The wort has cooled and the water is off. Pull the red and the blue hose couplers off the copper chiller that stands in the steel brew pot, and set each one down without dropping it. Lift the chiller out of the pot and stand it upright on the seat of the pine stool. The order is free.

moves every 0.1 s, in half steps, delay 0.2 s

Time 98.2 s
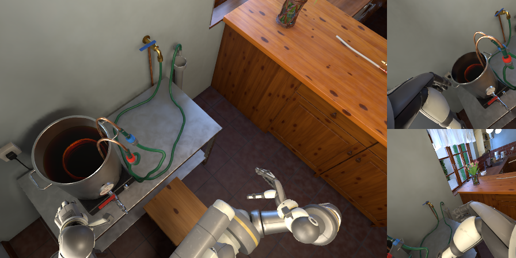C564 R568708305418548532539504592081t513490603i518589604m503590605r489590602l476588586e647743285 L435706276500600500570500429081t513510603i518411604m503411605r489410602l476412586e438723210

hold
R495506504499500498500e495504512 L495510504499500498500
R491522511e482516534 L484536516497500497500e483528514
R486540514497500497500e473534549 L460576539491500492500e465554530
R491548511e472546550 L441608558487500488500e454574544
R500544500e475550542 L444610558488500486500e452578546
R511532488503500503500e476546531 L461588541491500489500e463566539
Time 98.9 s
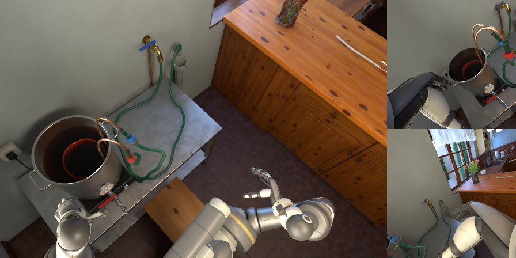C564 R566714307419550531539505592081t513490603i518589604m503590605r489590602l476588586e644747292 L429718282504600495570493429081t513510603i518411604m503411605r489410602l476412586e434729213

R517518483503500503500e483532520 L478550521e477542525
R511506488503500503500e494514508
R506500492501500502500e501502502 L502498499500500500500
hold
hold
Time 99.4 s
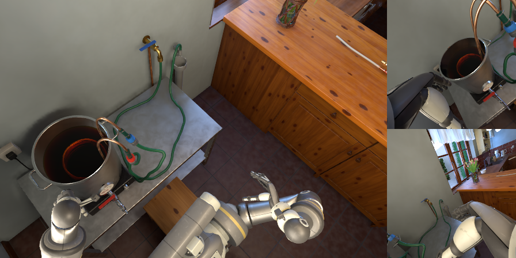C564 R568720305418547532539504592081t513490603i518589604m503590605r489590602l476588586e639757299 L422734289511599490569485429081t513510603i518411604m503411605r489410602l476412586e426743222

hold
R491500508495500504500t500503501i500497501m500497500r500497500l500498501
R488498510491498508500t500507501i500493501m500493500r500493500l500495503e502502496
R475502523480496514500t500510501i500490501m500490500r500490500l500493504e502504496
R463504534473494520500t500506500m500489500r500490500l500493503e499502511
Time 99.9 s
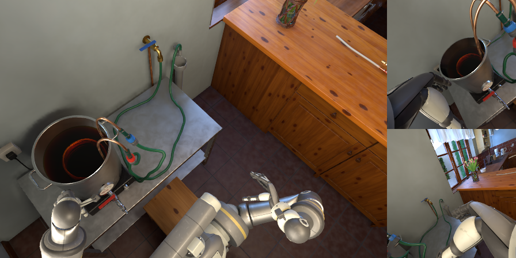C564 R567720305417547531539507592081t513491604i518587605m503588605r490588602l476586587e639756300 L422734289511599489569485430081t513510603i518411604m503411605r489410602l476412586e426743222

R451506544464494528500t500504500i500496500m500495500r500495500l500497501
R445508549455494533500t500501500i500501500m500501500r500497500l500498501
R440512550449494535500t500514501i500493501m500497500l500498501
R439516549447494534500t500501500i500499500m500498500
R441516545445496531500t500503500m500499500r500499500
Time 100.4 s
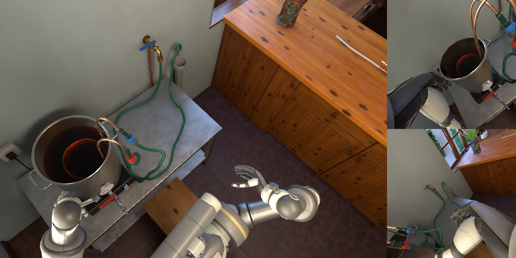C564 R555721315406532513527545585066t513500605i518579606m503579605r490577602l476580590e638756304 L422734289511599489569485430081t513510603i518411604m503411605r489410602l476412586e426743222

R444518542444496529500t501517499i500492500m500495500e484510555
R447520540442498528500t500499500i500501500m500499500e482516557
R449522538441498526500i500501499e484518550
R450524534441498523500m500502500
R452522530441500523500t500495499
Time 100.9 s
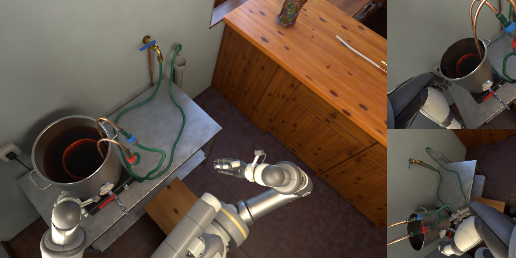C564 R540725327400507500506587550050t513511605i518574606m503574605r490576602l476577591e634759318 L422734289511599489569485430081t513510603i518411604m503411605r489410602l476412586e426743222

R455524527439500520500
R455524527439498518500
R457524526439498518500
R458522522439498518500
R460522521438498516500
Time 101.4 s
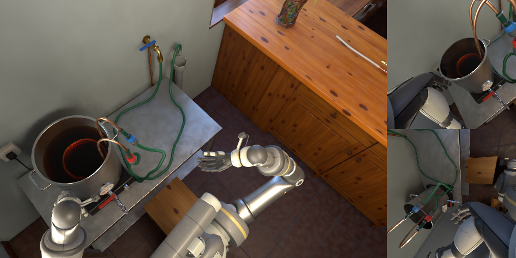C564 R527730335401486501486599495060t513503604i518575605m503575605r490576602l476577591e630764330 L422734289511599489569485430081t513510603i518411604m503411605r489410602l476412586e426743222

R463522521439498515500
R464522520438498513500
R465520517438498513500
R465518517438496513500
R466516518438496513500
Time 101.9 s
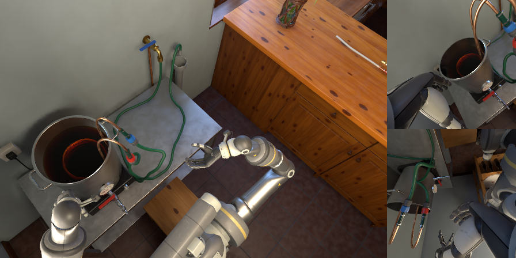C564 R517736341404475511474576441060t513503604i518575605m503575605r490576602l476577591e626774340 L422734289511599489569485430081t513510603i518411604m503411605r489410602l476412586e426743222

R467514520438496513500
R469512519439494512500
R470512517439494512500
R471512519438494513500
R471510522438494513500
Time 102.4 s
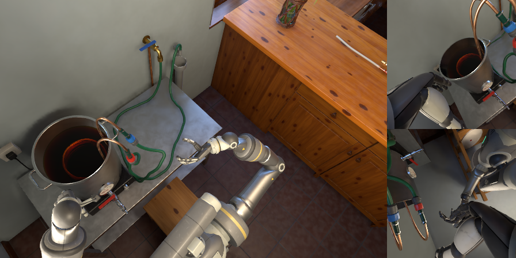C564 R508740347406474523470527409060t513503604i518575605m503575605r490576602l476577591e620785348 L422734289511599489569485430081t513510603i518411604m503411605r489410602l476412586e426743222

R470510523438494513500
R471506522438494513500
R471506525438494513500
R471508527438494513500
R469508526437494512500
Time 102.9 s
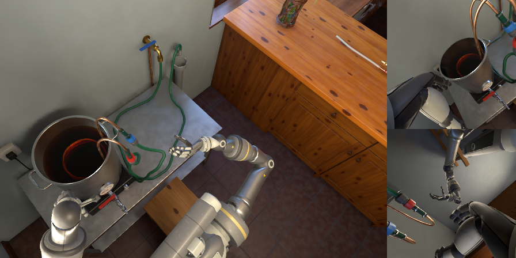C564 R500742353408478532476468408060t513503604i518575605m503575605r490576602l476577591e612798354 L422734289511599489569485430081t513510603i518411604m503411605r489410602l476412586e426743222

R469506526438494510500
R468504527438494510500
R465506527438496510500
R464508525438496508500
R463508524437494506500
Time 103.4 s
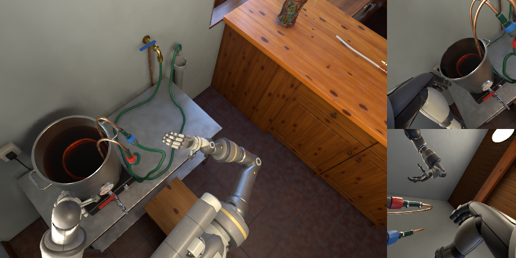C564 R492744361408489537487420442060t513503604i518575605m503575605r490576602l476577591e601810358 L422734289511599489569485430081t513510603i518411604m503411605r489410602l476412586e426743222

R461508522436494505500
R459508519436494502500
R459508516436494499500
R459508514438494498500e441500513
R461508510438492495500
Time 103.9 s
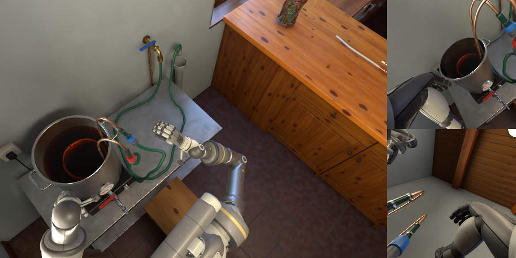C564 R481747366406506533492400497060t513503604i518575605m503575605r490576602l476577591e585819362 L422734289511599489569485430081t513510603i518411604m503411605r489410602l476412586e426743222

R463508505438492495500
R464506501437494493500
R467508499437494493500
R472510498437494493500
R477510498437498493500e444482502
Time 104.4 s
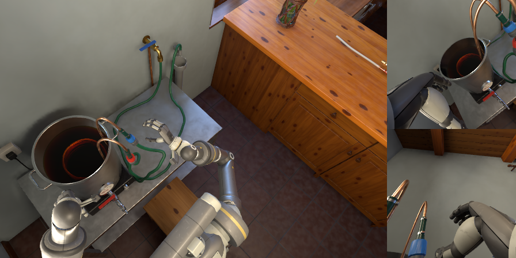C564 R470750368405526516487416553060t513503604i518575605m503575605r490576602l476577591e568818365 L422734289511599489569485430081t513510603i518411604m503411605r489410602l476412586e426743222

R482510497437500490500
R486510496438502492500
R490512498437504493500
R494514500437508493500
R499514498442510494500
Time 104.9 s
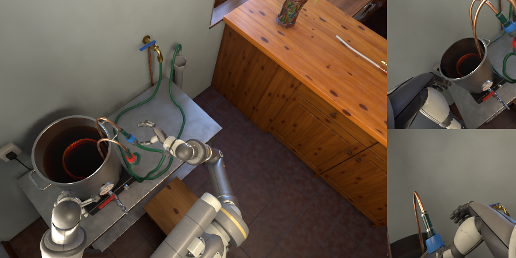C564 R465753366406535497482462591060t513503604i518575605m503575605r490576602l476577591e552814366 L422734289511599489569485430081t513510603i518411604m503411605r489410602l476412586e426743222

R502510499451510494500
R503508500462510495500e477484498
R503508500473508496500e489488499
R503506500483506499500
hold
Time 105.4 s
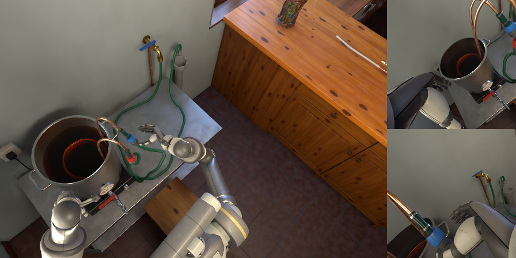C564 R465756365407535488490507599060t513503604i518575605m503575605r490576602l476577591e542810364 L422734289511599489569485430081t513510603i518411604m503411605r489410602l476412586e426743222

R500500500499500498500
R498500501
hold
R499500498
R490504498498496501500
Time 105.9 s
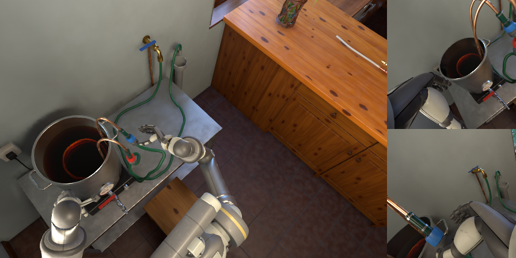C564 R465757365407536487491513599060t513503604i518575605m503575605r490576602l476577591e541809364 L422734289511599489569485430081t513510603i518411604m503411605r489410602l476412586e426743222

R477508498497494503500
R459514495496490501500
R445518491496490501500
R437520488497492503500
R439522486
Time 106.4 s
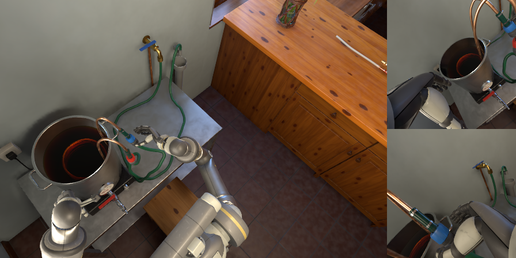C564 R459759364408534481486515598060t513503604i518575605m503575605r490576602l476577591e538811363 L422734289511599489569485430081t513510603i518411604m503411605r489410602l476412586e426743222

R448520489500500500500
R458516491
R474508494
R486504496
R494502500
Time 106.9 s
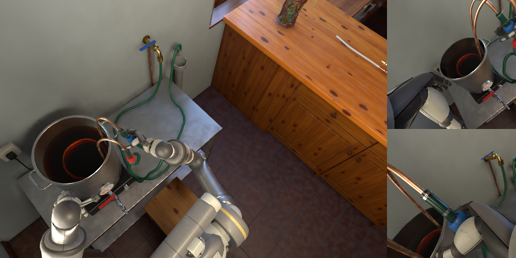C564 R445764361408533479484516597060t513503604i518575605m503575605r490576602l476577591e530813359 L422734289511599489569485430081t513510603i518411604m503411605r489410602l476412586e426743222

Rl501499500
hold
Rl501499501
Rt508493500i500493500m500494500r500494500l500496501
Rt521482496i500484501m500485500r500483500l497489502
Rt521483495i502488502m499486501r498484500l496485503
R500500497t521490494i501479496m500480494r500480495
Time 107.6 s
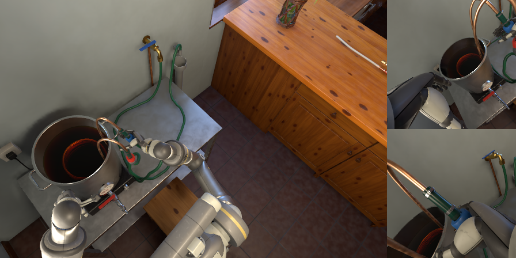C564 R444764361408534479484516597060t514501604i518574605m503574605r490575602l477575592e529813358 L422734289511599489569485430081t513510603i518411604m503411605r489410602l476412586e426743222

Rt521497493i500479494m501481492r501481493
Rt520501493i498480493m501482491r502482492
Rt521502491i498482490m501484489r502484490
Rt518503491i498485490m500485488r502485488
Ri499489490m501487486r502487487
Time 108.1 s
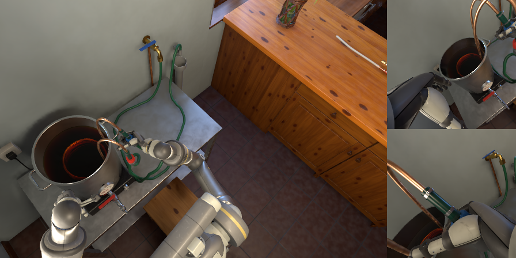C564 R444764361408533479483516597046t550485596i518543601m504545598r490544596l474558595e529814358 L422734289511599489569485430081t513510603i518411604m503411605r489410602l476412586e426743222

Ri499494492m500489485r502489486
Ri499497494m500492486r501491485
Ri500498494m500496489r501494487
Ri500498494m500499491r500497489
Ri500499494m500501493r500500492
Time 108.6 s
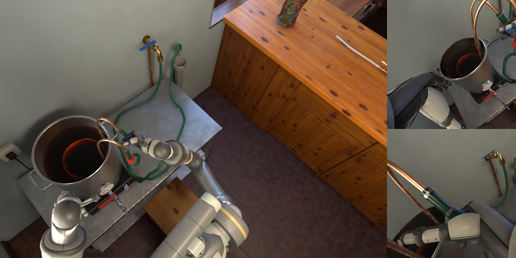C564 R444764361408533479483516597024t567488587i516526586m504524576r493523575l474558595e529814358 L422734289511599489569485430081t513510603i518411604m503411605r489410602l476412586e426743222

Ri500499494m500502493r500501492
Ri500500494m500502493r500501492
Ri500500494m500502493r500501491
Ri500501494m501502493r500501491
Ri500501494m501502493
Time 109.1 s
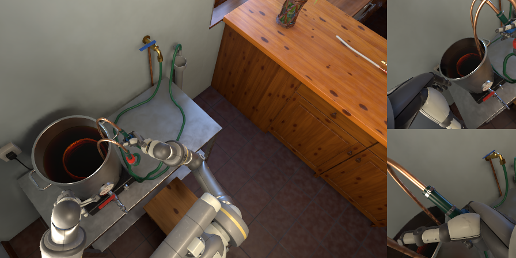C564 R443765361408534479483515597023t568488586i516524576m504524567r493522563l474559595e529814358 L422734289511599489569485430081t513510603i518411604m503411605r489410602l476412586e426743222

Ri500501494r499501492
Ri500502495
Ri500502495
R504504502
R504512502i501502494
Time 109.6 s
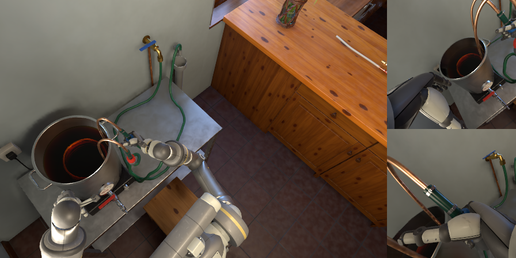C564 R443765361408534479484515598024t568488586i516526568m505525565r492522561l473559595e529814358 L422734289511599489569485430081t513510603i518411604m503411605r489410602l476412586e426743222

R506524500l501500500
R503536500
R502548499e519534497
R497556500
R498546501m500502495
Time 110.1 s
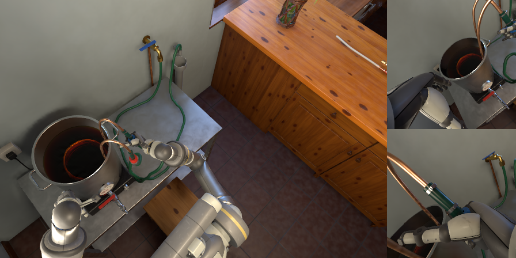C564 R445766361409535479483513598025t568488586i517527565m506525563r493522559l474559595e531815359 L422734289511599489569485430081t513510603i518411604m503411605r489410602l476412586e426743222

R505528496
R506522495
R502522499
R497514503
hold
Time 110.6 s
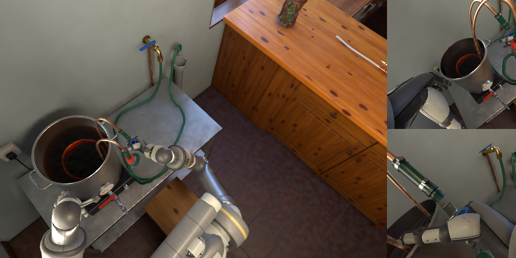C564 R445777361408534479484515597025t568488586i517528565m506525562r493522559l473559595e536824357 L422734289511599490569485429081t513510603i518411604m503411605r489410602l476412586e426743222

hold
hold
hold
R506506508499502498500
R517512514497506497500
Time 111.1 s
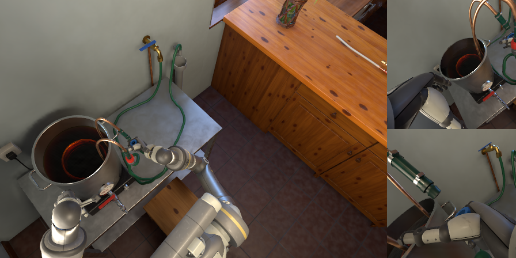C564 R445779361408533479484516597025t568488586i517528565m506525562r493522559l473559595e536825357 L422734289511599489569485430081t513510603i518411604m503411605r489410602l476412586e426743222

R529522528495510494500
R541530542494514492500
R552538553491518489500e549510511
R558544559488522489500e554510512
R560546562488522486500
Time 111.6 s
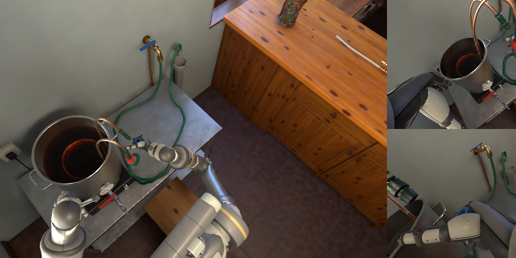C564 R451784367408537484491520598025t568488586i517528565m506525562r493522559l473559595e541827358 L422734289511599489569485430081t513510603i518411604m503411605r489410602l476412586e426743222

R559548563488522486500
R554552564488524486500
R550556568488526486500
R545560572487528485500
R542564574486530483500e528500502
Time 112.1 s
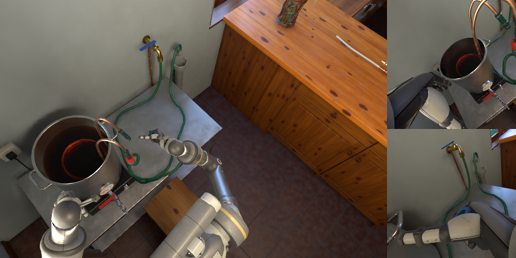C564 R467797384411546499514530594025t568488586i517528565m506525562r493522559l473559595e555830359 L422734289511599489569485430081t513510603i518411604m503411605r489410602l476412586e426743222

R539566574486528483500
R540566576486528483500
R539566577486530483500
R539566577486530483500
R538568576486530483500
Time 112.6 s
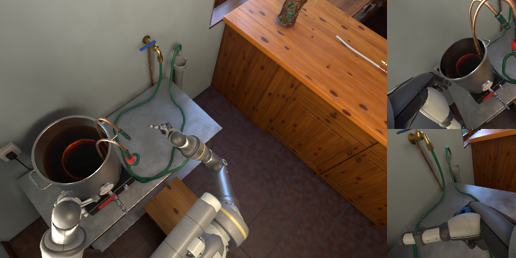C564 R479815404421559514542537583025t568488586i517528565m506525562r493521559l473559595e562831359 L422734289511599489569485430081t513510603i518411604m503411605r489410602l476412586e426743222

R538568576486530483500e492488506
R536566574485528482500
R535564572487528482500
R523570562489528483500
R509572550487526485500
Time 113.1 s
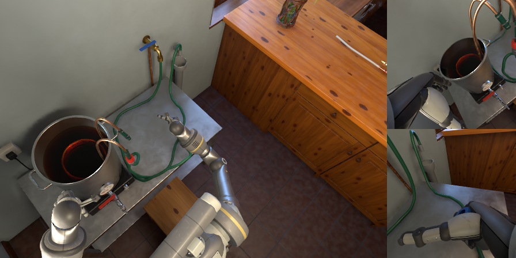C564 R490833426436573524568539562025t568488586i517528565m506525562r493521559l473559595e560829360 L422734289511599489569485430081t513510603i518411604m503411605r489410602l476412586e426743222

R490574535488524486500
R478576521490522488500
R472576510491518489500
R474568506492514491500
R481556503496510493500
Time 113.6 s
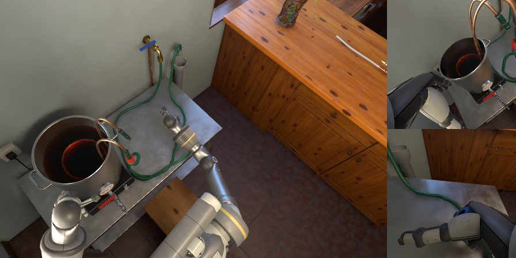C564 R492854438453583528585535539025t568488586i517528565m506524562r493521559l473559595e546826360 L422734289511599489569485430081t513510603i518411604m503411605r489410602l476412586e426743222

R490542501498506494500
R497528500499504498500
R497514500500502500500
hold
R500502500
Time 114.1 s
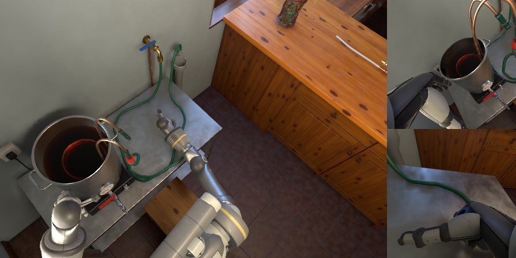C564 R487867439459587528589532531025t568488586i517528565m506524562r493521559l473559595e534823357 L422734289511599489569485430081t513510603i518411604m503411605r489410602l476412586e426743222

hold
hold
hold
Ri500501497m500502496r500500497
Ri500500499m500501499r500500499
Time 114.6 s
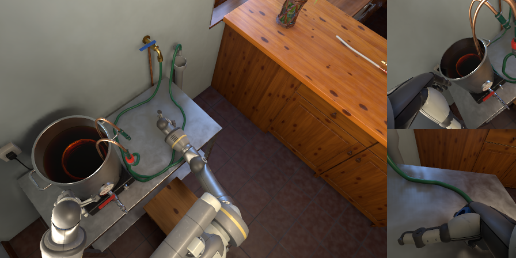C564 R487869439459587528589532531025t568488586i517528565m506524562r493521559l473559595e534823357 L422734289511599489569485430081t513510603i518411604m503411605r489410602l476412586e426743222

Ri500501500m500501500r500501500
Ri500501500m500501500l500501500
Ri500501500r499501500
Ri500501500m500502500r499501499l499502500
Rt485498508i500507517m499508516r499508517l500505499
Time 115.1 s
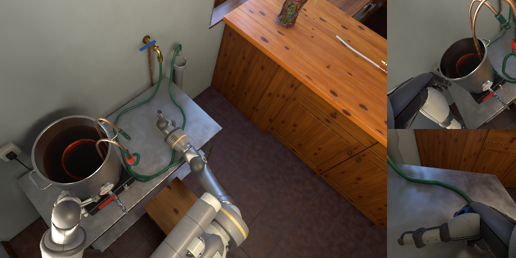C564 R487869439459587528589532531025t568488586i517528566m506524564r493522561l473559595e534823357 L422734289511599489569485430081t513510603i518411604m503411605r489410602l476412586e426743222

Rt468498515i501528535m498522531r498527535l502515497
Rt465499513i502537533m498543535r497540535l504519495
Ri501527517m499528520r499525518l503514496
Rm500513507r500511504l501505498
Rt492501502i499501500m500498500r500499500
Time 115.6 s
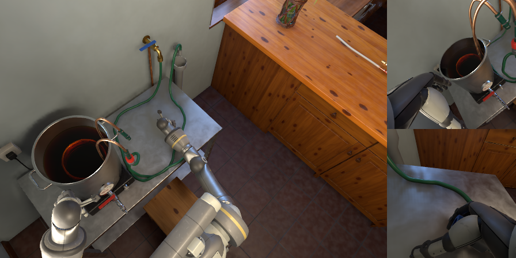C564 R487868439459587528590532531050t539487599i518552600m504546595r490545594l475572593e534823357 L422734289511599489569485430081t513510603i518411604m503411605r489410602l476412586e426743222

Rt493501502i499501501m500498500r500500501
hold
Rt496502501i500504501m500503501r500503501
hold
Rt496502501i500507501m500506502r500506501l500504499
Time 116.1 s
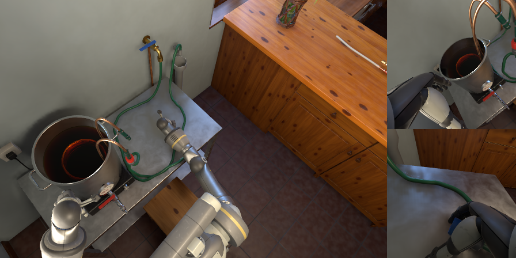C564 R487868439459587528590532531060t524488603i517563604m504558602r490556599l476575592e534823357 L422734289511599489569485430081t513510603i518411604m503411605r489410602l476412586e426743222

Rt496503501i500507501m500507501r500508502
Rt494504501i500508501m500512502r499512502l500504499
Rt495504501i500506500m500512501r499514501
Rt496503501i500505500m500510501r500513501
Rt498503500r500508500l500502499
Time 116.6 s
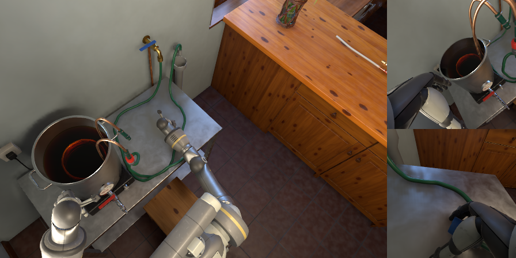C564 R487868439459587528590532531066t517492604i518573606m504568604r490566602l476578591e534823357 L422734289511599489569485430081t513510603i518411604m503411605r489410602l476412586e426743222

Rt498503500r500504500
Rt499503500i500501500l500502499
R500498500t499503500
R502490499
R502480499t500502500
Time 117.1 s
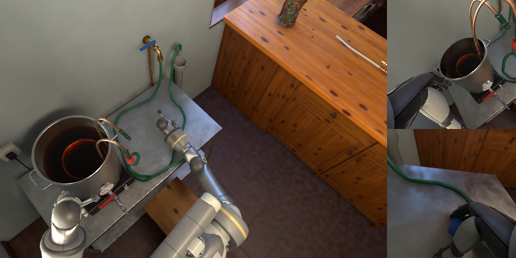C564 R487868439459587528590532531069t513497605i518578606m504578605r490579602l477578591e534823357 L422734289511599489569485430081t513510603i518411604m503411605r489410602l476412586e426743222

R504466499
R505450496
R505434493501500502500e522488513
R504422492503498503500
R498412488504496507500
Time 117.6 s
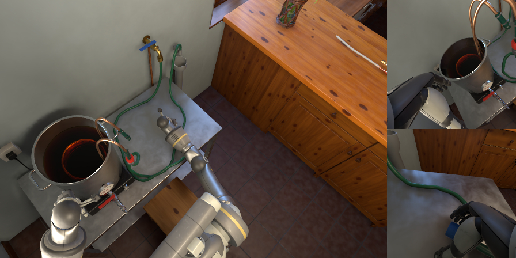C564 R488861438459587528590532531066t513500605i518578606m504578605r490579602l477577591e536823358 L422734289511599489569485430081t513510603i518411604m503411605r489410602l476412586e426743222

R491410484506492513500
R486406480510488518500
R483404477514486522500
R477404473516486525500e525500508
R475406471518484527500
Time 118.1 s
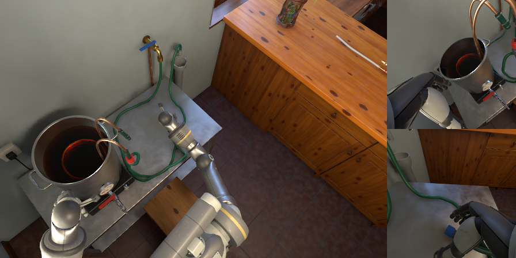C564 R487837435450581530584538538066t513500605i518578606m504578605r490579602l477577591e543821361 L422734289511599489569485430081t513510603i518411604m503411605r489410602l476412586e426743222

R476408468518484527500
R476412463518484527500
R477420451519486523500
R482430439522486520500
R484442425524488519500e517520496
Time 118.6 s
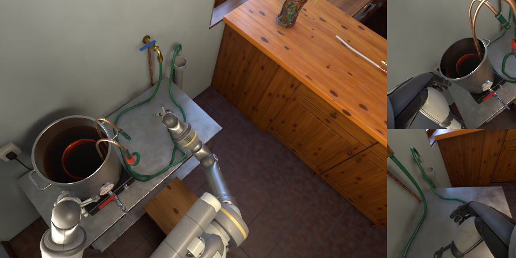C564 R479811426428561533567549556066t513500605i518578606m504578605r490579602l477577591e547821362 L422734289511599489569485430081t513510603i518411604m503411605r489410602l476412586e426743222

R486448415525490518500e516520494
R487452407524490516500
R488454403526490515500
R488456403526490515500
R488458405526490515500e495512491
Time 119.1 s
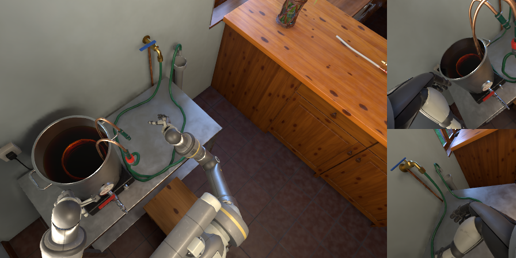C564 R475794405415539536552544573066t513500605i518578606m504578605r490579602l477577591e550826360 L422734289511599489569485430081t513510603i518411604m503411605r489410602l476412586e426743222

R488456405527490516500e490506495
R488454403527490516500e483504496
R487456404526490515500e475500495
R487456404526490515500e469496495
R488456405526490515500e465492493
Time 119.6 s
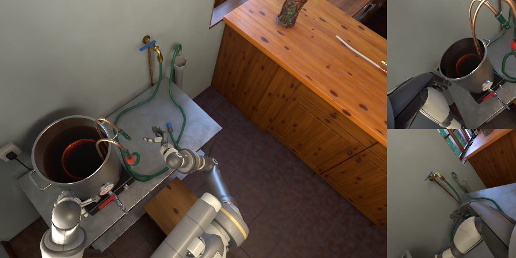C564 R471782379408517536539530587066t513500605i518578606m504578605r490579602l477577591e548829358 L422734289511599489569485430081t513510603i518411604m503411605r489410602l476412586e426743222

R488456405527490516500e459488492
R488456408526492515500e457484492
R489460413524492513500e455482491
R489464425522492513500e461482491
R492474441518494509500
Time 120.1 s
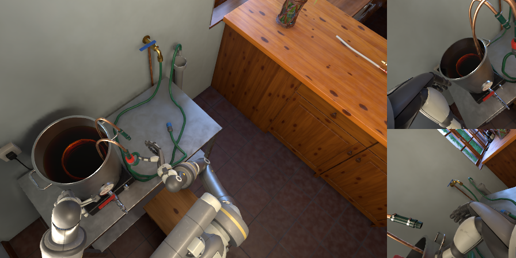C564 R467769353404496529529512595066t513500605i518578606m504578605r490579602l477577591e538827357 L422734289511599489569485430081t513510603i518411604m503411605r489410602l476412586e426743222

R495482463512496505500
R498488476507496505500
R500494487
hold
hold
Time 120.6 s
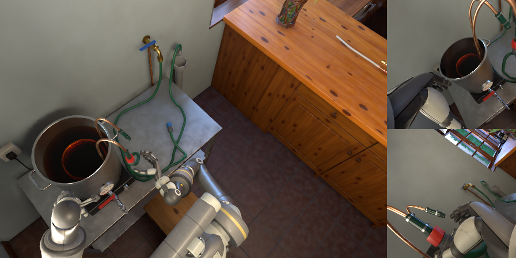C564 R466762339404485523523500597066t513500605i518578606m504578605r490579602l477577591e530823355 L422734289511599489569485430081t513510603i518411604m503411605r489410602l476412586e426743222

hold
R491500505t500501500i500499500m500498500r500498500l499500500
R478498508t500502500i500500499m499500500r500497500l499500500
R459496511t500512501i500494501m500496500l500501500e487492498
R446494514t500499500i500499500m500499500r500499500e482488497
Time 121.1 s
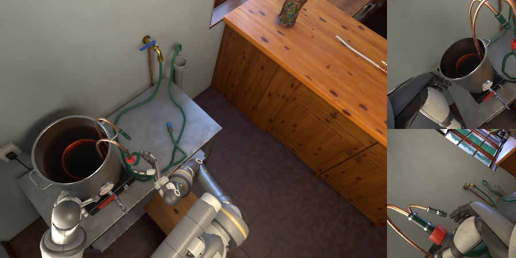C564 R464762339404484523523500597065t513500605i518578606m504577605r490578602l477576591e529824355 L422734289511599489569485430081t513510603i518411604m503411605r489410602l476412586e426743222

R440492516t500499500i500499500e478488492
R439490515t501514499i500492500m500496500e475488489
R448490510t500498499i500501500m500499500
R461494510t500498500i500501500
R474498506t499492499i500504499m500502500
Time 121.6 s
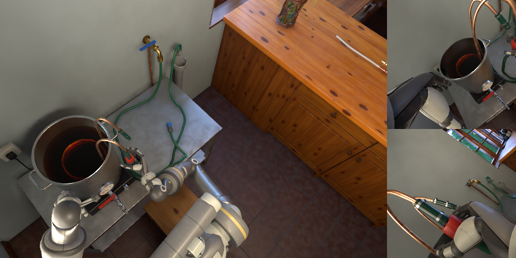C564 R449760343404485523523500597050t513510605i518571606m503574605r490576602l477578591e524821353 L422734289511599489569485430081t513510603i518411604m503411605r489410602l476412586e426743222

R485498504
hold
R493500501
Rl500499500
hold
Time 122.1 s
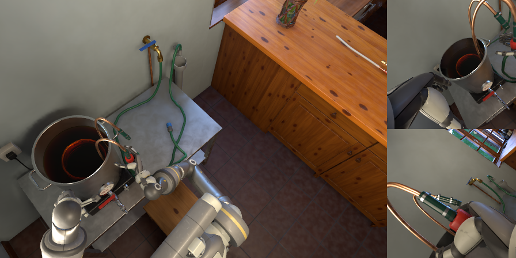C564 R445759344404485523523500597060t512503604i518575605m503575605r490576602l477578591e521820351 L422734289511599489569485430081t513510603i518411604m503411605r489410602l476412586e426743222

Rt509493500i500493500m500493500r500494500l500496501
Rt521482496i500484501m500485501r500483500l498489502
Rt521483496i502488502m499486501r498484500l498480503
Rt521490494i501479496m500480494r500480495l499480501
Rt521498493i500479494m501481492r501481493l503482498
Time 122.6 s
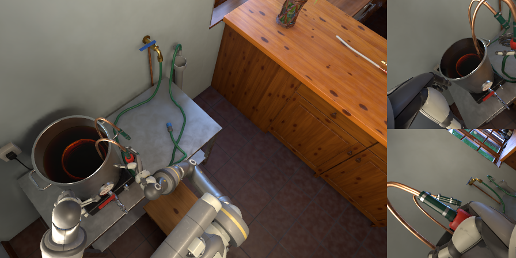C564 R445759344404485523523500597062t527491603i518565606m503565606r489565602l475569593e521820351 L422734289511599489569485430081t513510603i518411604m503411605r489410602l476412586e426743222

Rt522501492i499480493m501482491r502482492l506483496
Rt521502491i498482490m501484489r502484490l506484494
Rt517502491i498485489m501485487r502485488l506485492
Ri498489491m501487486r502487487l506486491
Rt505501497i499494492m500489485r502489486l506487489
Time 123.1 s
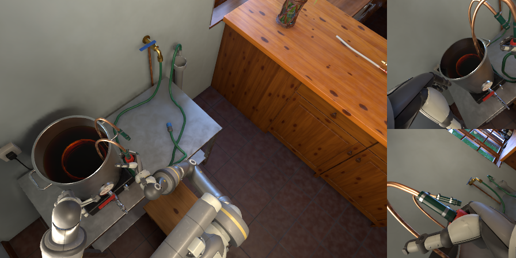C564 R445759344404485523523500597037t560486591i517535596m504537593r491537591l480540589e521820351 L422734289511599489569485430081t513510603i518411604m503411605r489410602l476412586e426743222

Ri499497493m500492486r501490485l504488488
Ri500498494m500496489r501494487l502489487
Ri500499494m500500492r500497490l501490487
Ri500499494m500501493r500500492l502494489
Ri500499494m500502493r500501493
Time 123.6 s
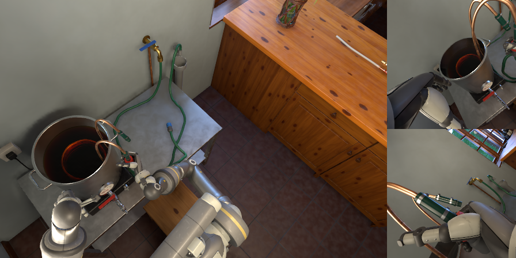C564 R445759344404485523523500597024t567488586i516525583m505523572r493521568l484520572e521820351 L422734289511599489569485430081t513510603i518411604m503411605r489410602l476412586e426743222

Ri500500494m500501493r500501493l502499495
Ri500500494m500501492r499501492
Ri500501494m499500491
Ri500501494
hold
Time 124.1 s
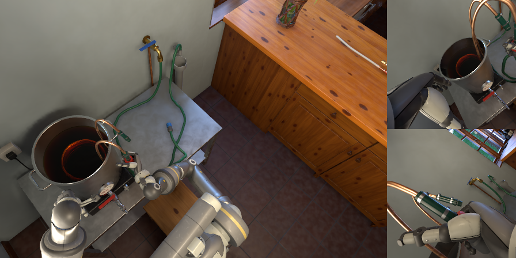C564 R444759344404485523523500597024t568488586i516525573m505524569r493521565l485517564e521820352 L422734289511599489569485430081t513510603i518411604m503411605r489410602l476412586e426743222

Ri500501494
Ri501500493
R502500499500500503500
R502506499t500501500
R502514499
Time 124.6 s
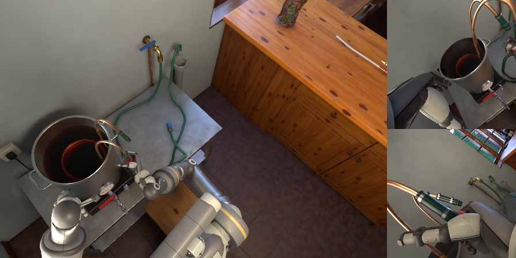C564 R444759344404486523523499597025t568488586i516526571m504524568r493521565l485517564e521820352 L422734289511599489569485430081t513510603i518411604m503411605r489410602l476412586e426743222

R500526500t500501499
R496538501e513524500
R493548504e516528500
R485558507t508502494e517536496
R495538504t512504490e516528494
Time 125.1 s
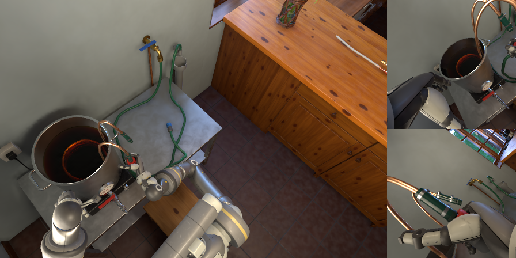C564 R446763343403487522523499597024t568489585i517526569m504524566r493522564l485517564e523821352 L423734289511599489569485429081t513510603i518411604m503411605r489410602l476412586e426743222

R506526495t514506488i500500495m499500493e517520496
R505524496t506503494
R497524503t495497504m499501493l503500498
R497514503t489494509i501500496m500501493
hold
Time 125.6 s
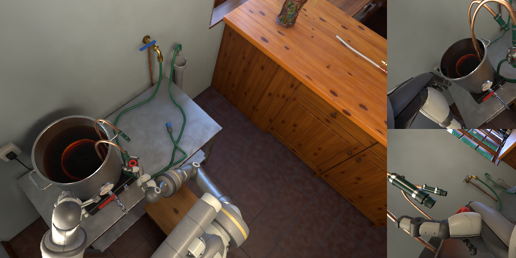C564 R445773344404484523523500597019t582494574i517527566m504524564r493522563l485517563e527828351 L422734289511599489569485430081t513510603i518411604m503411605r489410602l476412586e426743222

hold
hold
Rt500501500i500500496
Rt501501500i501501495
hold
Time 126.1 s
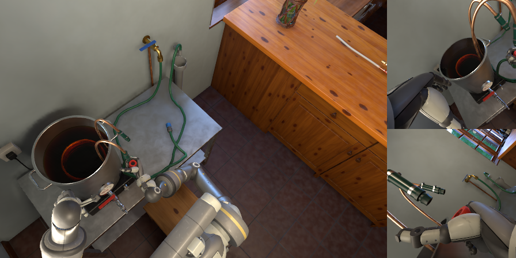C564 R444774344404484523523500597025t572488582i518527565m504525564r493522562l485517563e528829351 L422734289511599489569485430081t513510603i518411604m503411605r489410602l476412586e426743222

R501502504497500500500
R503508513495502497500
R510514531489504493500
R517520548484506490500e522500510
R522528563478508487500e530500514
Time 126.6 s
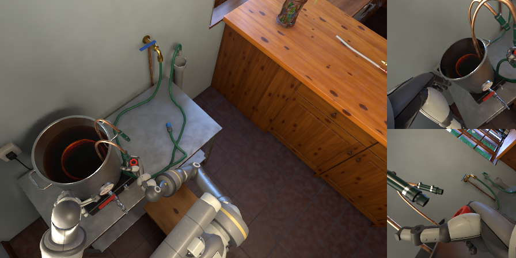C564 R445775346404487524524502597025t573489581i519528564m505525563r493522562l485517563e528830351 L422734289511599489569485430081t513510603i518411604m503411605r489410602l476412586e426743222

R528532576476510484500e534500516
R530534582473510484500e534502516
R530536585472510482500e533500514
R529538583472510482500e529498512
R527538582472510482500e525496511
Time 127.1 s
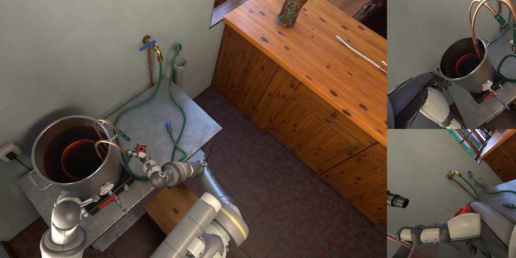C564 R452784365406505532533519593025t573489581i519528564m505525563r493522562l485517563e537830354 L422734289511599489569485430081t513510603i518411604m503411605r489410602l476412586e426743222

R523548577472510482500e519498507
R518558571470510480500e514500504
R512568563470512480500e508504501
R505576559470512480500e502504499
R502582556469512482500e497506497
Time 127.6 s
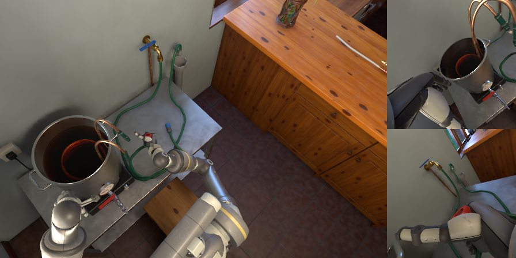C564 R459798386412530536546536582025t573489581i519528564m505525563r493522562l485517563e543830357 L422734289511599489569485430081t513510603i518411604m503411605r489410602l476412586e426743222

R501584554469512482500e493504495
R501584554470510480500
R503584553470510480500
R501586551470510480500
R496586548472510482500
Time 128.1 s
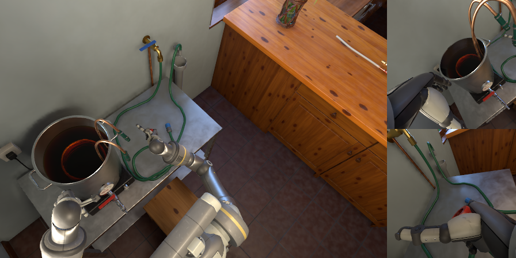C564 R460821401423554533560547564025t573489581i519528564m505525563r493522562l486517563e542831356 L422734289511599489569485430081t513510603i518411604m503411605r489410602l476412586e426743222

R487582540474510485500e468486496
R479580531477508485500
R474580522481508487500
R469580516483506489500
R468574512487506490500
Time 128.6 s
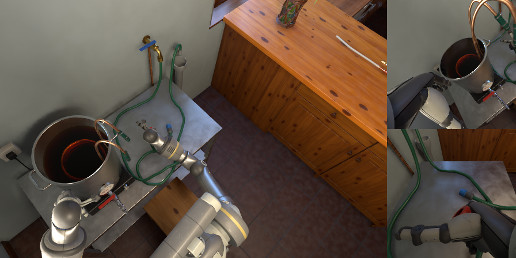C564 R457845412434572524572551546025t573489581i519528564m505525563r493522562l486517563e534829354 L422734289511599489569485430081t513510603i518411604m503411605r489410602l476412586e426743222

R471570509488504492500
R477562507492504494500
R484550503496502495500
R491538502
R496524501l502500498
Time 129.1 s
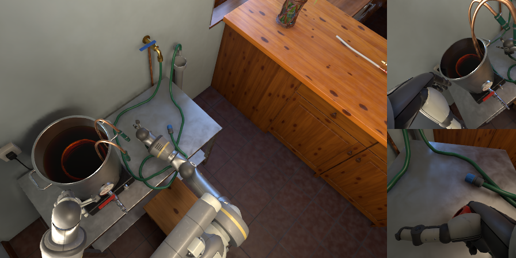C564 R451863415441579517578550536025t573489581i519528564m505525563r493522562l486517562e520823350 L422734289511599489569485430081t513510603i518411604m503411605r489410602l476412586e426743222

R498514501504502502500l502499496
Rl502499495
R498502501l502499496
hold
hold
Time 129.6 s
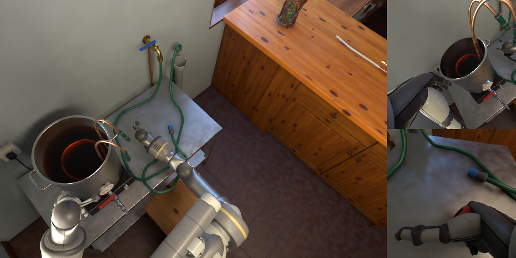C564 R450868415442580516579550535025t573489581i519528564m505525563r493522562l485516561e517821348 L422734289511599489569485430081t513510603i518411604m503411605r489410602l476412586e426743222

hold
hold
hold
hold
hold
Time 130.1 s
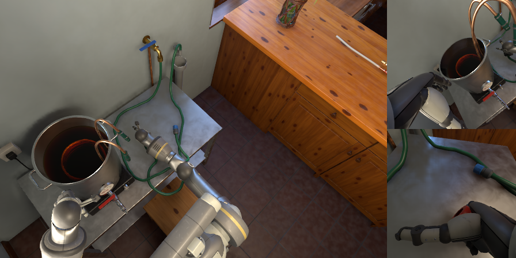C564 R450867415442580517579550536025t573489581i519528564m505525563r493522562l485516560e518822348 L422734289511599489569485430081t513510603i518411604m503411605r489410602l476412586e426743222

hold
hold
hold
hold
Ri500500497m500500496r500500497l501499498
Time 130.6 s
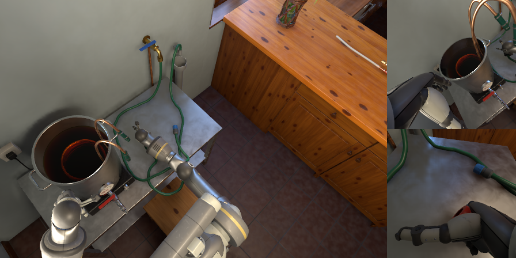C564 R450867415442580517579550536025t573489581i519528564m505525563r493522562l485516560e518822348 L422734289511599489569485430081t513510603i518411604m503411605r489410602l476412586e426743222

Ri500500499m500500499r500500499l500500499
Rt500499500i500501500m500501500r500501500l500501500
Rl500501500
Rt500499499i500501499m500501499r499501500
Rt500499499i500500499m500501499l499500500
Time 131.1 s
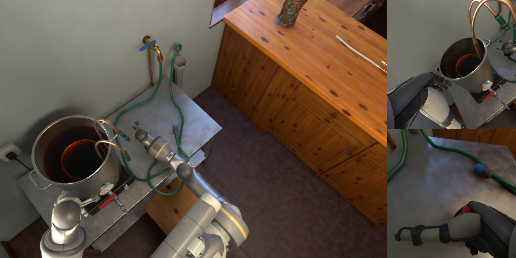C564 R450867415442580517579550536026t573488581i518529566m505526565r493522563l484517562e518822348 L422734289511599489569485430081t513510603i518411604m503411605r489410602l476412586e426743222

Rt481496512i499509523m499510519r498511520l498514517
Rt462498519i499532536m499532535r497533534l495538528
Rt460501518i499552532m499547535r497541532l497545524
Rt468504510i500540514m499537518r498534517l496532512
Rt477504504i500519502m499524505r500522505l497518503
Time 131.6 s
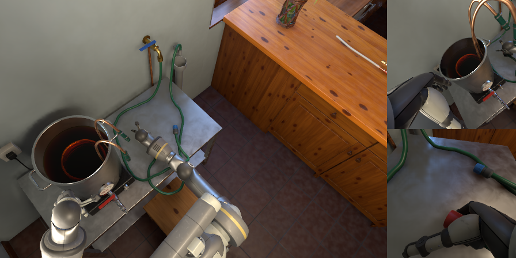C564 R450868415442579517579550536050t546484596i517548598m504545594r490543592l482541586e518822348 L422734289511599489569485430081t513510603i518411604m503411605r489410602l476412586e426743222

Rt486503502i500503500r500516501l498513501
Rt490503501r500511500l499512499
Rt494503501l500508498
Rt497504501l500506498
Ri500501500r500501500l499506498
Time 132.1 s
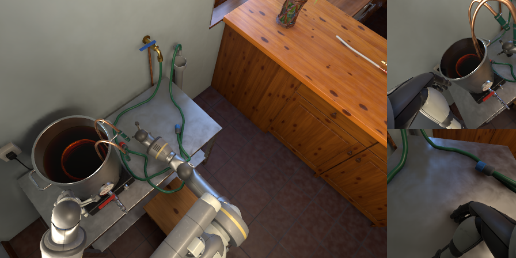C564 R450867415442579518579550536075t515490603i517578605m503578605r489577602l477574592e518823348 L422734289511599489569485430081t513510603i518411604m503411605r489410602l476412586e426743222

Rt499503500
Rt499503500
Rt499503500
Rt500503500
R500498500t500503500
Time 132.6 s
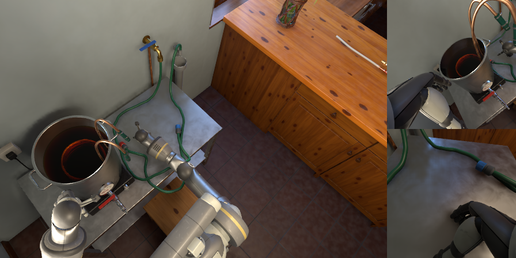C564 R450867415442579518579550536071t513495604i517579605m503578605r489578602l477580590e518823348 L422734289511599489569485430081t513510603i518411604m503411605r489410602l476412586e426743222

R500490500
R503478500t500502500
R504462499t500502500
R506446498
R507430496
R509422495501498502500e517484520
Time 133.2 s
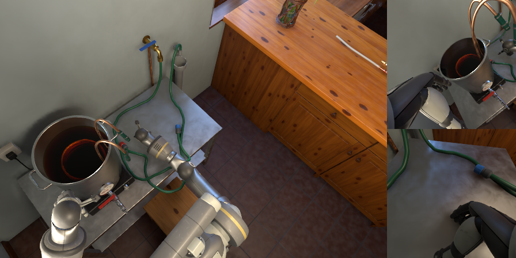C564 R450863415442579518579550536066t513499604i517579605m503578605r489578602l477580590e519822349 L422734289511599489569485430081t513510603i518411604m503411605r489410602l476412586e426743222

R505422490504494505500
R503428485508492506500
R501438476512488508500
R497446471516484513500
R494454465519480516500
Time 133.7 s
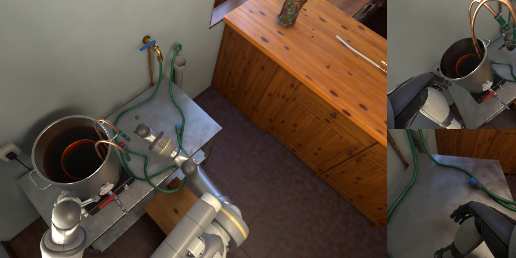C564 R452843412439577518576551540065t513500604i517579605m503578605r489579602l477580590e524820353 L422734289511599489569485430081t513510603i518411604m503411605r489410602l476412586e426743222

R493460461521478516500
R492462460523476518500
R492462460523476518500e538524505
R490460461523476518500
R490460461523476518500
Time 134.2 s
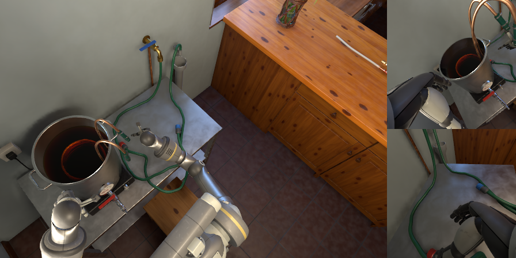C564 R450830403426564519559551563065t513500604i517579605m503578605r489579602l477580590e533828354 L422734289511599489569485430081t513510603i518411604m503411605r489410602l476412586e426743222

R492462460523476518500
R492462460523476518500
R490462461523478518500
R490462461524478519500
R490460461524476519500
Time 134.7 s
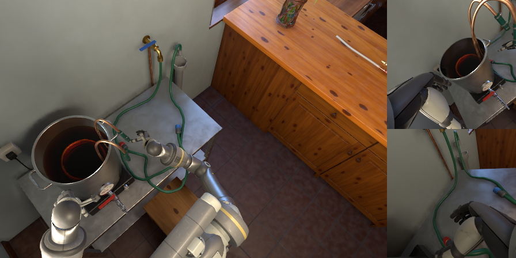C564 R447818392413547513535542584065t513500604i517579605m503578605r489579602l477580590e541833354 L422734289511599489569485430081t513510603i518411604m503411605r489410602l476412586e426743222

R492460460523478518500e521506503
R490456454521484519500e511504501
R488454445521492519500e496508493
R487448435520500520500e480510486
R488444427518508521500
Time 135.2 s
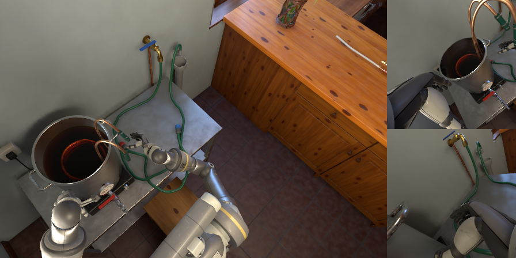C564 R444807380405530504512526596065t513500604i517579605m503578605r489579602l477580590e546836354 L422734289511599489569485430081t513510603i518411604m503411605r489410602l476412586e426743222

R487440419517516523500
R486436412517520523500
R486434409515522524500e421494465
R486434409515524524500e418484465
R485436411515524524500e415476459
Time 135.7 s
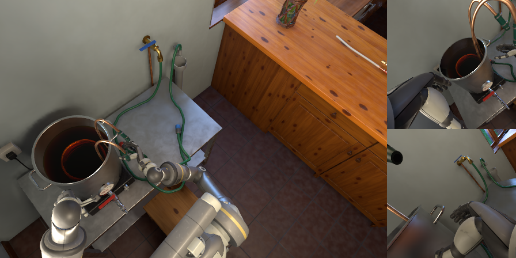C564 R440791360402510516517511598066t513500604i517579605m503578605r489579602l477580590e534839347 L422734289511599489569485430081t513510603i518411604m503411605r489410602l476412586e426743222

R485436411515524524500e416470453
R485434411515524524500e419464451
R483434412517524523500e423448458
R483436412517522523500e428420474
R480438420514522522500e437398485
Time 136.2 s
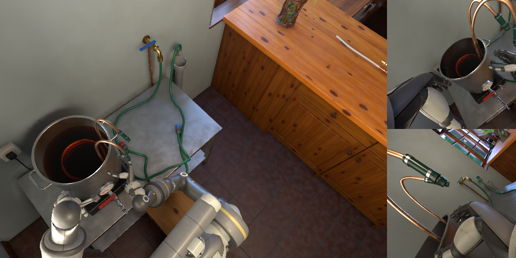C564 R437772336408485537537504593066t513500604i517579605m503578605r489579602l477580590e511832336 L422734289511599489569485430081t513510603i518411604m503411605r489410602l476412586e426743222

R474440438511518519500e447394484
R468444459510514515500e460404484
R460454484508510509500e473416489
R455460506505508506500e484428493
R457468521e493442498
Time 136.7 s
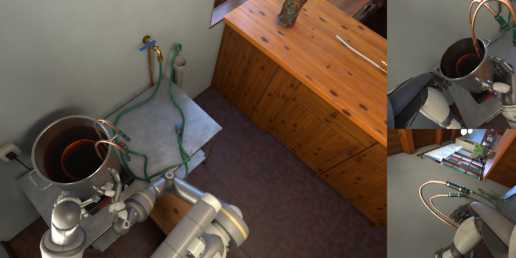C564 R430755318422463550553501585066t513500604i517579605m503578605r489579602l477580590e495807330 L422734289511599489569485430081t513510603i518411604m503411605r489410602l476412586e426743222

R467476523e498456501
R477486519e501472504
R485494513e500482503
R492498506
hold
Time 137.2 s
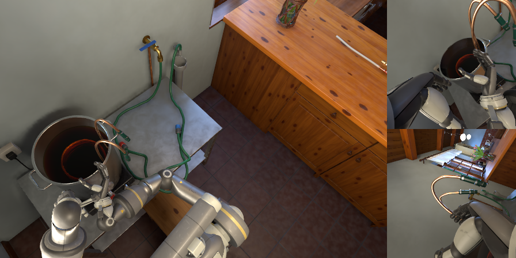C564 R421747322425459552556501583066t513500604i517579605m503578605r489579602l477580590e493792329 L422734289511599489569485430081t513510603i518411604m503411605r489410602l476412586e426743222

hold
hold
Rt502501501i501501500m500501500
Rt522513501i501510498m500506501r500502500
Rt543536492i502522492m500522499r499510499l498504498
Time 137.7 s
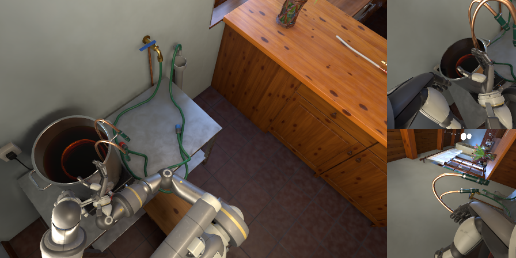C564 R420746323424460552556500583066t513500604i517579605m503578605r489579602l477580590e493791330 L422734289511599489569485430081t513510603i518411604m503411605r489410602l476412586e426743222

Rt545556476i503531485m500534493r498522495l495511494
Rt521566463i504527483m501537485r497536484l492516489
Rt491555465m501524486r497527486l491521482
Rt482532480i501507494m500510492l494513488
Rt488513493m500503497
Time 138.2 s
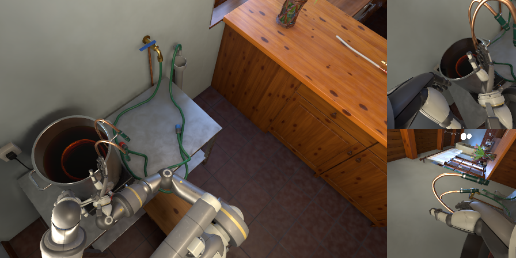C564 R420746323424460552556501583045t566554583i521610591m503613599r487603596l472589585e493791330 L422734289511599489569485430081t513510603i518411604m503411605r489410602l476412586e426743222

Rt496503499i499490506m500496503r500499500l499503497
Rt501499501i498470510m500478510r501487507l501497502
Rt504496502i498458504m500459508r502468509l503481508
Rt503497502i499465495m500457499r503459503l505465506
Rt502498501i499482494r502467496l505465497
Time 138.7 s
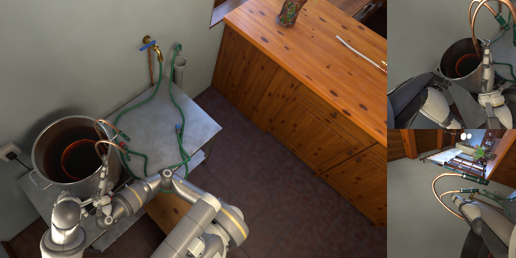C564 R420746323424460552556501583012t549585564i521603593m504616596r486612590l467600575e493791330 L422734289511599489569485430081t513510603i518411604m503411605r489410602l476412586e426743222

Rt503498500i500493496r501481493l503478494
Rt502498501m500495497
Rl501497498
R501500502
R504498507498498501500e506494510
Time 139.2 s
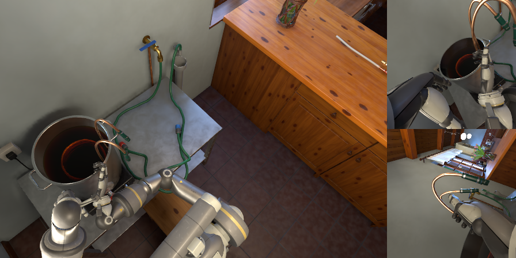C564 R420746323424460552556501583000t554581566i520568588m504572595r489566589l473558578e493791330 L422734289511599489569485430081t513510603i518411604m503411605r489410602l476412586e426743222

R508498519497496503500e512488521
R514496532497494503500e523484533
R519494544495494504500e529486541
R522494547494494502500
R520496549494492502500e527522535
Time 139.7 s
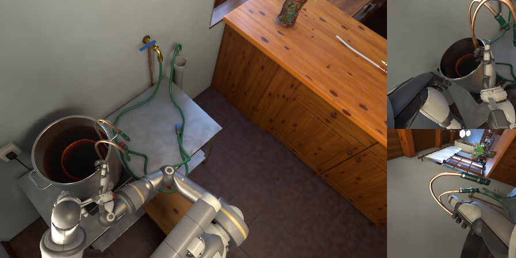C564 R422746327424459550554503584000t554581567i520568588m504570593r489566589l474557576e496789334 L422734289511599489569485430081t513510603i518411604m503411605r489410602l476412586e426743222

R517494548495492504500e523536527
R513490544497492505500e518536519
R503486534497492505500e509530508
R491482526500492506500e500526497
R483480520502492506500e494522492
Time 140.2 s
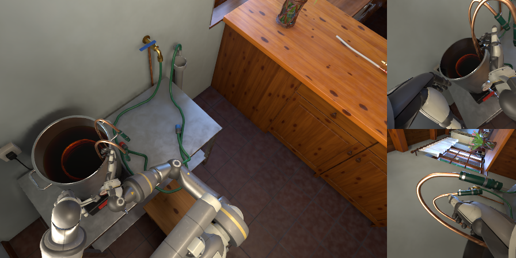C564 R427744339422459547548509588000t554581567i520568588m504570593r489566589l474557576e503795342 L422734289511599489569485430081t513510603i518411604m503411605r489410602l476412586e426743222

R482478515503492503500e492514491
R482474510501490502500
R483470501501488502500
R485470494501486502500
R488470492501486502500
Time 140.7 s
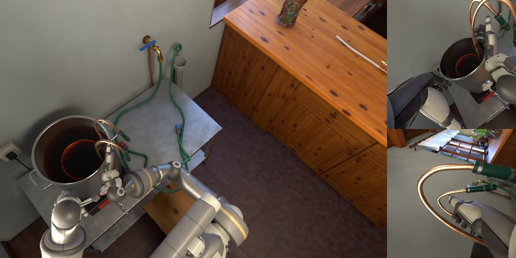C564 R423738345420456540540510591000t554581567i520568588m504570593r489566589l474558576e502799341 L422734289511599489569485430081t513510603i518411604m503411605r489410602l476412586e426743222

R496468493501486504500l500499500
R505468493502490509500
R510472497503492513500e506490508
R513472497504494515500
R514472498506494516500
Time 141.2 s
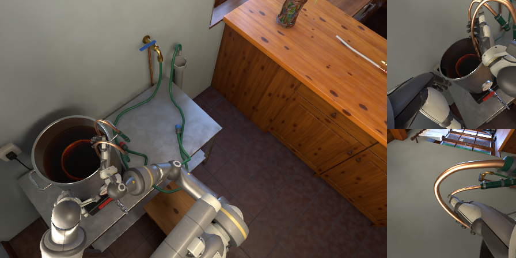C564 R421729343417452529528509595000t554581567i520568588m504570593r489566589l474557576e501796341 L422734289511599489569485430081t513510603i518411604m503411605r489410602l476412586e426743222

R513474497504494515500
R509482498503496510500
R504490499502498506500
hold
hold
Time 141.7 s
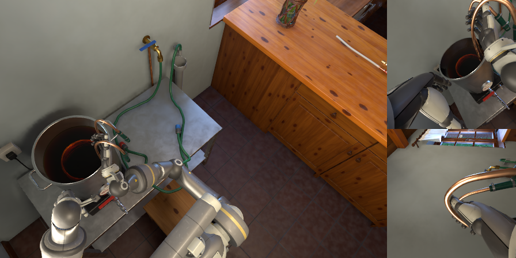C564 R424722342423441523522509597000t553581567i520568588m504570593r489566589l474557576e503795342 L422734289511599489569485430081t513510603i518411604m503411605r489410602l476412586e426743222

R500498500
Rt502499500
Rt501499500i499493497m500493497r500493497l501495497
Ri499489494m500488493r501489493l501491494
Ri499490494m500489493r501489493l501492494
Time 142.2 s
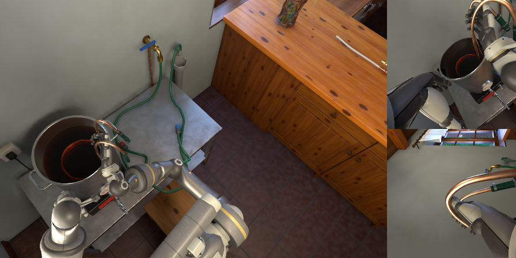C564 R424722342423440522522508597000t553581567i520568588m504570593r489566589l474557576e503795343 L422734289511599489569485430081t513510603i518411604m503411605r489410602l476412586e426743222

Ri500491493m500490492r501490492l501493493
R502500499500500500500i500492492m500491491r500492492l500500501
Ri500493492m500492491r500493491
R502500499i500500501m500493491r500494491
Rm501494491r500495491
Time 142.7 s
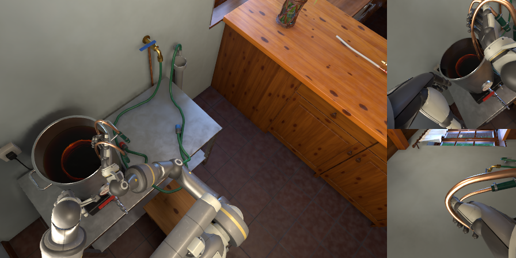C564 R424722342424439522521508597000t553581566i519553578m504554582r490550578l475547569e503795343 L422734289511599489569485430081t513510603i518411604m503411605r489410602l476412586e426743222

Ri500503503m501494490r500495490
Ri500498498m500499499r500500499l500498498
Rm500499498r500499499
Ri500497497m500499497r500499498l500497498
Ri500496496r500499497l500497497
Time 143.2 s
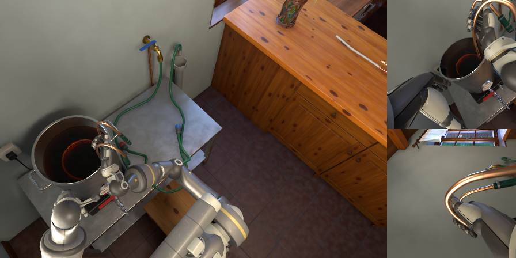C564 R424722342423440522521508597000t554581566i519552578m504544570r490542565l475549572e503795343 L422734289511599489569485430081t513510603i518411604m503411605r489410602l476412586e426743222

Ri500496495m500498495r500499496l501497497
Ri500497495m500499495r500499497l501498497
Ri500497496m500499495r500499496l500498498
Ri500497496m500499495r500499496
Ri500497496m500499495l500499498
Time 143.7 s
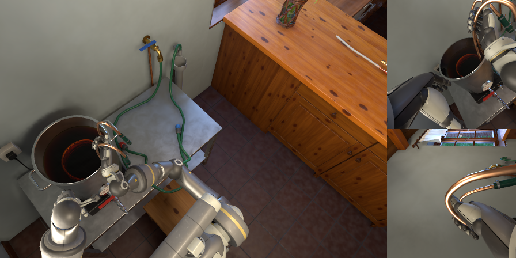C564 R424722342424439522521509597000t553581566i519547572m504542567r490541562l475545567e503795343 L422734289511599489569485430081t513510603i518411604m503411605r489410602l476412586e426743222

Ri500498496m500499495r500500497l501499498
Ri500498496m500499495r500500497
Ri500498496m500500495r500500497l500499498
Ri500498496m500500496r500500497l500499498
Ri500498495m500500496r500500497l500499498
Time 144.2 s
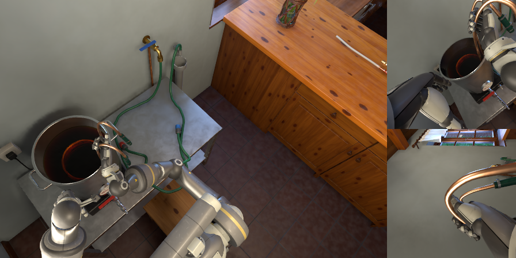C564 R424722342424439522521509597000t553581566i519543569m504540560r490540556l476543564e503795343 L422734289511599489569485430081t513510603i518411604m503411605r489410602l476412586e426743222

R502498499m500500496r500500497l500499498
R502492499i500499495m500500496r500500497
R502482496i500499495m500501496r500501497l500499498
R503468495m500501496r500501497e497474497
R507456489500498500500i500499496m500501496l500499498e497466497
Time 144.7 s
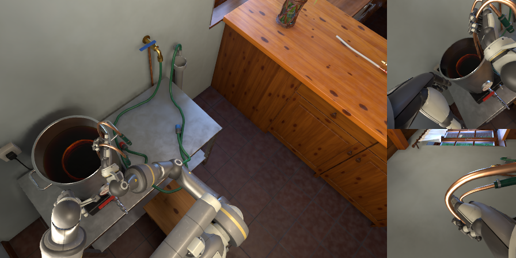C564 R424722342423440522521509597000t552582566i518540565m504539554r490540552l475542561e502794342 L422734289511599489569485430081t513510603i518411604m503411605r489410602l476412586e426743222

R510446487i500499496m500501497r499501497l500499498
R510444487500498497500i500499496m500501496
R511446485500494494500i501500496r500501497l500499498
R517452483504488492500i501500496m500501496r500501497
R519458479502482487500i500500496r500501497l500499498
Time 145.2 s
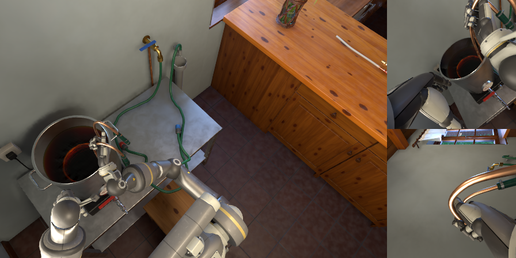C564 R423714341424439522520510598000t546585565i518536560m504539549r489539549l475540559e501789341 L421734289511599489569485430081t513510603i518411604m503411605r489410602l476412586e426743222

R520466478500476484500i500500496r500501497e516478516
R521472475499472483500i500500496l500499498e518480519
R522474476499474483500i500500496
R517476480499482483500i500500496
R516480484499488483500i500501496m500502496l500500498
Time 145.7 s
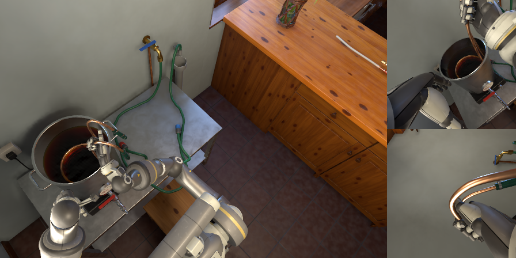C564 R423709337419442507502509600000t547585565i519536555m504539549r490539549l476540556e503787343 L421734289511599489569485430081t513510603i518411604m503411605r489410602l476412586e426743222

R516482491498494486500i500501496m500502496
R515482493i500501496
Rl499499498
Ri501501496
R515480490 L507496496
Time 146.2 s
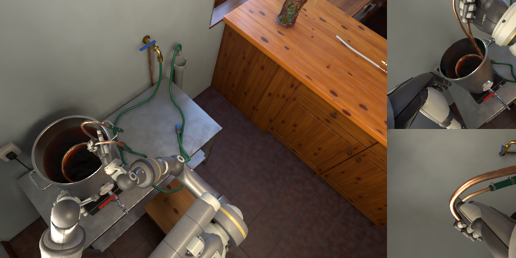C564 R424708335418443498493507600000t546585565i519535552m504538548r490539548l476541555e504788344 L421734290511599489569484430081t513510603i518411604m503411605r489410602l476412586e426743222

R518472487l500500498e493482485 L509488495501500502500e503492497
R520458486i500501496e484486466 L511476491e509482495
R523444483498498488500e487478456 L514464488501500502500e513474494
R524436482m500502496l499499498e496466451 L514456488503500503500e517468496
R523432483i500501496e500454448 L512452492e520462499
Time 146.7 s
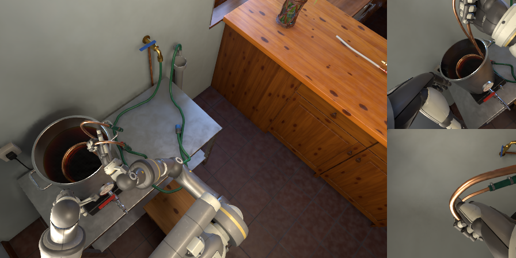C564 R424706334418443499493507600000t546585565i519536552m504538548r490539548l476541554e502789341 L421732289511599490569485430081t513510603i518411604m503411605r489410602l476412586e427741221

R518428485497500487500r500501497e500446445 L509448492e524460503
R517426486498500488500e500440445 L508446494e526458506
R515430487l500500498e507438450 L508448494501500502500e528458505
R517434489e512434456 L509452495e527460501
R517436486r500501497e516432460 L508456494e528460500
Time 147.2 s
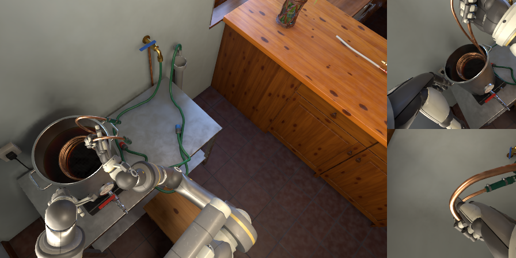C564 R426692332418443497493505600000t546586564i519535551m504538547r490538547l475541553e502782327 L423719288510599491570487429081t513510603i518411604m503411605r489410602l476412586e433730221

R517434486e516430460 L508456494e528458500
R515434487e516428460 L508454494e531458500
R517430486e516424460 L509452495e534456503
R518428485e517422462 L509454495e534456503
R519428482e518420466 L510458494e533458501
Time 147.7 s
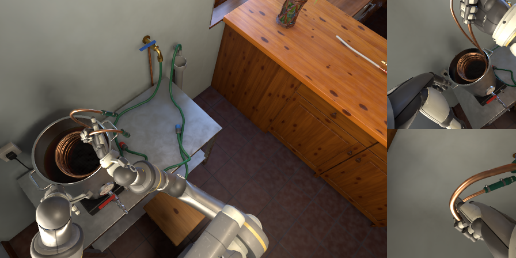C564 R427681333418443497493505600000t545586564i519535551m503538546r490538547l476542552e506771316 L423707287509599491569487429081t513510603i518411604m503411605r489410602l476412586e441718222

R517428483e518420466 L508456494e534458506
R516430484e517418467 L505458496e535458507
R514434486r499501497e517420467 L507460496e535458507
R516426484e517416467 L508456494e539454509
R517426483e517416470 L508454494e542452512
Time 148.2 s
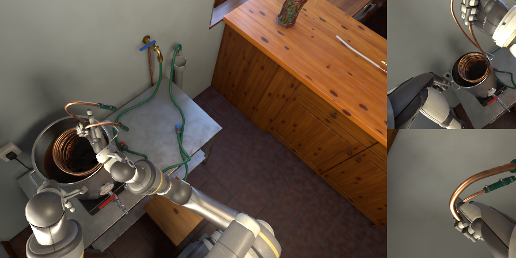C564 R426671333418443498493506600000t545586564i519535550m503538546r490538547l475542552e510757306 L423696288509599491569487429081t513510603i518411604m503411605r489410602l476412586e451706223

R517428483r500501497e516416473 L507458496500500500500e540454513
R514430486499502490500e516416473 L506460498e543452516
R512428487e515414474 L505458496e552446521
R514432486l500500499e513422478 L506460495e548450520
R516430484501500492500e513420478 L510456494e554446520
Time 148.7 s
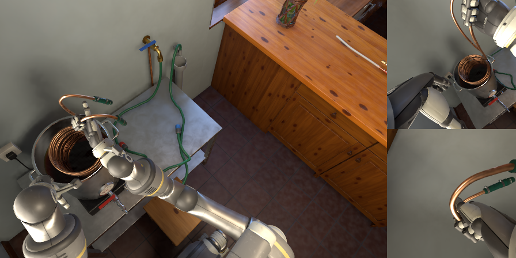C564 R426661334417444498493508599000t545586564i519535550m503538546r489537546l475541552e515742297 L423685288510599491569486429081t513510603i518411604m503411605r489410602l476412586e462693226

R514426486r500501497e515412477 L517444486e562436518
R514420483502502490500l500500499e514410480 L524430479504500505500e549434503
R514420483e513410481 L529422475e533438490
R511420485e511410483 L525422474504500505500e525440487
R511422488e509410482 L522426479504500505500e520442486
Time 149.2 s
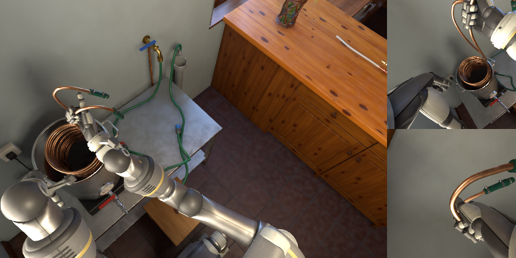C564 R425652335417444499492510599000t544586564i519535550m503537546r489537545l475541551e518727291 L424673287509599492569488429081t513510603i518411604m503411605r489410602l476412586e477677230

R511422488e507416484 L520434483e508450488
R513428484502500490500e505426488 L517448486e479466478
R513436484r500501497l500500499e504438492 L512462487e467480476
R508446485e503450495 L508478491e481488487
Re503458497 L509486495501500502500e499492498
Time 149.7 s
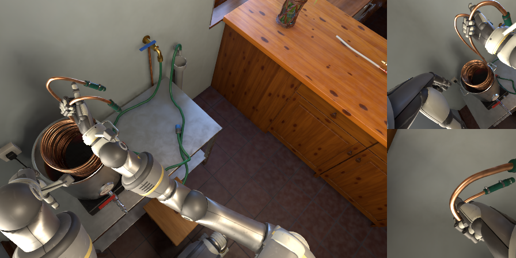C564 R425642335417445499492511599000t545586564i519535550m503537545r490537545l475541551e519712286 L427656284506600494570491429081t513510603i518411604m503411605r489410602l476412586e479663226

Le504496502
hold
hold
hold
R514458486
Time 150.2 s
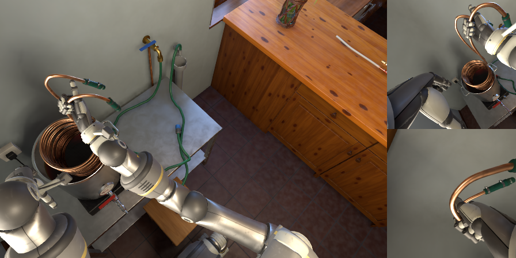C564 R424640336417445499492511599000t545586564i519535550m503537545r490537545l475540551e518710285 L427653283506600494570491429081t513510603i518411604m503411605r489410602l476412586e476661224

R515454487l500500499
R514448486
R514440483e511448509
R511424483e517420511
R513424484e519418507
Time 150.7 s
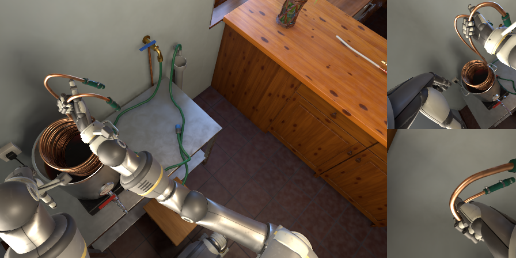C564 R424639336417445499492511599000t545586564i519535550m503537545r490537545l475540551e519708285 L427653284506600494570491429081t513510603i518411604m503411605r489410602l476412586e476661224

R518434485l500500499e515434506
Rl500500499
R512458487
hold
hold
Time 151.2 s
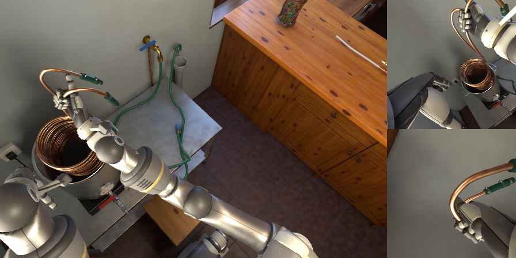C564 R424633335417445500492511599000t545586564i519535550m503537545r490537544l475540551e521701287 L427653283506600494570492429081t513510603i518411604m503411605r489410602l476412586e476662224

hold
hold
hold
hold
hold
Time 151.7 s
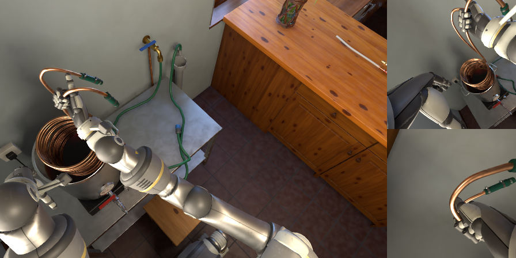C564 R424633335417445500492511599000t545586564i519535550m503537545r490537544l475540550e521701287 L427653283506600494570492429081t513510603i518411604m503411605r489410602l476412586e476661224

hold
hold
hold
hold
hold
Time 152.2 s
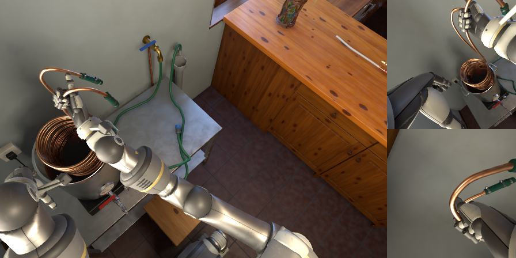C564 R424633335417445500492511599000t545586564i519535550m503537545r490537544l475540550e521701287 L427653283506600494570492429081t513510603i518411604m503411605r489410602l476412586e476661224

hold
hold
hold
hold
hold
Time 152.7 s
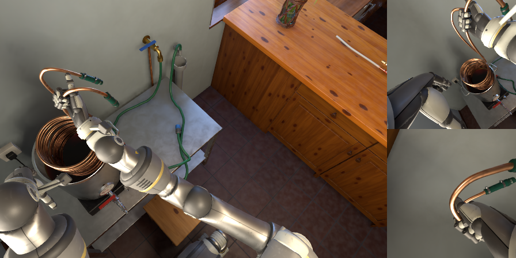C564 R424633335417445500492511599000t545586564i519535550m503537545r490537544l475540550e521701287 L427653283506600494570492429081t513510603i518411604m503411605r489410602l476412586e476661224

hold
hold
hold
hold
hold
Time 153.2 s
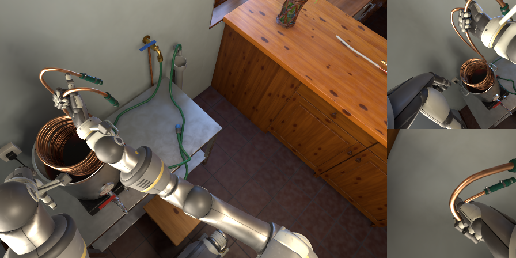C564 R424633335417445500492511599000t545586564i519535550m503537545r490537544l475540550e521701287 L427653283506600494570492429081t513510603i518411604m503411605r489410602l476412586e476661224

hold
hold
hold
hold
hold
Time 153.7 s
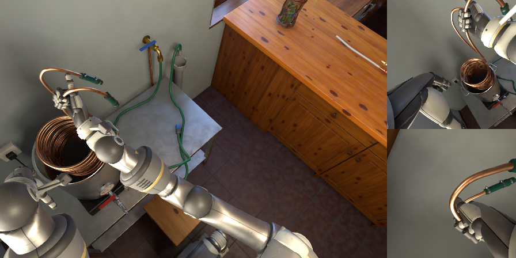C564 R424633335417445500492511599000t545586564i519535550m503537545r490537544l475540550e521701287 L427653283506600494570492429081t513510603i518411604m503411605r489410602l476412586e476661224

hold
hold
hold
hold
hold
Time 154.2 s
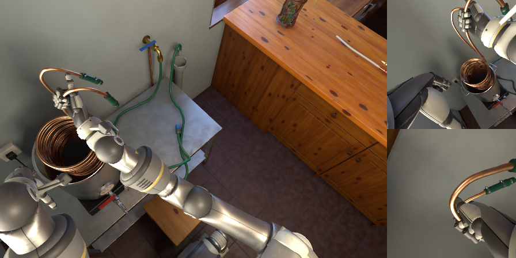C564 R424633335417445500492511599000t545586564i519535550m503537545r490537544l475540550e521701287 L427653283506600494570492429081t513510603i518411604m503411605r489410602l476412586e476661224

hold
hold
hold
hold
hold
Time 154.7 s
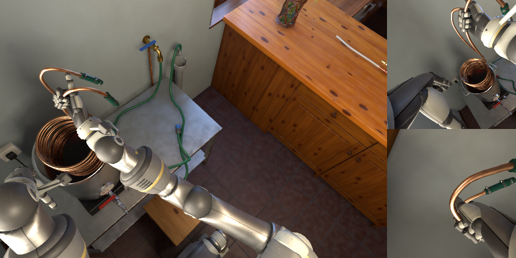C564 R424633335417445500492511599000t545586564i519535550m503537545r490537544l475540550e521701287 L427653283506600494570492429081t513510603i518411604m503411605r489410602l476412586e476661224

hold
hold
hold
hold
hold
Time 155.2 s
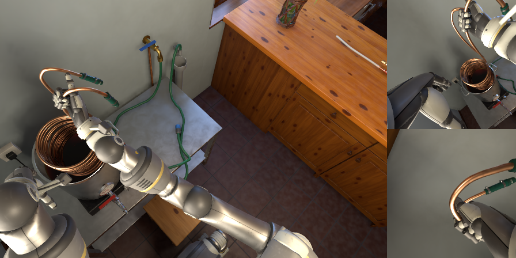C564 R424633335417445500492511599000t545586564i519535550m503537545r490537544l475540550e521701287 L427653283506600494570492429081t513510603i518411604m503411605r489410602l476412586e476661224

hold
hold
hold
hold
hold
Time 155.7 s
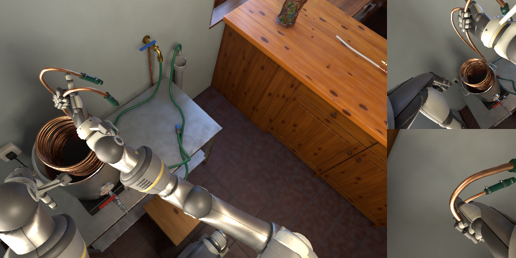C564 R424633335417445500492511599000t545586564i519535550m503537545r490537544l475540550e521701287 L427653283506600494570492429081t513510603i518411604m503411605r489410602l476412586e476661224

hold
hold
hold
hold
hold
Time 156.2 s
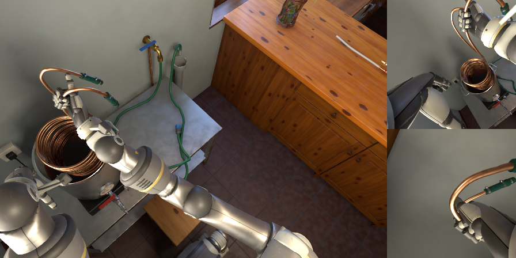C564 R424633335417445500492511599000t545586564i519535550m503537545r490537544l475540550e521701287 L427653283506600494570492429081t513510603i518411604m503411605r489410602l476412586e476661224

hold
hold
hold
hold
hold
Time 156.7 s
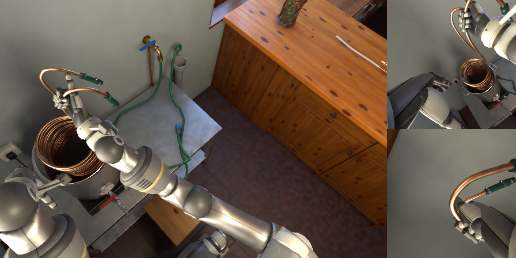C564 R424633335417445500492511599000t545586564i519535550m503537545r490537544l475540550e521701287 L427653283506600494570492429081t513510603i518411604m503411605r489410602l476412586e476661224

hold
hold
hold
hold
hold
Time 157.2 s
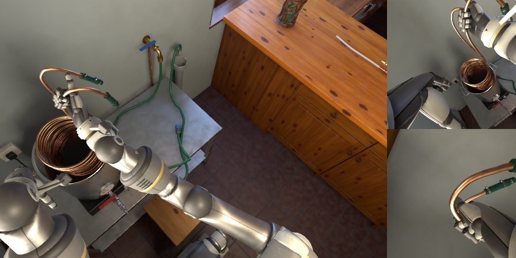C564 R424633335417445500492511599000t545586564i519535550m503537545r490537544l475540550e521701287 L427653283506600494570492429081t513510603i518411604m503411605r489410602l476412586e476661224

hold
hold
hold
hold
hold
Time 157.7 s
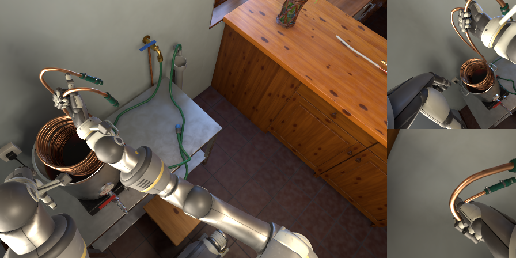C564 R424633335417445500492511599000t545586564i519535550m503537545r490537544l475540550e521701287 L427653283506600494570492429081t513510603i518411604m503411605r489410602l476412586e476661224

hold
hold
hold
hold
hold
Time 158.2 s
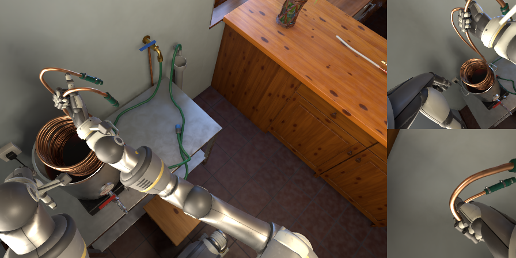C564 R424633335417445500492511599000t545586564i519535550m503537545r490537544l475540550e521701287 L427653283506600494570492429081t513510603i518411604m503411605r489410602l476412586e476661224

hold
hold
hold
hold
hold
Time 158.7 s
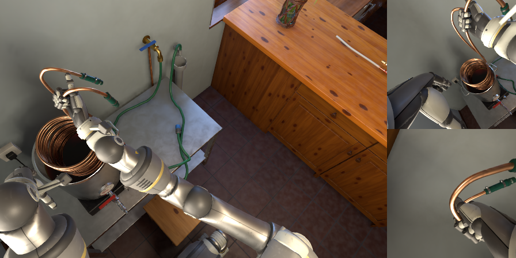C564 R424633335417445500492511599000t545586564i519535550m503537545r490537544l475540550e521701287 L427653283506600494570492429081t513510603i518411604m503411605r489410602l476412586e476661224

hold
hold
hold
hold
hold
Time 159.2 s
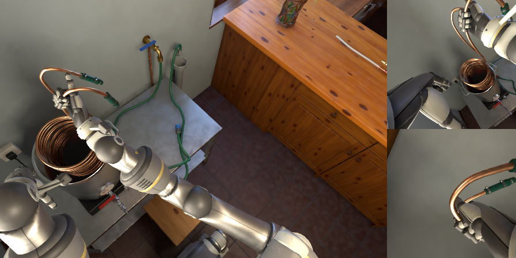C564 R424633335417445500492511599000t545586564i519535550m503537545r490537544l475540550e521701287 L427653283506600494570492429081t513510603i518411604m503411605r489410602l476412586e476661224

hold
hold
hold
hold
hold
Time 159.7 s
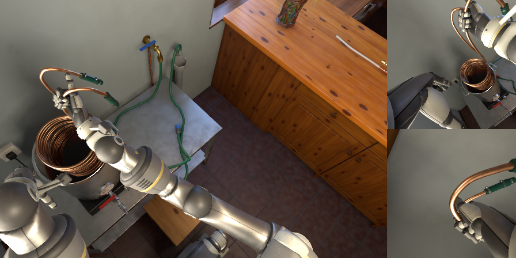C564 R424633335417445500492511599000t545586564i519535550m503537545r490537544l475540550e521701287 L427653283506600494570492429081t513510603i518411604m503411605r489410602l476412586e476661224

hold
hold
hold
hold
hold
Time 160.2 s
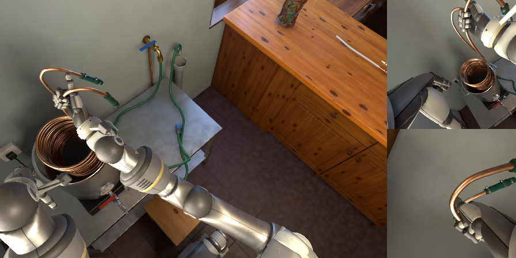C564 R424633335417445500492511599000t545586564i519535550m503537545r490537544l475540550e521701287 L427653283506600494570492429081t513510603i518411604m503411605r489410602l476412586e476661224

hold
hold
hold
hold
hold
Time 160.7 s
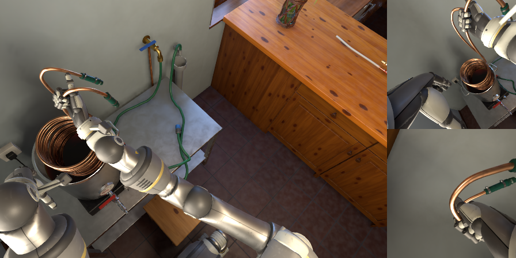C564 R424633335417445500492511599000t545586564i519535550m503537545r490537544l475540550e521701287 L427653283506600494570492429081t513510603i518411604m503411605r489410602l476412586e476661224

hold
hold
hold
hold
hold
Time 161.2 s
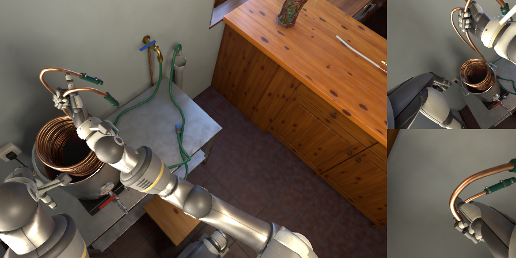C564 R424633335417445500492511599000t545586564i519535550m503537545r490537544l475540550e521701287 L427653283506600494570492429081t513510603i518411604m503411605r489410602l476412586e476661224

hold
hold
hold
hold
hold
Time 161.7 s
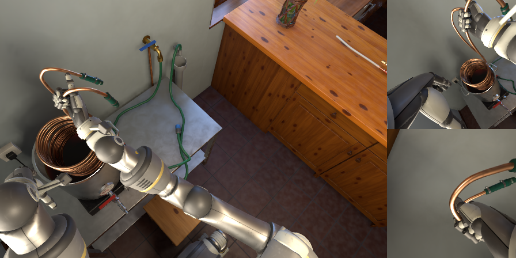C564 R424633335417445500492511599000t545586564i519535550m503537545r490537544l475540550e521701287 L427653283506600494570492429081t513510603i518411604m503411605r489410602l476412586e476661224

hold
hold
hold
hold
hold
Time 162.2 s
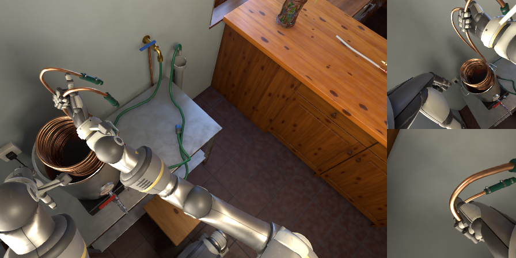C564 R424633335417445500492511599000t545586564i519535550m503537545r490537544l475540550e521701287 L427653283506600494570492429081t513510603i518411604m503411605r489410602l476412586e476661224

hold
hold
hold
hold
hold
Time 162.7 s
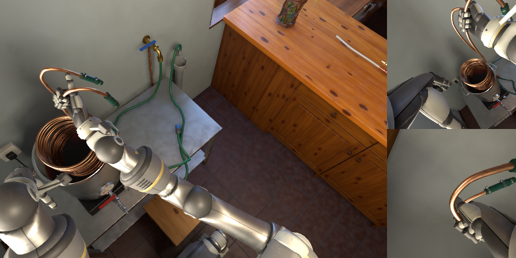C564 R424633335417445500492511599000t545586564i519535550m503537545r490537544l475540550e521701287 L427653283506600494570492429081t513510603i518411604m503411605r489410602l476412586e476661224

hold
hold
hold
hold
hold
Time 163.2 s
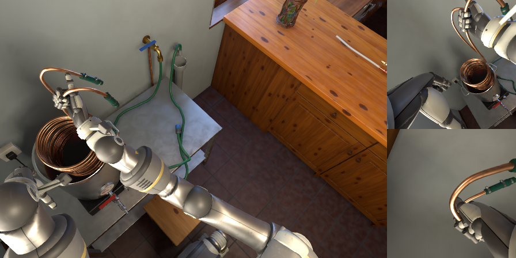C564 R424633335417445500492511599000t545586564i519535550m503537545r490537544l475540550e521701287 L427653283506600494570492429081t513510603i518411604m503411605r489410602l476412586e476661224

hold
hold
hold
R514458486
R517452483505502490500
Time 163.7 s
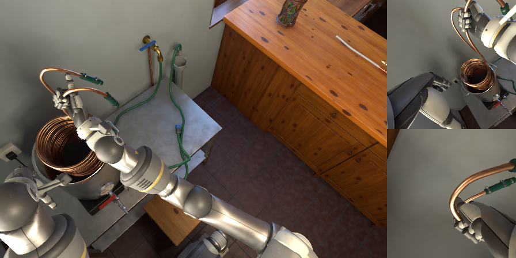C564 R424633335417445500492511599000t545586564i519535550m503537545r490537544l475540550e521701287 L427653283506600494570492429081t513510603i518411604m503411605r489410602l476412586e476661224

R523440481e514454507
R530426477507502489500e519446510
R539414478507502489500l500500499e523438512
R542414478508502491500r500501497e524438513
R545416485l500500499e528444518
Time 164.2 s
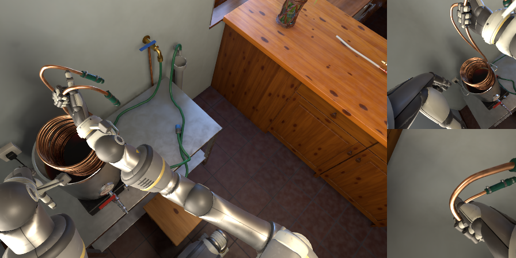C564 R426628335417445500493510599000t545586564i519535550m503537545r490537544l475540550e522698288 L427653283506600494570491429081t513510603i518411604m503411605r489410602l476412586e476661224

R550422491505498493500r500502497l500500499e532452528
R557432502506494495500i500502498e536466543
R562446518505490493500r500502497l500500499e544474555
R567456535506488495500e553478563
R567464545505488496500r499502497l500500498e556482560
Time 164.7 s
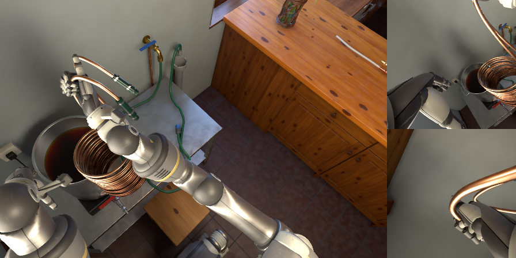C564 R436614334416446497493506600000t548584566i518535549m504538545r490536542l475539549e528691297 L428653283506600494570492429081t513510603i518411604m503411605r489410602l476412586e476661224

R571468550506488495500i501502499e560498565 Le507498505
R570472548507488496500e559502557 Le510496505
R567482545507490499500r500502499e554510551 Le514496504
R562496539503494500500e547524547 Le514498507
R553518526498498504500l500500499e534536537
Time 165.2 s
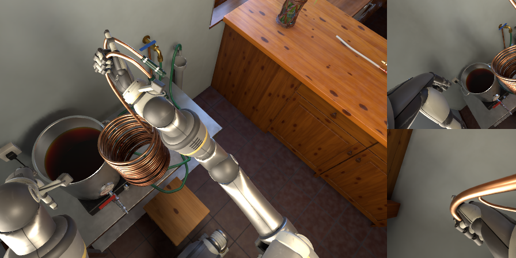C564 R454609347418445485481502598000t547584565i518534548m504537544r489536539l475539548e542693313 L428653283506600494570492429081t513510603i518411604m503411605r489410602l476412586e475662224

R546534514497500505500e519558529
R540552498495500507500e510582521
R538564483494500508500l500500499e513606512
R539574472492498506500e519608510 Le508496504
R544572465494496505500e527604504
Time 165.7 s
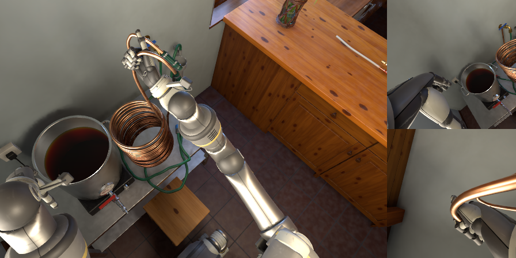C564 R468619355422439482479498598000t548584566i518534548m504537544r489536539l475539548e550710323 L428653283506600494570492429081t513510603i518411604m503411605r489410602l476412586e476662224

R543572461498494504500l500500498e531598500
R540576458500494503500e535598494
R540574458501494504500e539594490
R542572457500492506500e541592484
R541570455498492507500e536590475
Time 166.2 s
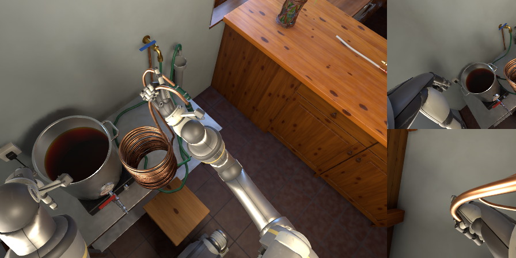C564 R479644348427435481474501597000t547584566i518534548m504537544r489536539l475538547e557739324 L428653283506600494570492429081t513510603i518411604m503411605r489410602l476412586e476661224

R535568452497492505500e535586470
R534564450497494505500e533582464
R534560450497494505500e532576460
R530556449e528574453
R527552446498496504500e526570447
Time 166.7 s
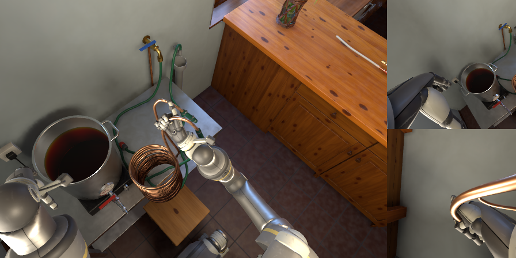C564 R489667337430432477468500595000t548584566i518534548m504537544r489536539l475538546e568763317 L428653283506600494570492429081t513510603i518411604m503411605r489410602l476412586e476661224

R526552444500496506500e529566441 Le507498505
R527552446e531566440 Le511498507
R526554447497496505500e531564434
R526552447e536556428 Le505498503
R524550445497496505500l500500499e539552425 Le505496503
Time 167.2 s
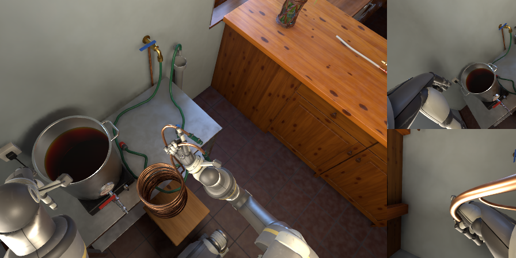C564 R497686324432431475465500594000t548584566i518534548m504537544r489536539l475538546e578781303 L428653283506600494570492429081t513510603i518411604m503411605r489410602l476412586e476661224

R524546448498496507500e538546424 Le510496505
R522538455e531536432 Le510496505
R517526465497498505500l500501499e525528442 Le510496505
R511512473e515518459 Le510496505
R506502479498498504500e508512472 Le510496505
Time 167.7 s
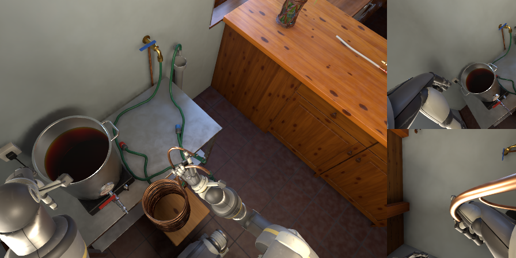C564 R503703312435429474463500593000t548584566i518534549m504537544r489536539l475538546e589793285 L428653283506600494570492429081t513510603i518411604m503411605r489410602l476412586e475662224

R502492487e499508483 Le510496505
Re494506490 Le510498505
Le510496505
hold
R499486496497500505500
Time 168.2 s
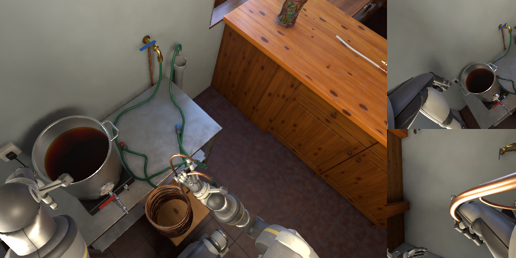C564 R505708309435429474462500592000t548584566i518534549m504537544r489536539l475538546e593795279 L428653283506600494570492429081t513510603i518411604m503411605r489410602l476412586e475662224

hold
R499486493495500504500
R500486494
R500488494495498504500
R500502497495492504500
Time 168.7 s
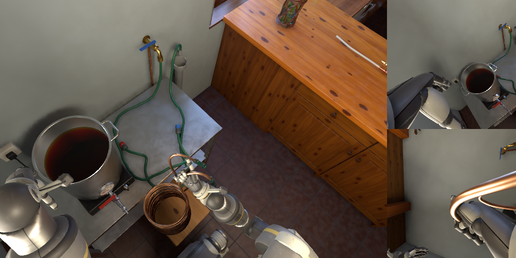C564 R505707309436428474462500593000t548584566i518534549m504537544r489536539l475538546e592796279 L428653283506600494570492429081t513510603i518411604m503411605r489410602l476412586e477661224

R502518499495484504500
R501536502495474504500
R501548502498466504500
R501558502498464504500
R503560503495468504500
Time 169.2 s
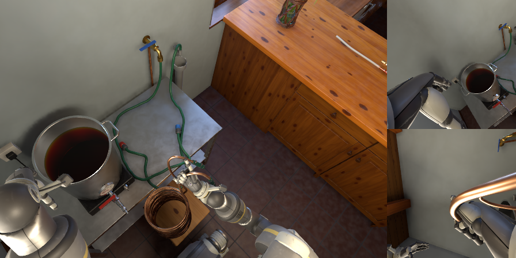C564 R505714309440427467452501588000t548584566i518534549m504537544r489536539l475538546e600795282 L428653283506600494570492429081t513510603i518411604m503411605r489410602l476412586e477661224

R502562506495474504500
R504566507497480503500
R504570507497484503500
R502572506495484504500
R502572506497484503500
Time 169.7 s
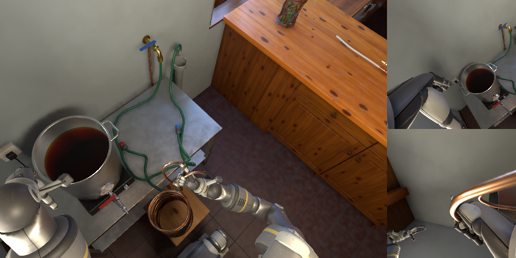C564 R506735311450427453430501572000t548584566i518534549m504537544r489536539l475538546e615788292 L428653283506600494570492429081t513510603i518411604m503411605r489410602l476412586e477661224

R504568507497484503500e496494508
R502562509495488504500e488500502
R501556507e484504500
R501546507497496503500e485508497
R501538507e484510493
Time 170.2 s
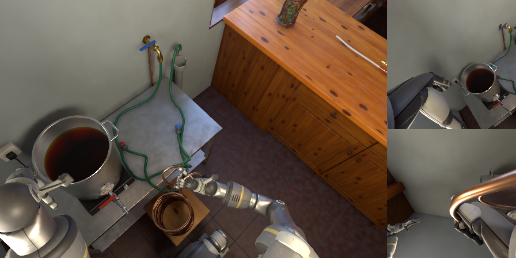C564 R507758315457427447422501562000t548584566i518534549m504537544r489536539l475538546e616785295 L428653283506600494570492429081t513510603i518411604m503411605r489410602l476412586e476661224

R498526504e485508492
R497518500e489504493
R499512498e493504495
R503510497e496504495
R513508500e506502495
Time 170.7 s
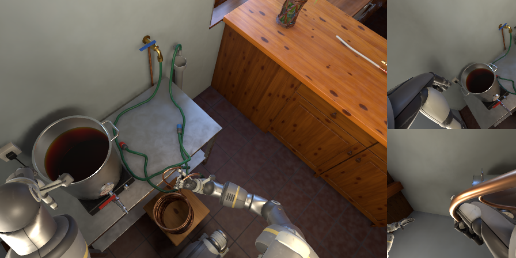C564 R507771318459427446421500561000t548584566i518534550m504537544r489536539l475538546e612787295 L428653283506600494570492429081t513510603i518411604m503411605r489410602l476412586e476661224

R524514501e515500493
R532516504e525500492
R538516505e528498492
R542518506l500500498e530496493
R542518506e532494494
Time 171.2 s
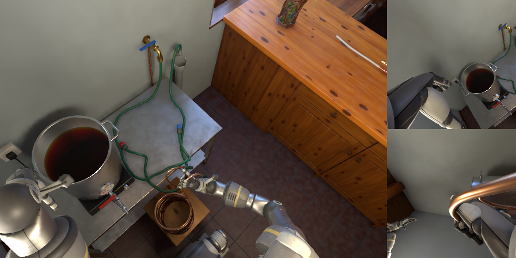C564 R512773319460427445420498560000t550583565i518534550m504537544r490536539l475538546e615786295 L428653283506600494570492429081t513510603i518411604m503411605r489410602l476412586e476661224

R544520505e533492496
R548522507e536490496
R549522508e536488496
R549522508e534488497
R549524508
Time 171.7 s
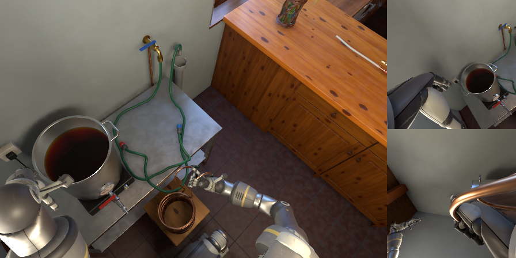C564 R524776322461425446421498561000t550583565i519534549m504537544r490536539l475537545e622784294 L428653283506600494570492429081t513510603i518411604m503411605r489410602l476412586e476661224

R550532510l500501499
R552532509
R550530507
R549528508
R546528508l500501499
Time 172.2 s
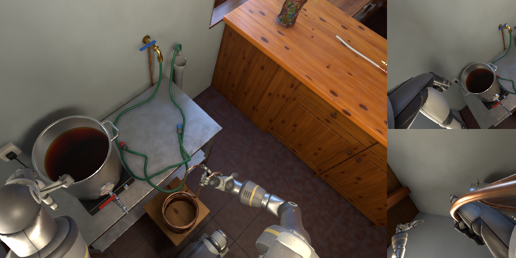C564 R538781325462425447421497561000t550583565i519533548m504537544r490536540l476537544e629782293 L429653283506600494570492429081t513510603i518411604m503411605r489410602l476412586e476662224

R539524506
R528518502
R514512501
hold
R500508497
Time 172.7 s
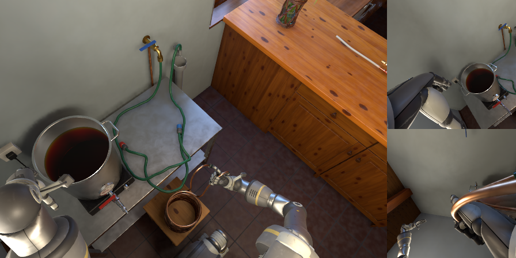C564 R549785327463424447421497561000t549584565i519533547m504537544r490536540l476538544e633780292 L428653283506600494570492429081t513510603i518411604m503411605r489410602l476412586e476662224

hold
R500512497505500488500t504497501i500503496m500502497r500501497
R500512497i500502507m500498507r500497507l500499506
R502512496i499509526m500503529r501501527l500505523
R503516495502502487500i500531540m500525547r500520544l498515529
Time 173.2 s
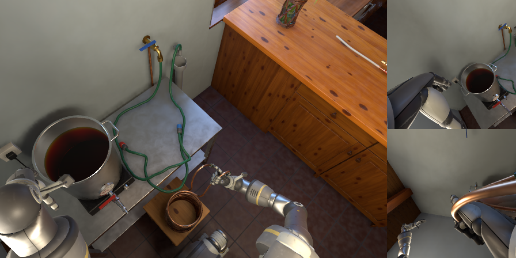C564 R550785327462424446421496561000t549584565i519532546m504537543r490536540l476538544e634779293 L429653283506600494570492429081t513510603i518411604m503411605r489410602l476412586e476661224

R502518493504502489500t503498501i501539533m500539541r499534540l497522524
R499522490505500490500t503498501i501528515r499527521
R497526487504500492500t501499501i500512503m500515505r499513506l499508503
R496528485502502493500m500504500r499506501
R496530485502502493500t501500500
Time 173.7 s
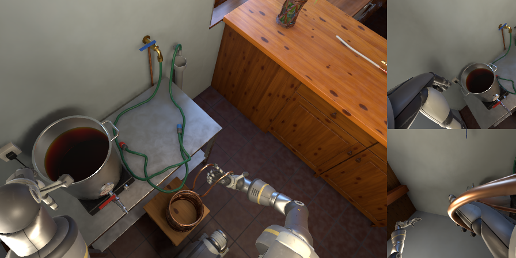C564 R551788327458429443421498561000t553581566i519565588m504567593r489560588l474556577e634778294 L428653283506600494570492429081t513510603i518411604m503411605r489410602l476412586e476661224

R497528487502502493500
R497528487502502493500r500501500
R497528487502502493500m500499500
R498526488502502493500t499500500
R498522488502500493500
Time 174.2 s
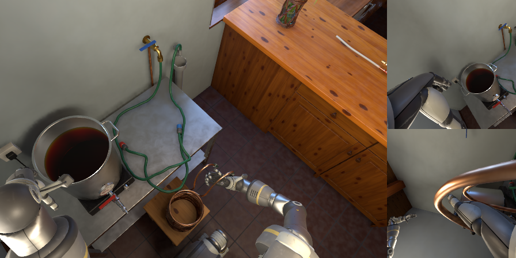C564 R549794326454434441422499563000t555580567i519568588m504571593r488566589l474558577e633780293 L428653283506600494570492429081t513510603i518411604m503411605r489410602l476412586e476662224

R498518491
R499514493
hold
hold
R501508492
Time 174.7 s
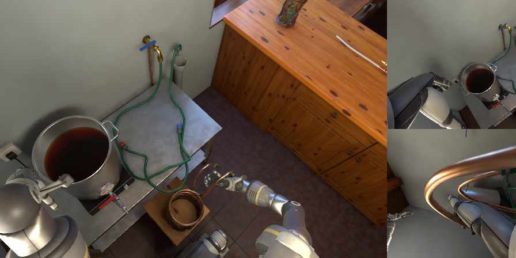C564 R549797325452437439422499563000t554580567i519568588m504570593r489566589l474558577e632780293 L428653283506600494570492429081t513510603i518411604m503411605r489410602l476412586e476662224

hold
hold
hold
hold
hold
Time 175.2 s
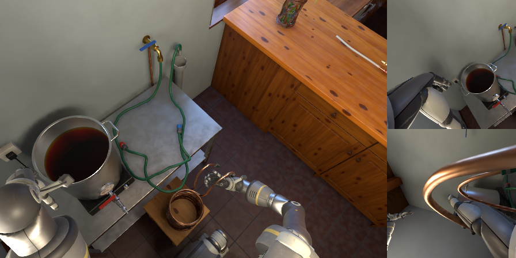C564 R549797325452437439422499563000t554580567i519568588m504570593r489566589l474558577e632780293 L428653283506600494570492429081t513510603i518411604m503411605r489410602l476412586e476662224

hold
hold
hold
hold
hold
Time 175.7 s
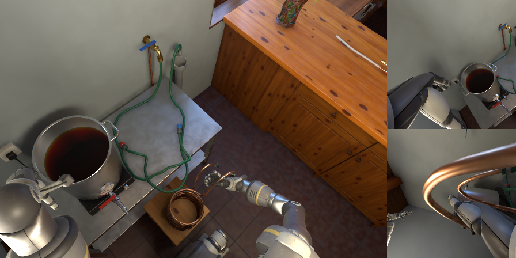C564 R549798325451438439422499563000t554580567i519568588m504570593r489566589l474558577e632780293 L428653283506600494570492429081t513510603i518411604m503411605r489410602l476412586e476661224

hold
hold
hold
hold
hold
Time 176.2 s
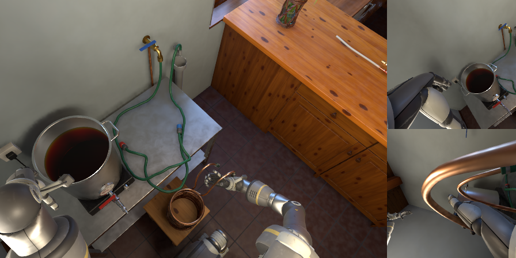C564 R549798325451438439422499563000t554580567i519568588m504570593r489566589l474558577e632780293 L428653283506600494570492429081t513510603i518411604m503411605r489410602l476412586e476661224

hold
hold
hold
hold
hold
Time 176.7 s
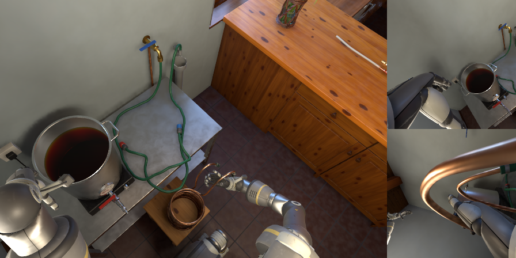C564 R549797325451438438422499563000t554580567i519568588m504570593r489566589l474558577e632780293 L428653283506600494570492429081t513510603i518411604m503411605r489410602l476412586e476661224

hold
hold
hold
hold
hold
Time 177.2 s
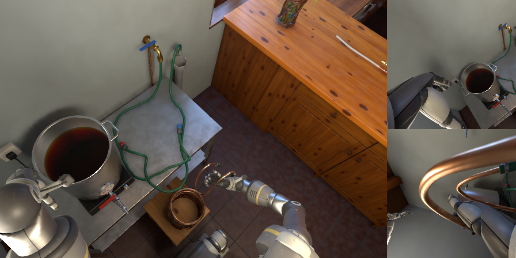C564 R549797325451438438422499563000t554580567i519568588m504570593r489566589l474558577e632780293 L428653283506600494570492429081t513510603i518411604m503411605r489410602l476412586e476661224

hold
R498510491496506498500
R498514491499512496500
R499518493500522494500
R499520496504528492500
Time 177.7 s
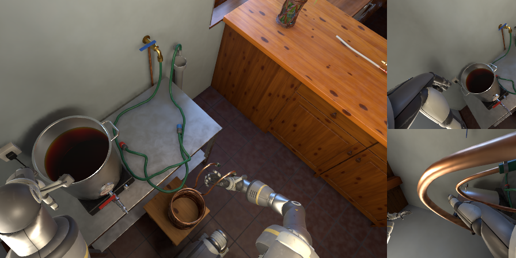C564 R549798325450439439423499564000t554580567i519568588m504570593r489566589l474558577e632780293 L428653283506600494570492429081t513510603i518411604m503411605r489410602l476412586e476661224

R497522497504532489500
R499524498504534489500
R501524502505532490500e511516454
R504524505507530489500
R505526506505526490500
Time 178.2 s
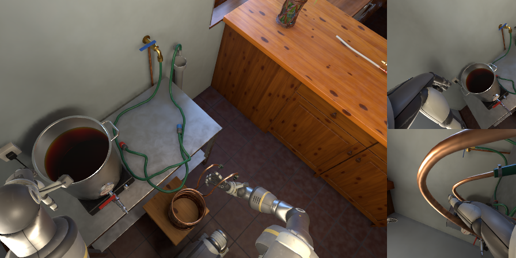C564 R548802325431446451442501581000t554580567i519568588m504570593r489566589l474558577e636782285 L428653282506600494570492429081t513510603i518411604m503411605r489410602l476412586e476661224

R505528506504522492500
R506530508504520492500
R511532509504518492500
R519530507502516493500
R527526504502516496500
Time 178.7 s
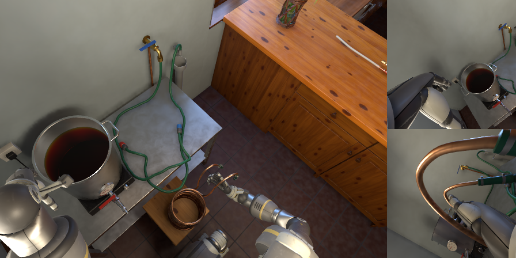C564 R549809328418454467462500593000t554580567i519568588m504570593r489566589l474558577e636785277 L428653282506600494570492429081t513510603i518411604m503411605r489410602l476412586e476661224

R533524501502516496500
R535524494502514496500
R538522473500510497500
R538518452500508500500
R539514435500506500500
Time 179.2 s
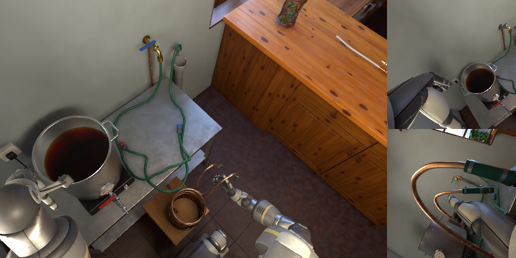C564 R556817329411459479476500597000t554580567i519568588m504570593r489566589l474558577e637787271 L428653282506600494570492429081t513510603i518411604m503411605r489410602l476412586e476661224

R540512430500504500500
R540514427500504500500
R538514431500504500500
R530510446
R520506465e505496472
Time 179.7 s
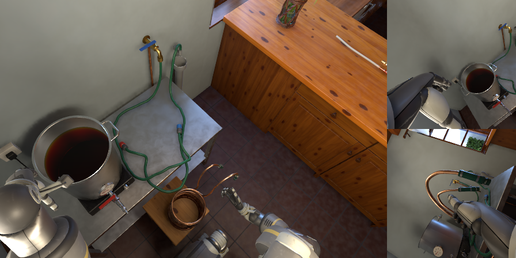C564 R566821312410460484482500598000t554580567i519568588m504570593r489566589l474558577e644784257 L428653282506600494570492429081t513510603i518411604m503411605r489410602l476412586e476661224

R509504482e499500483
Re499500493
hold
R501500502500502500500
hold
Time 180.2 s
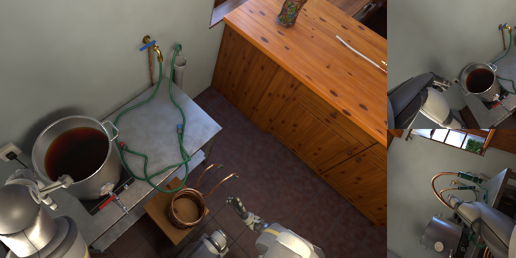C564 R571823303410460485483500599000t554580567i519568588m504570593r489566589l474558577e646783251 L428653282506600494570492429081t513510603i518411604m503411605r489410602l476412586e476661224

hold
hold
hold
hold
hold
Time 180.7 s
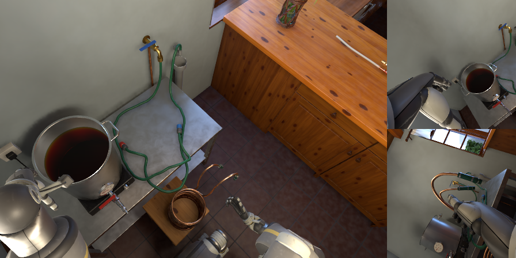C564 R571823304410460485484500599000t554580567i519568588m504570593r489566589l474558577e646783250 L428653282506600494570492429081t513510603i518411604m503411605r489410602l476412586e476661224

hold
hold
hold
hold
hold
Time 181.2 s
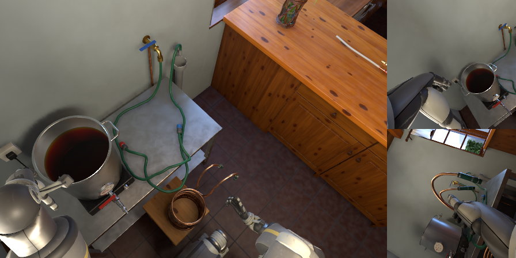C564 R571823304410460485484500599000t554580567i519568588m504570593r489566589l474558577e646783250 L428653282506600494570492429081t513510603i518411604m503411605r489410602l476412586e476661224

hold
hold
hold
hold
hold
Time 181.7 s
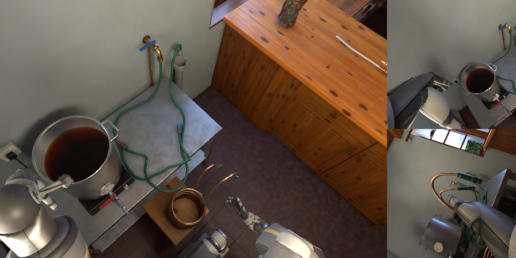C564 R571823304410460485484500599000t554580567i519568588m504570593r489566589l474558577e646783250 L428653282506600494570492429081t513510603i518411604m503411605r489410602l476412586e476661224

done
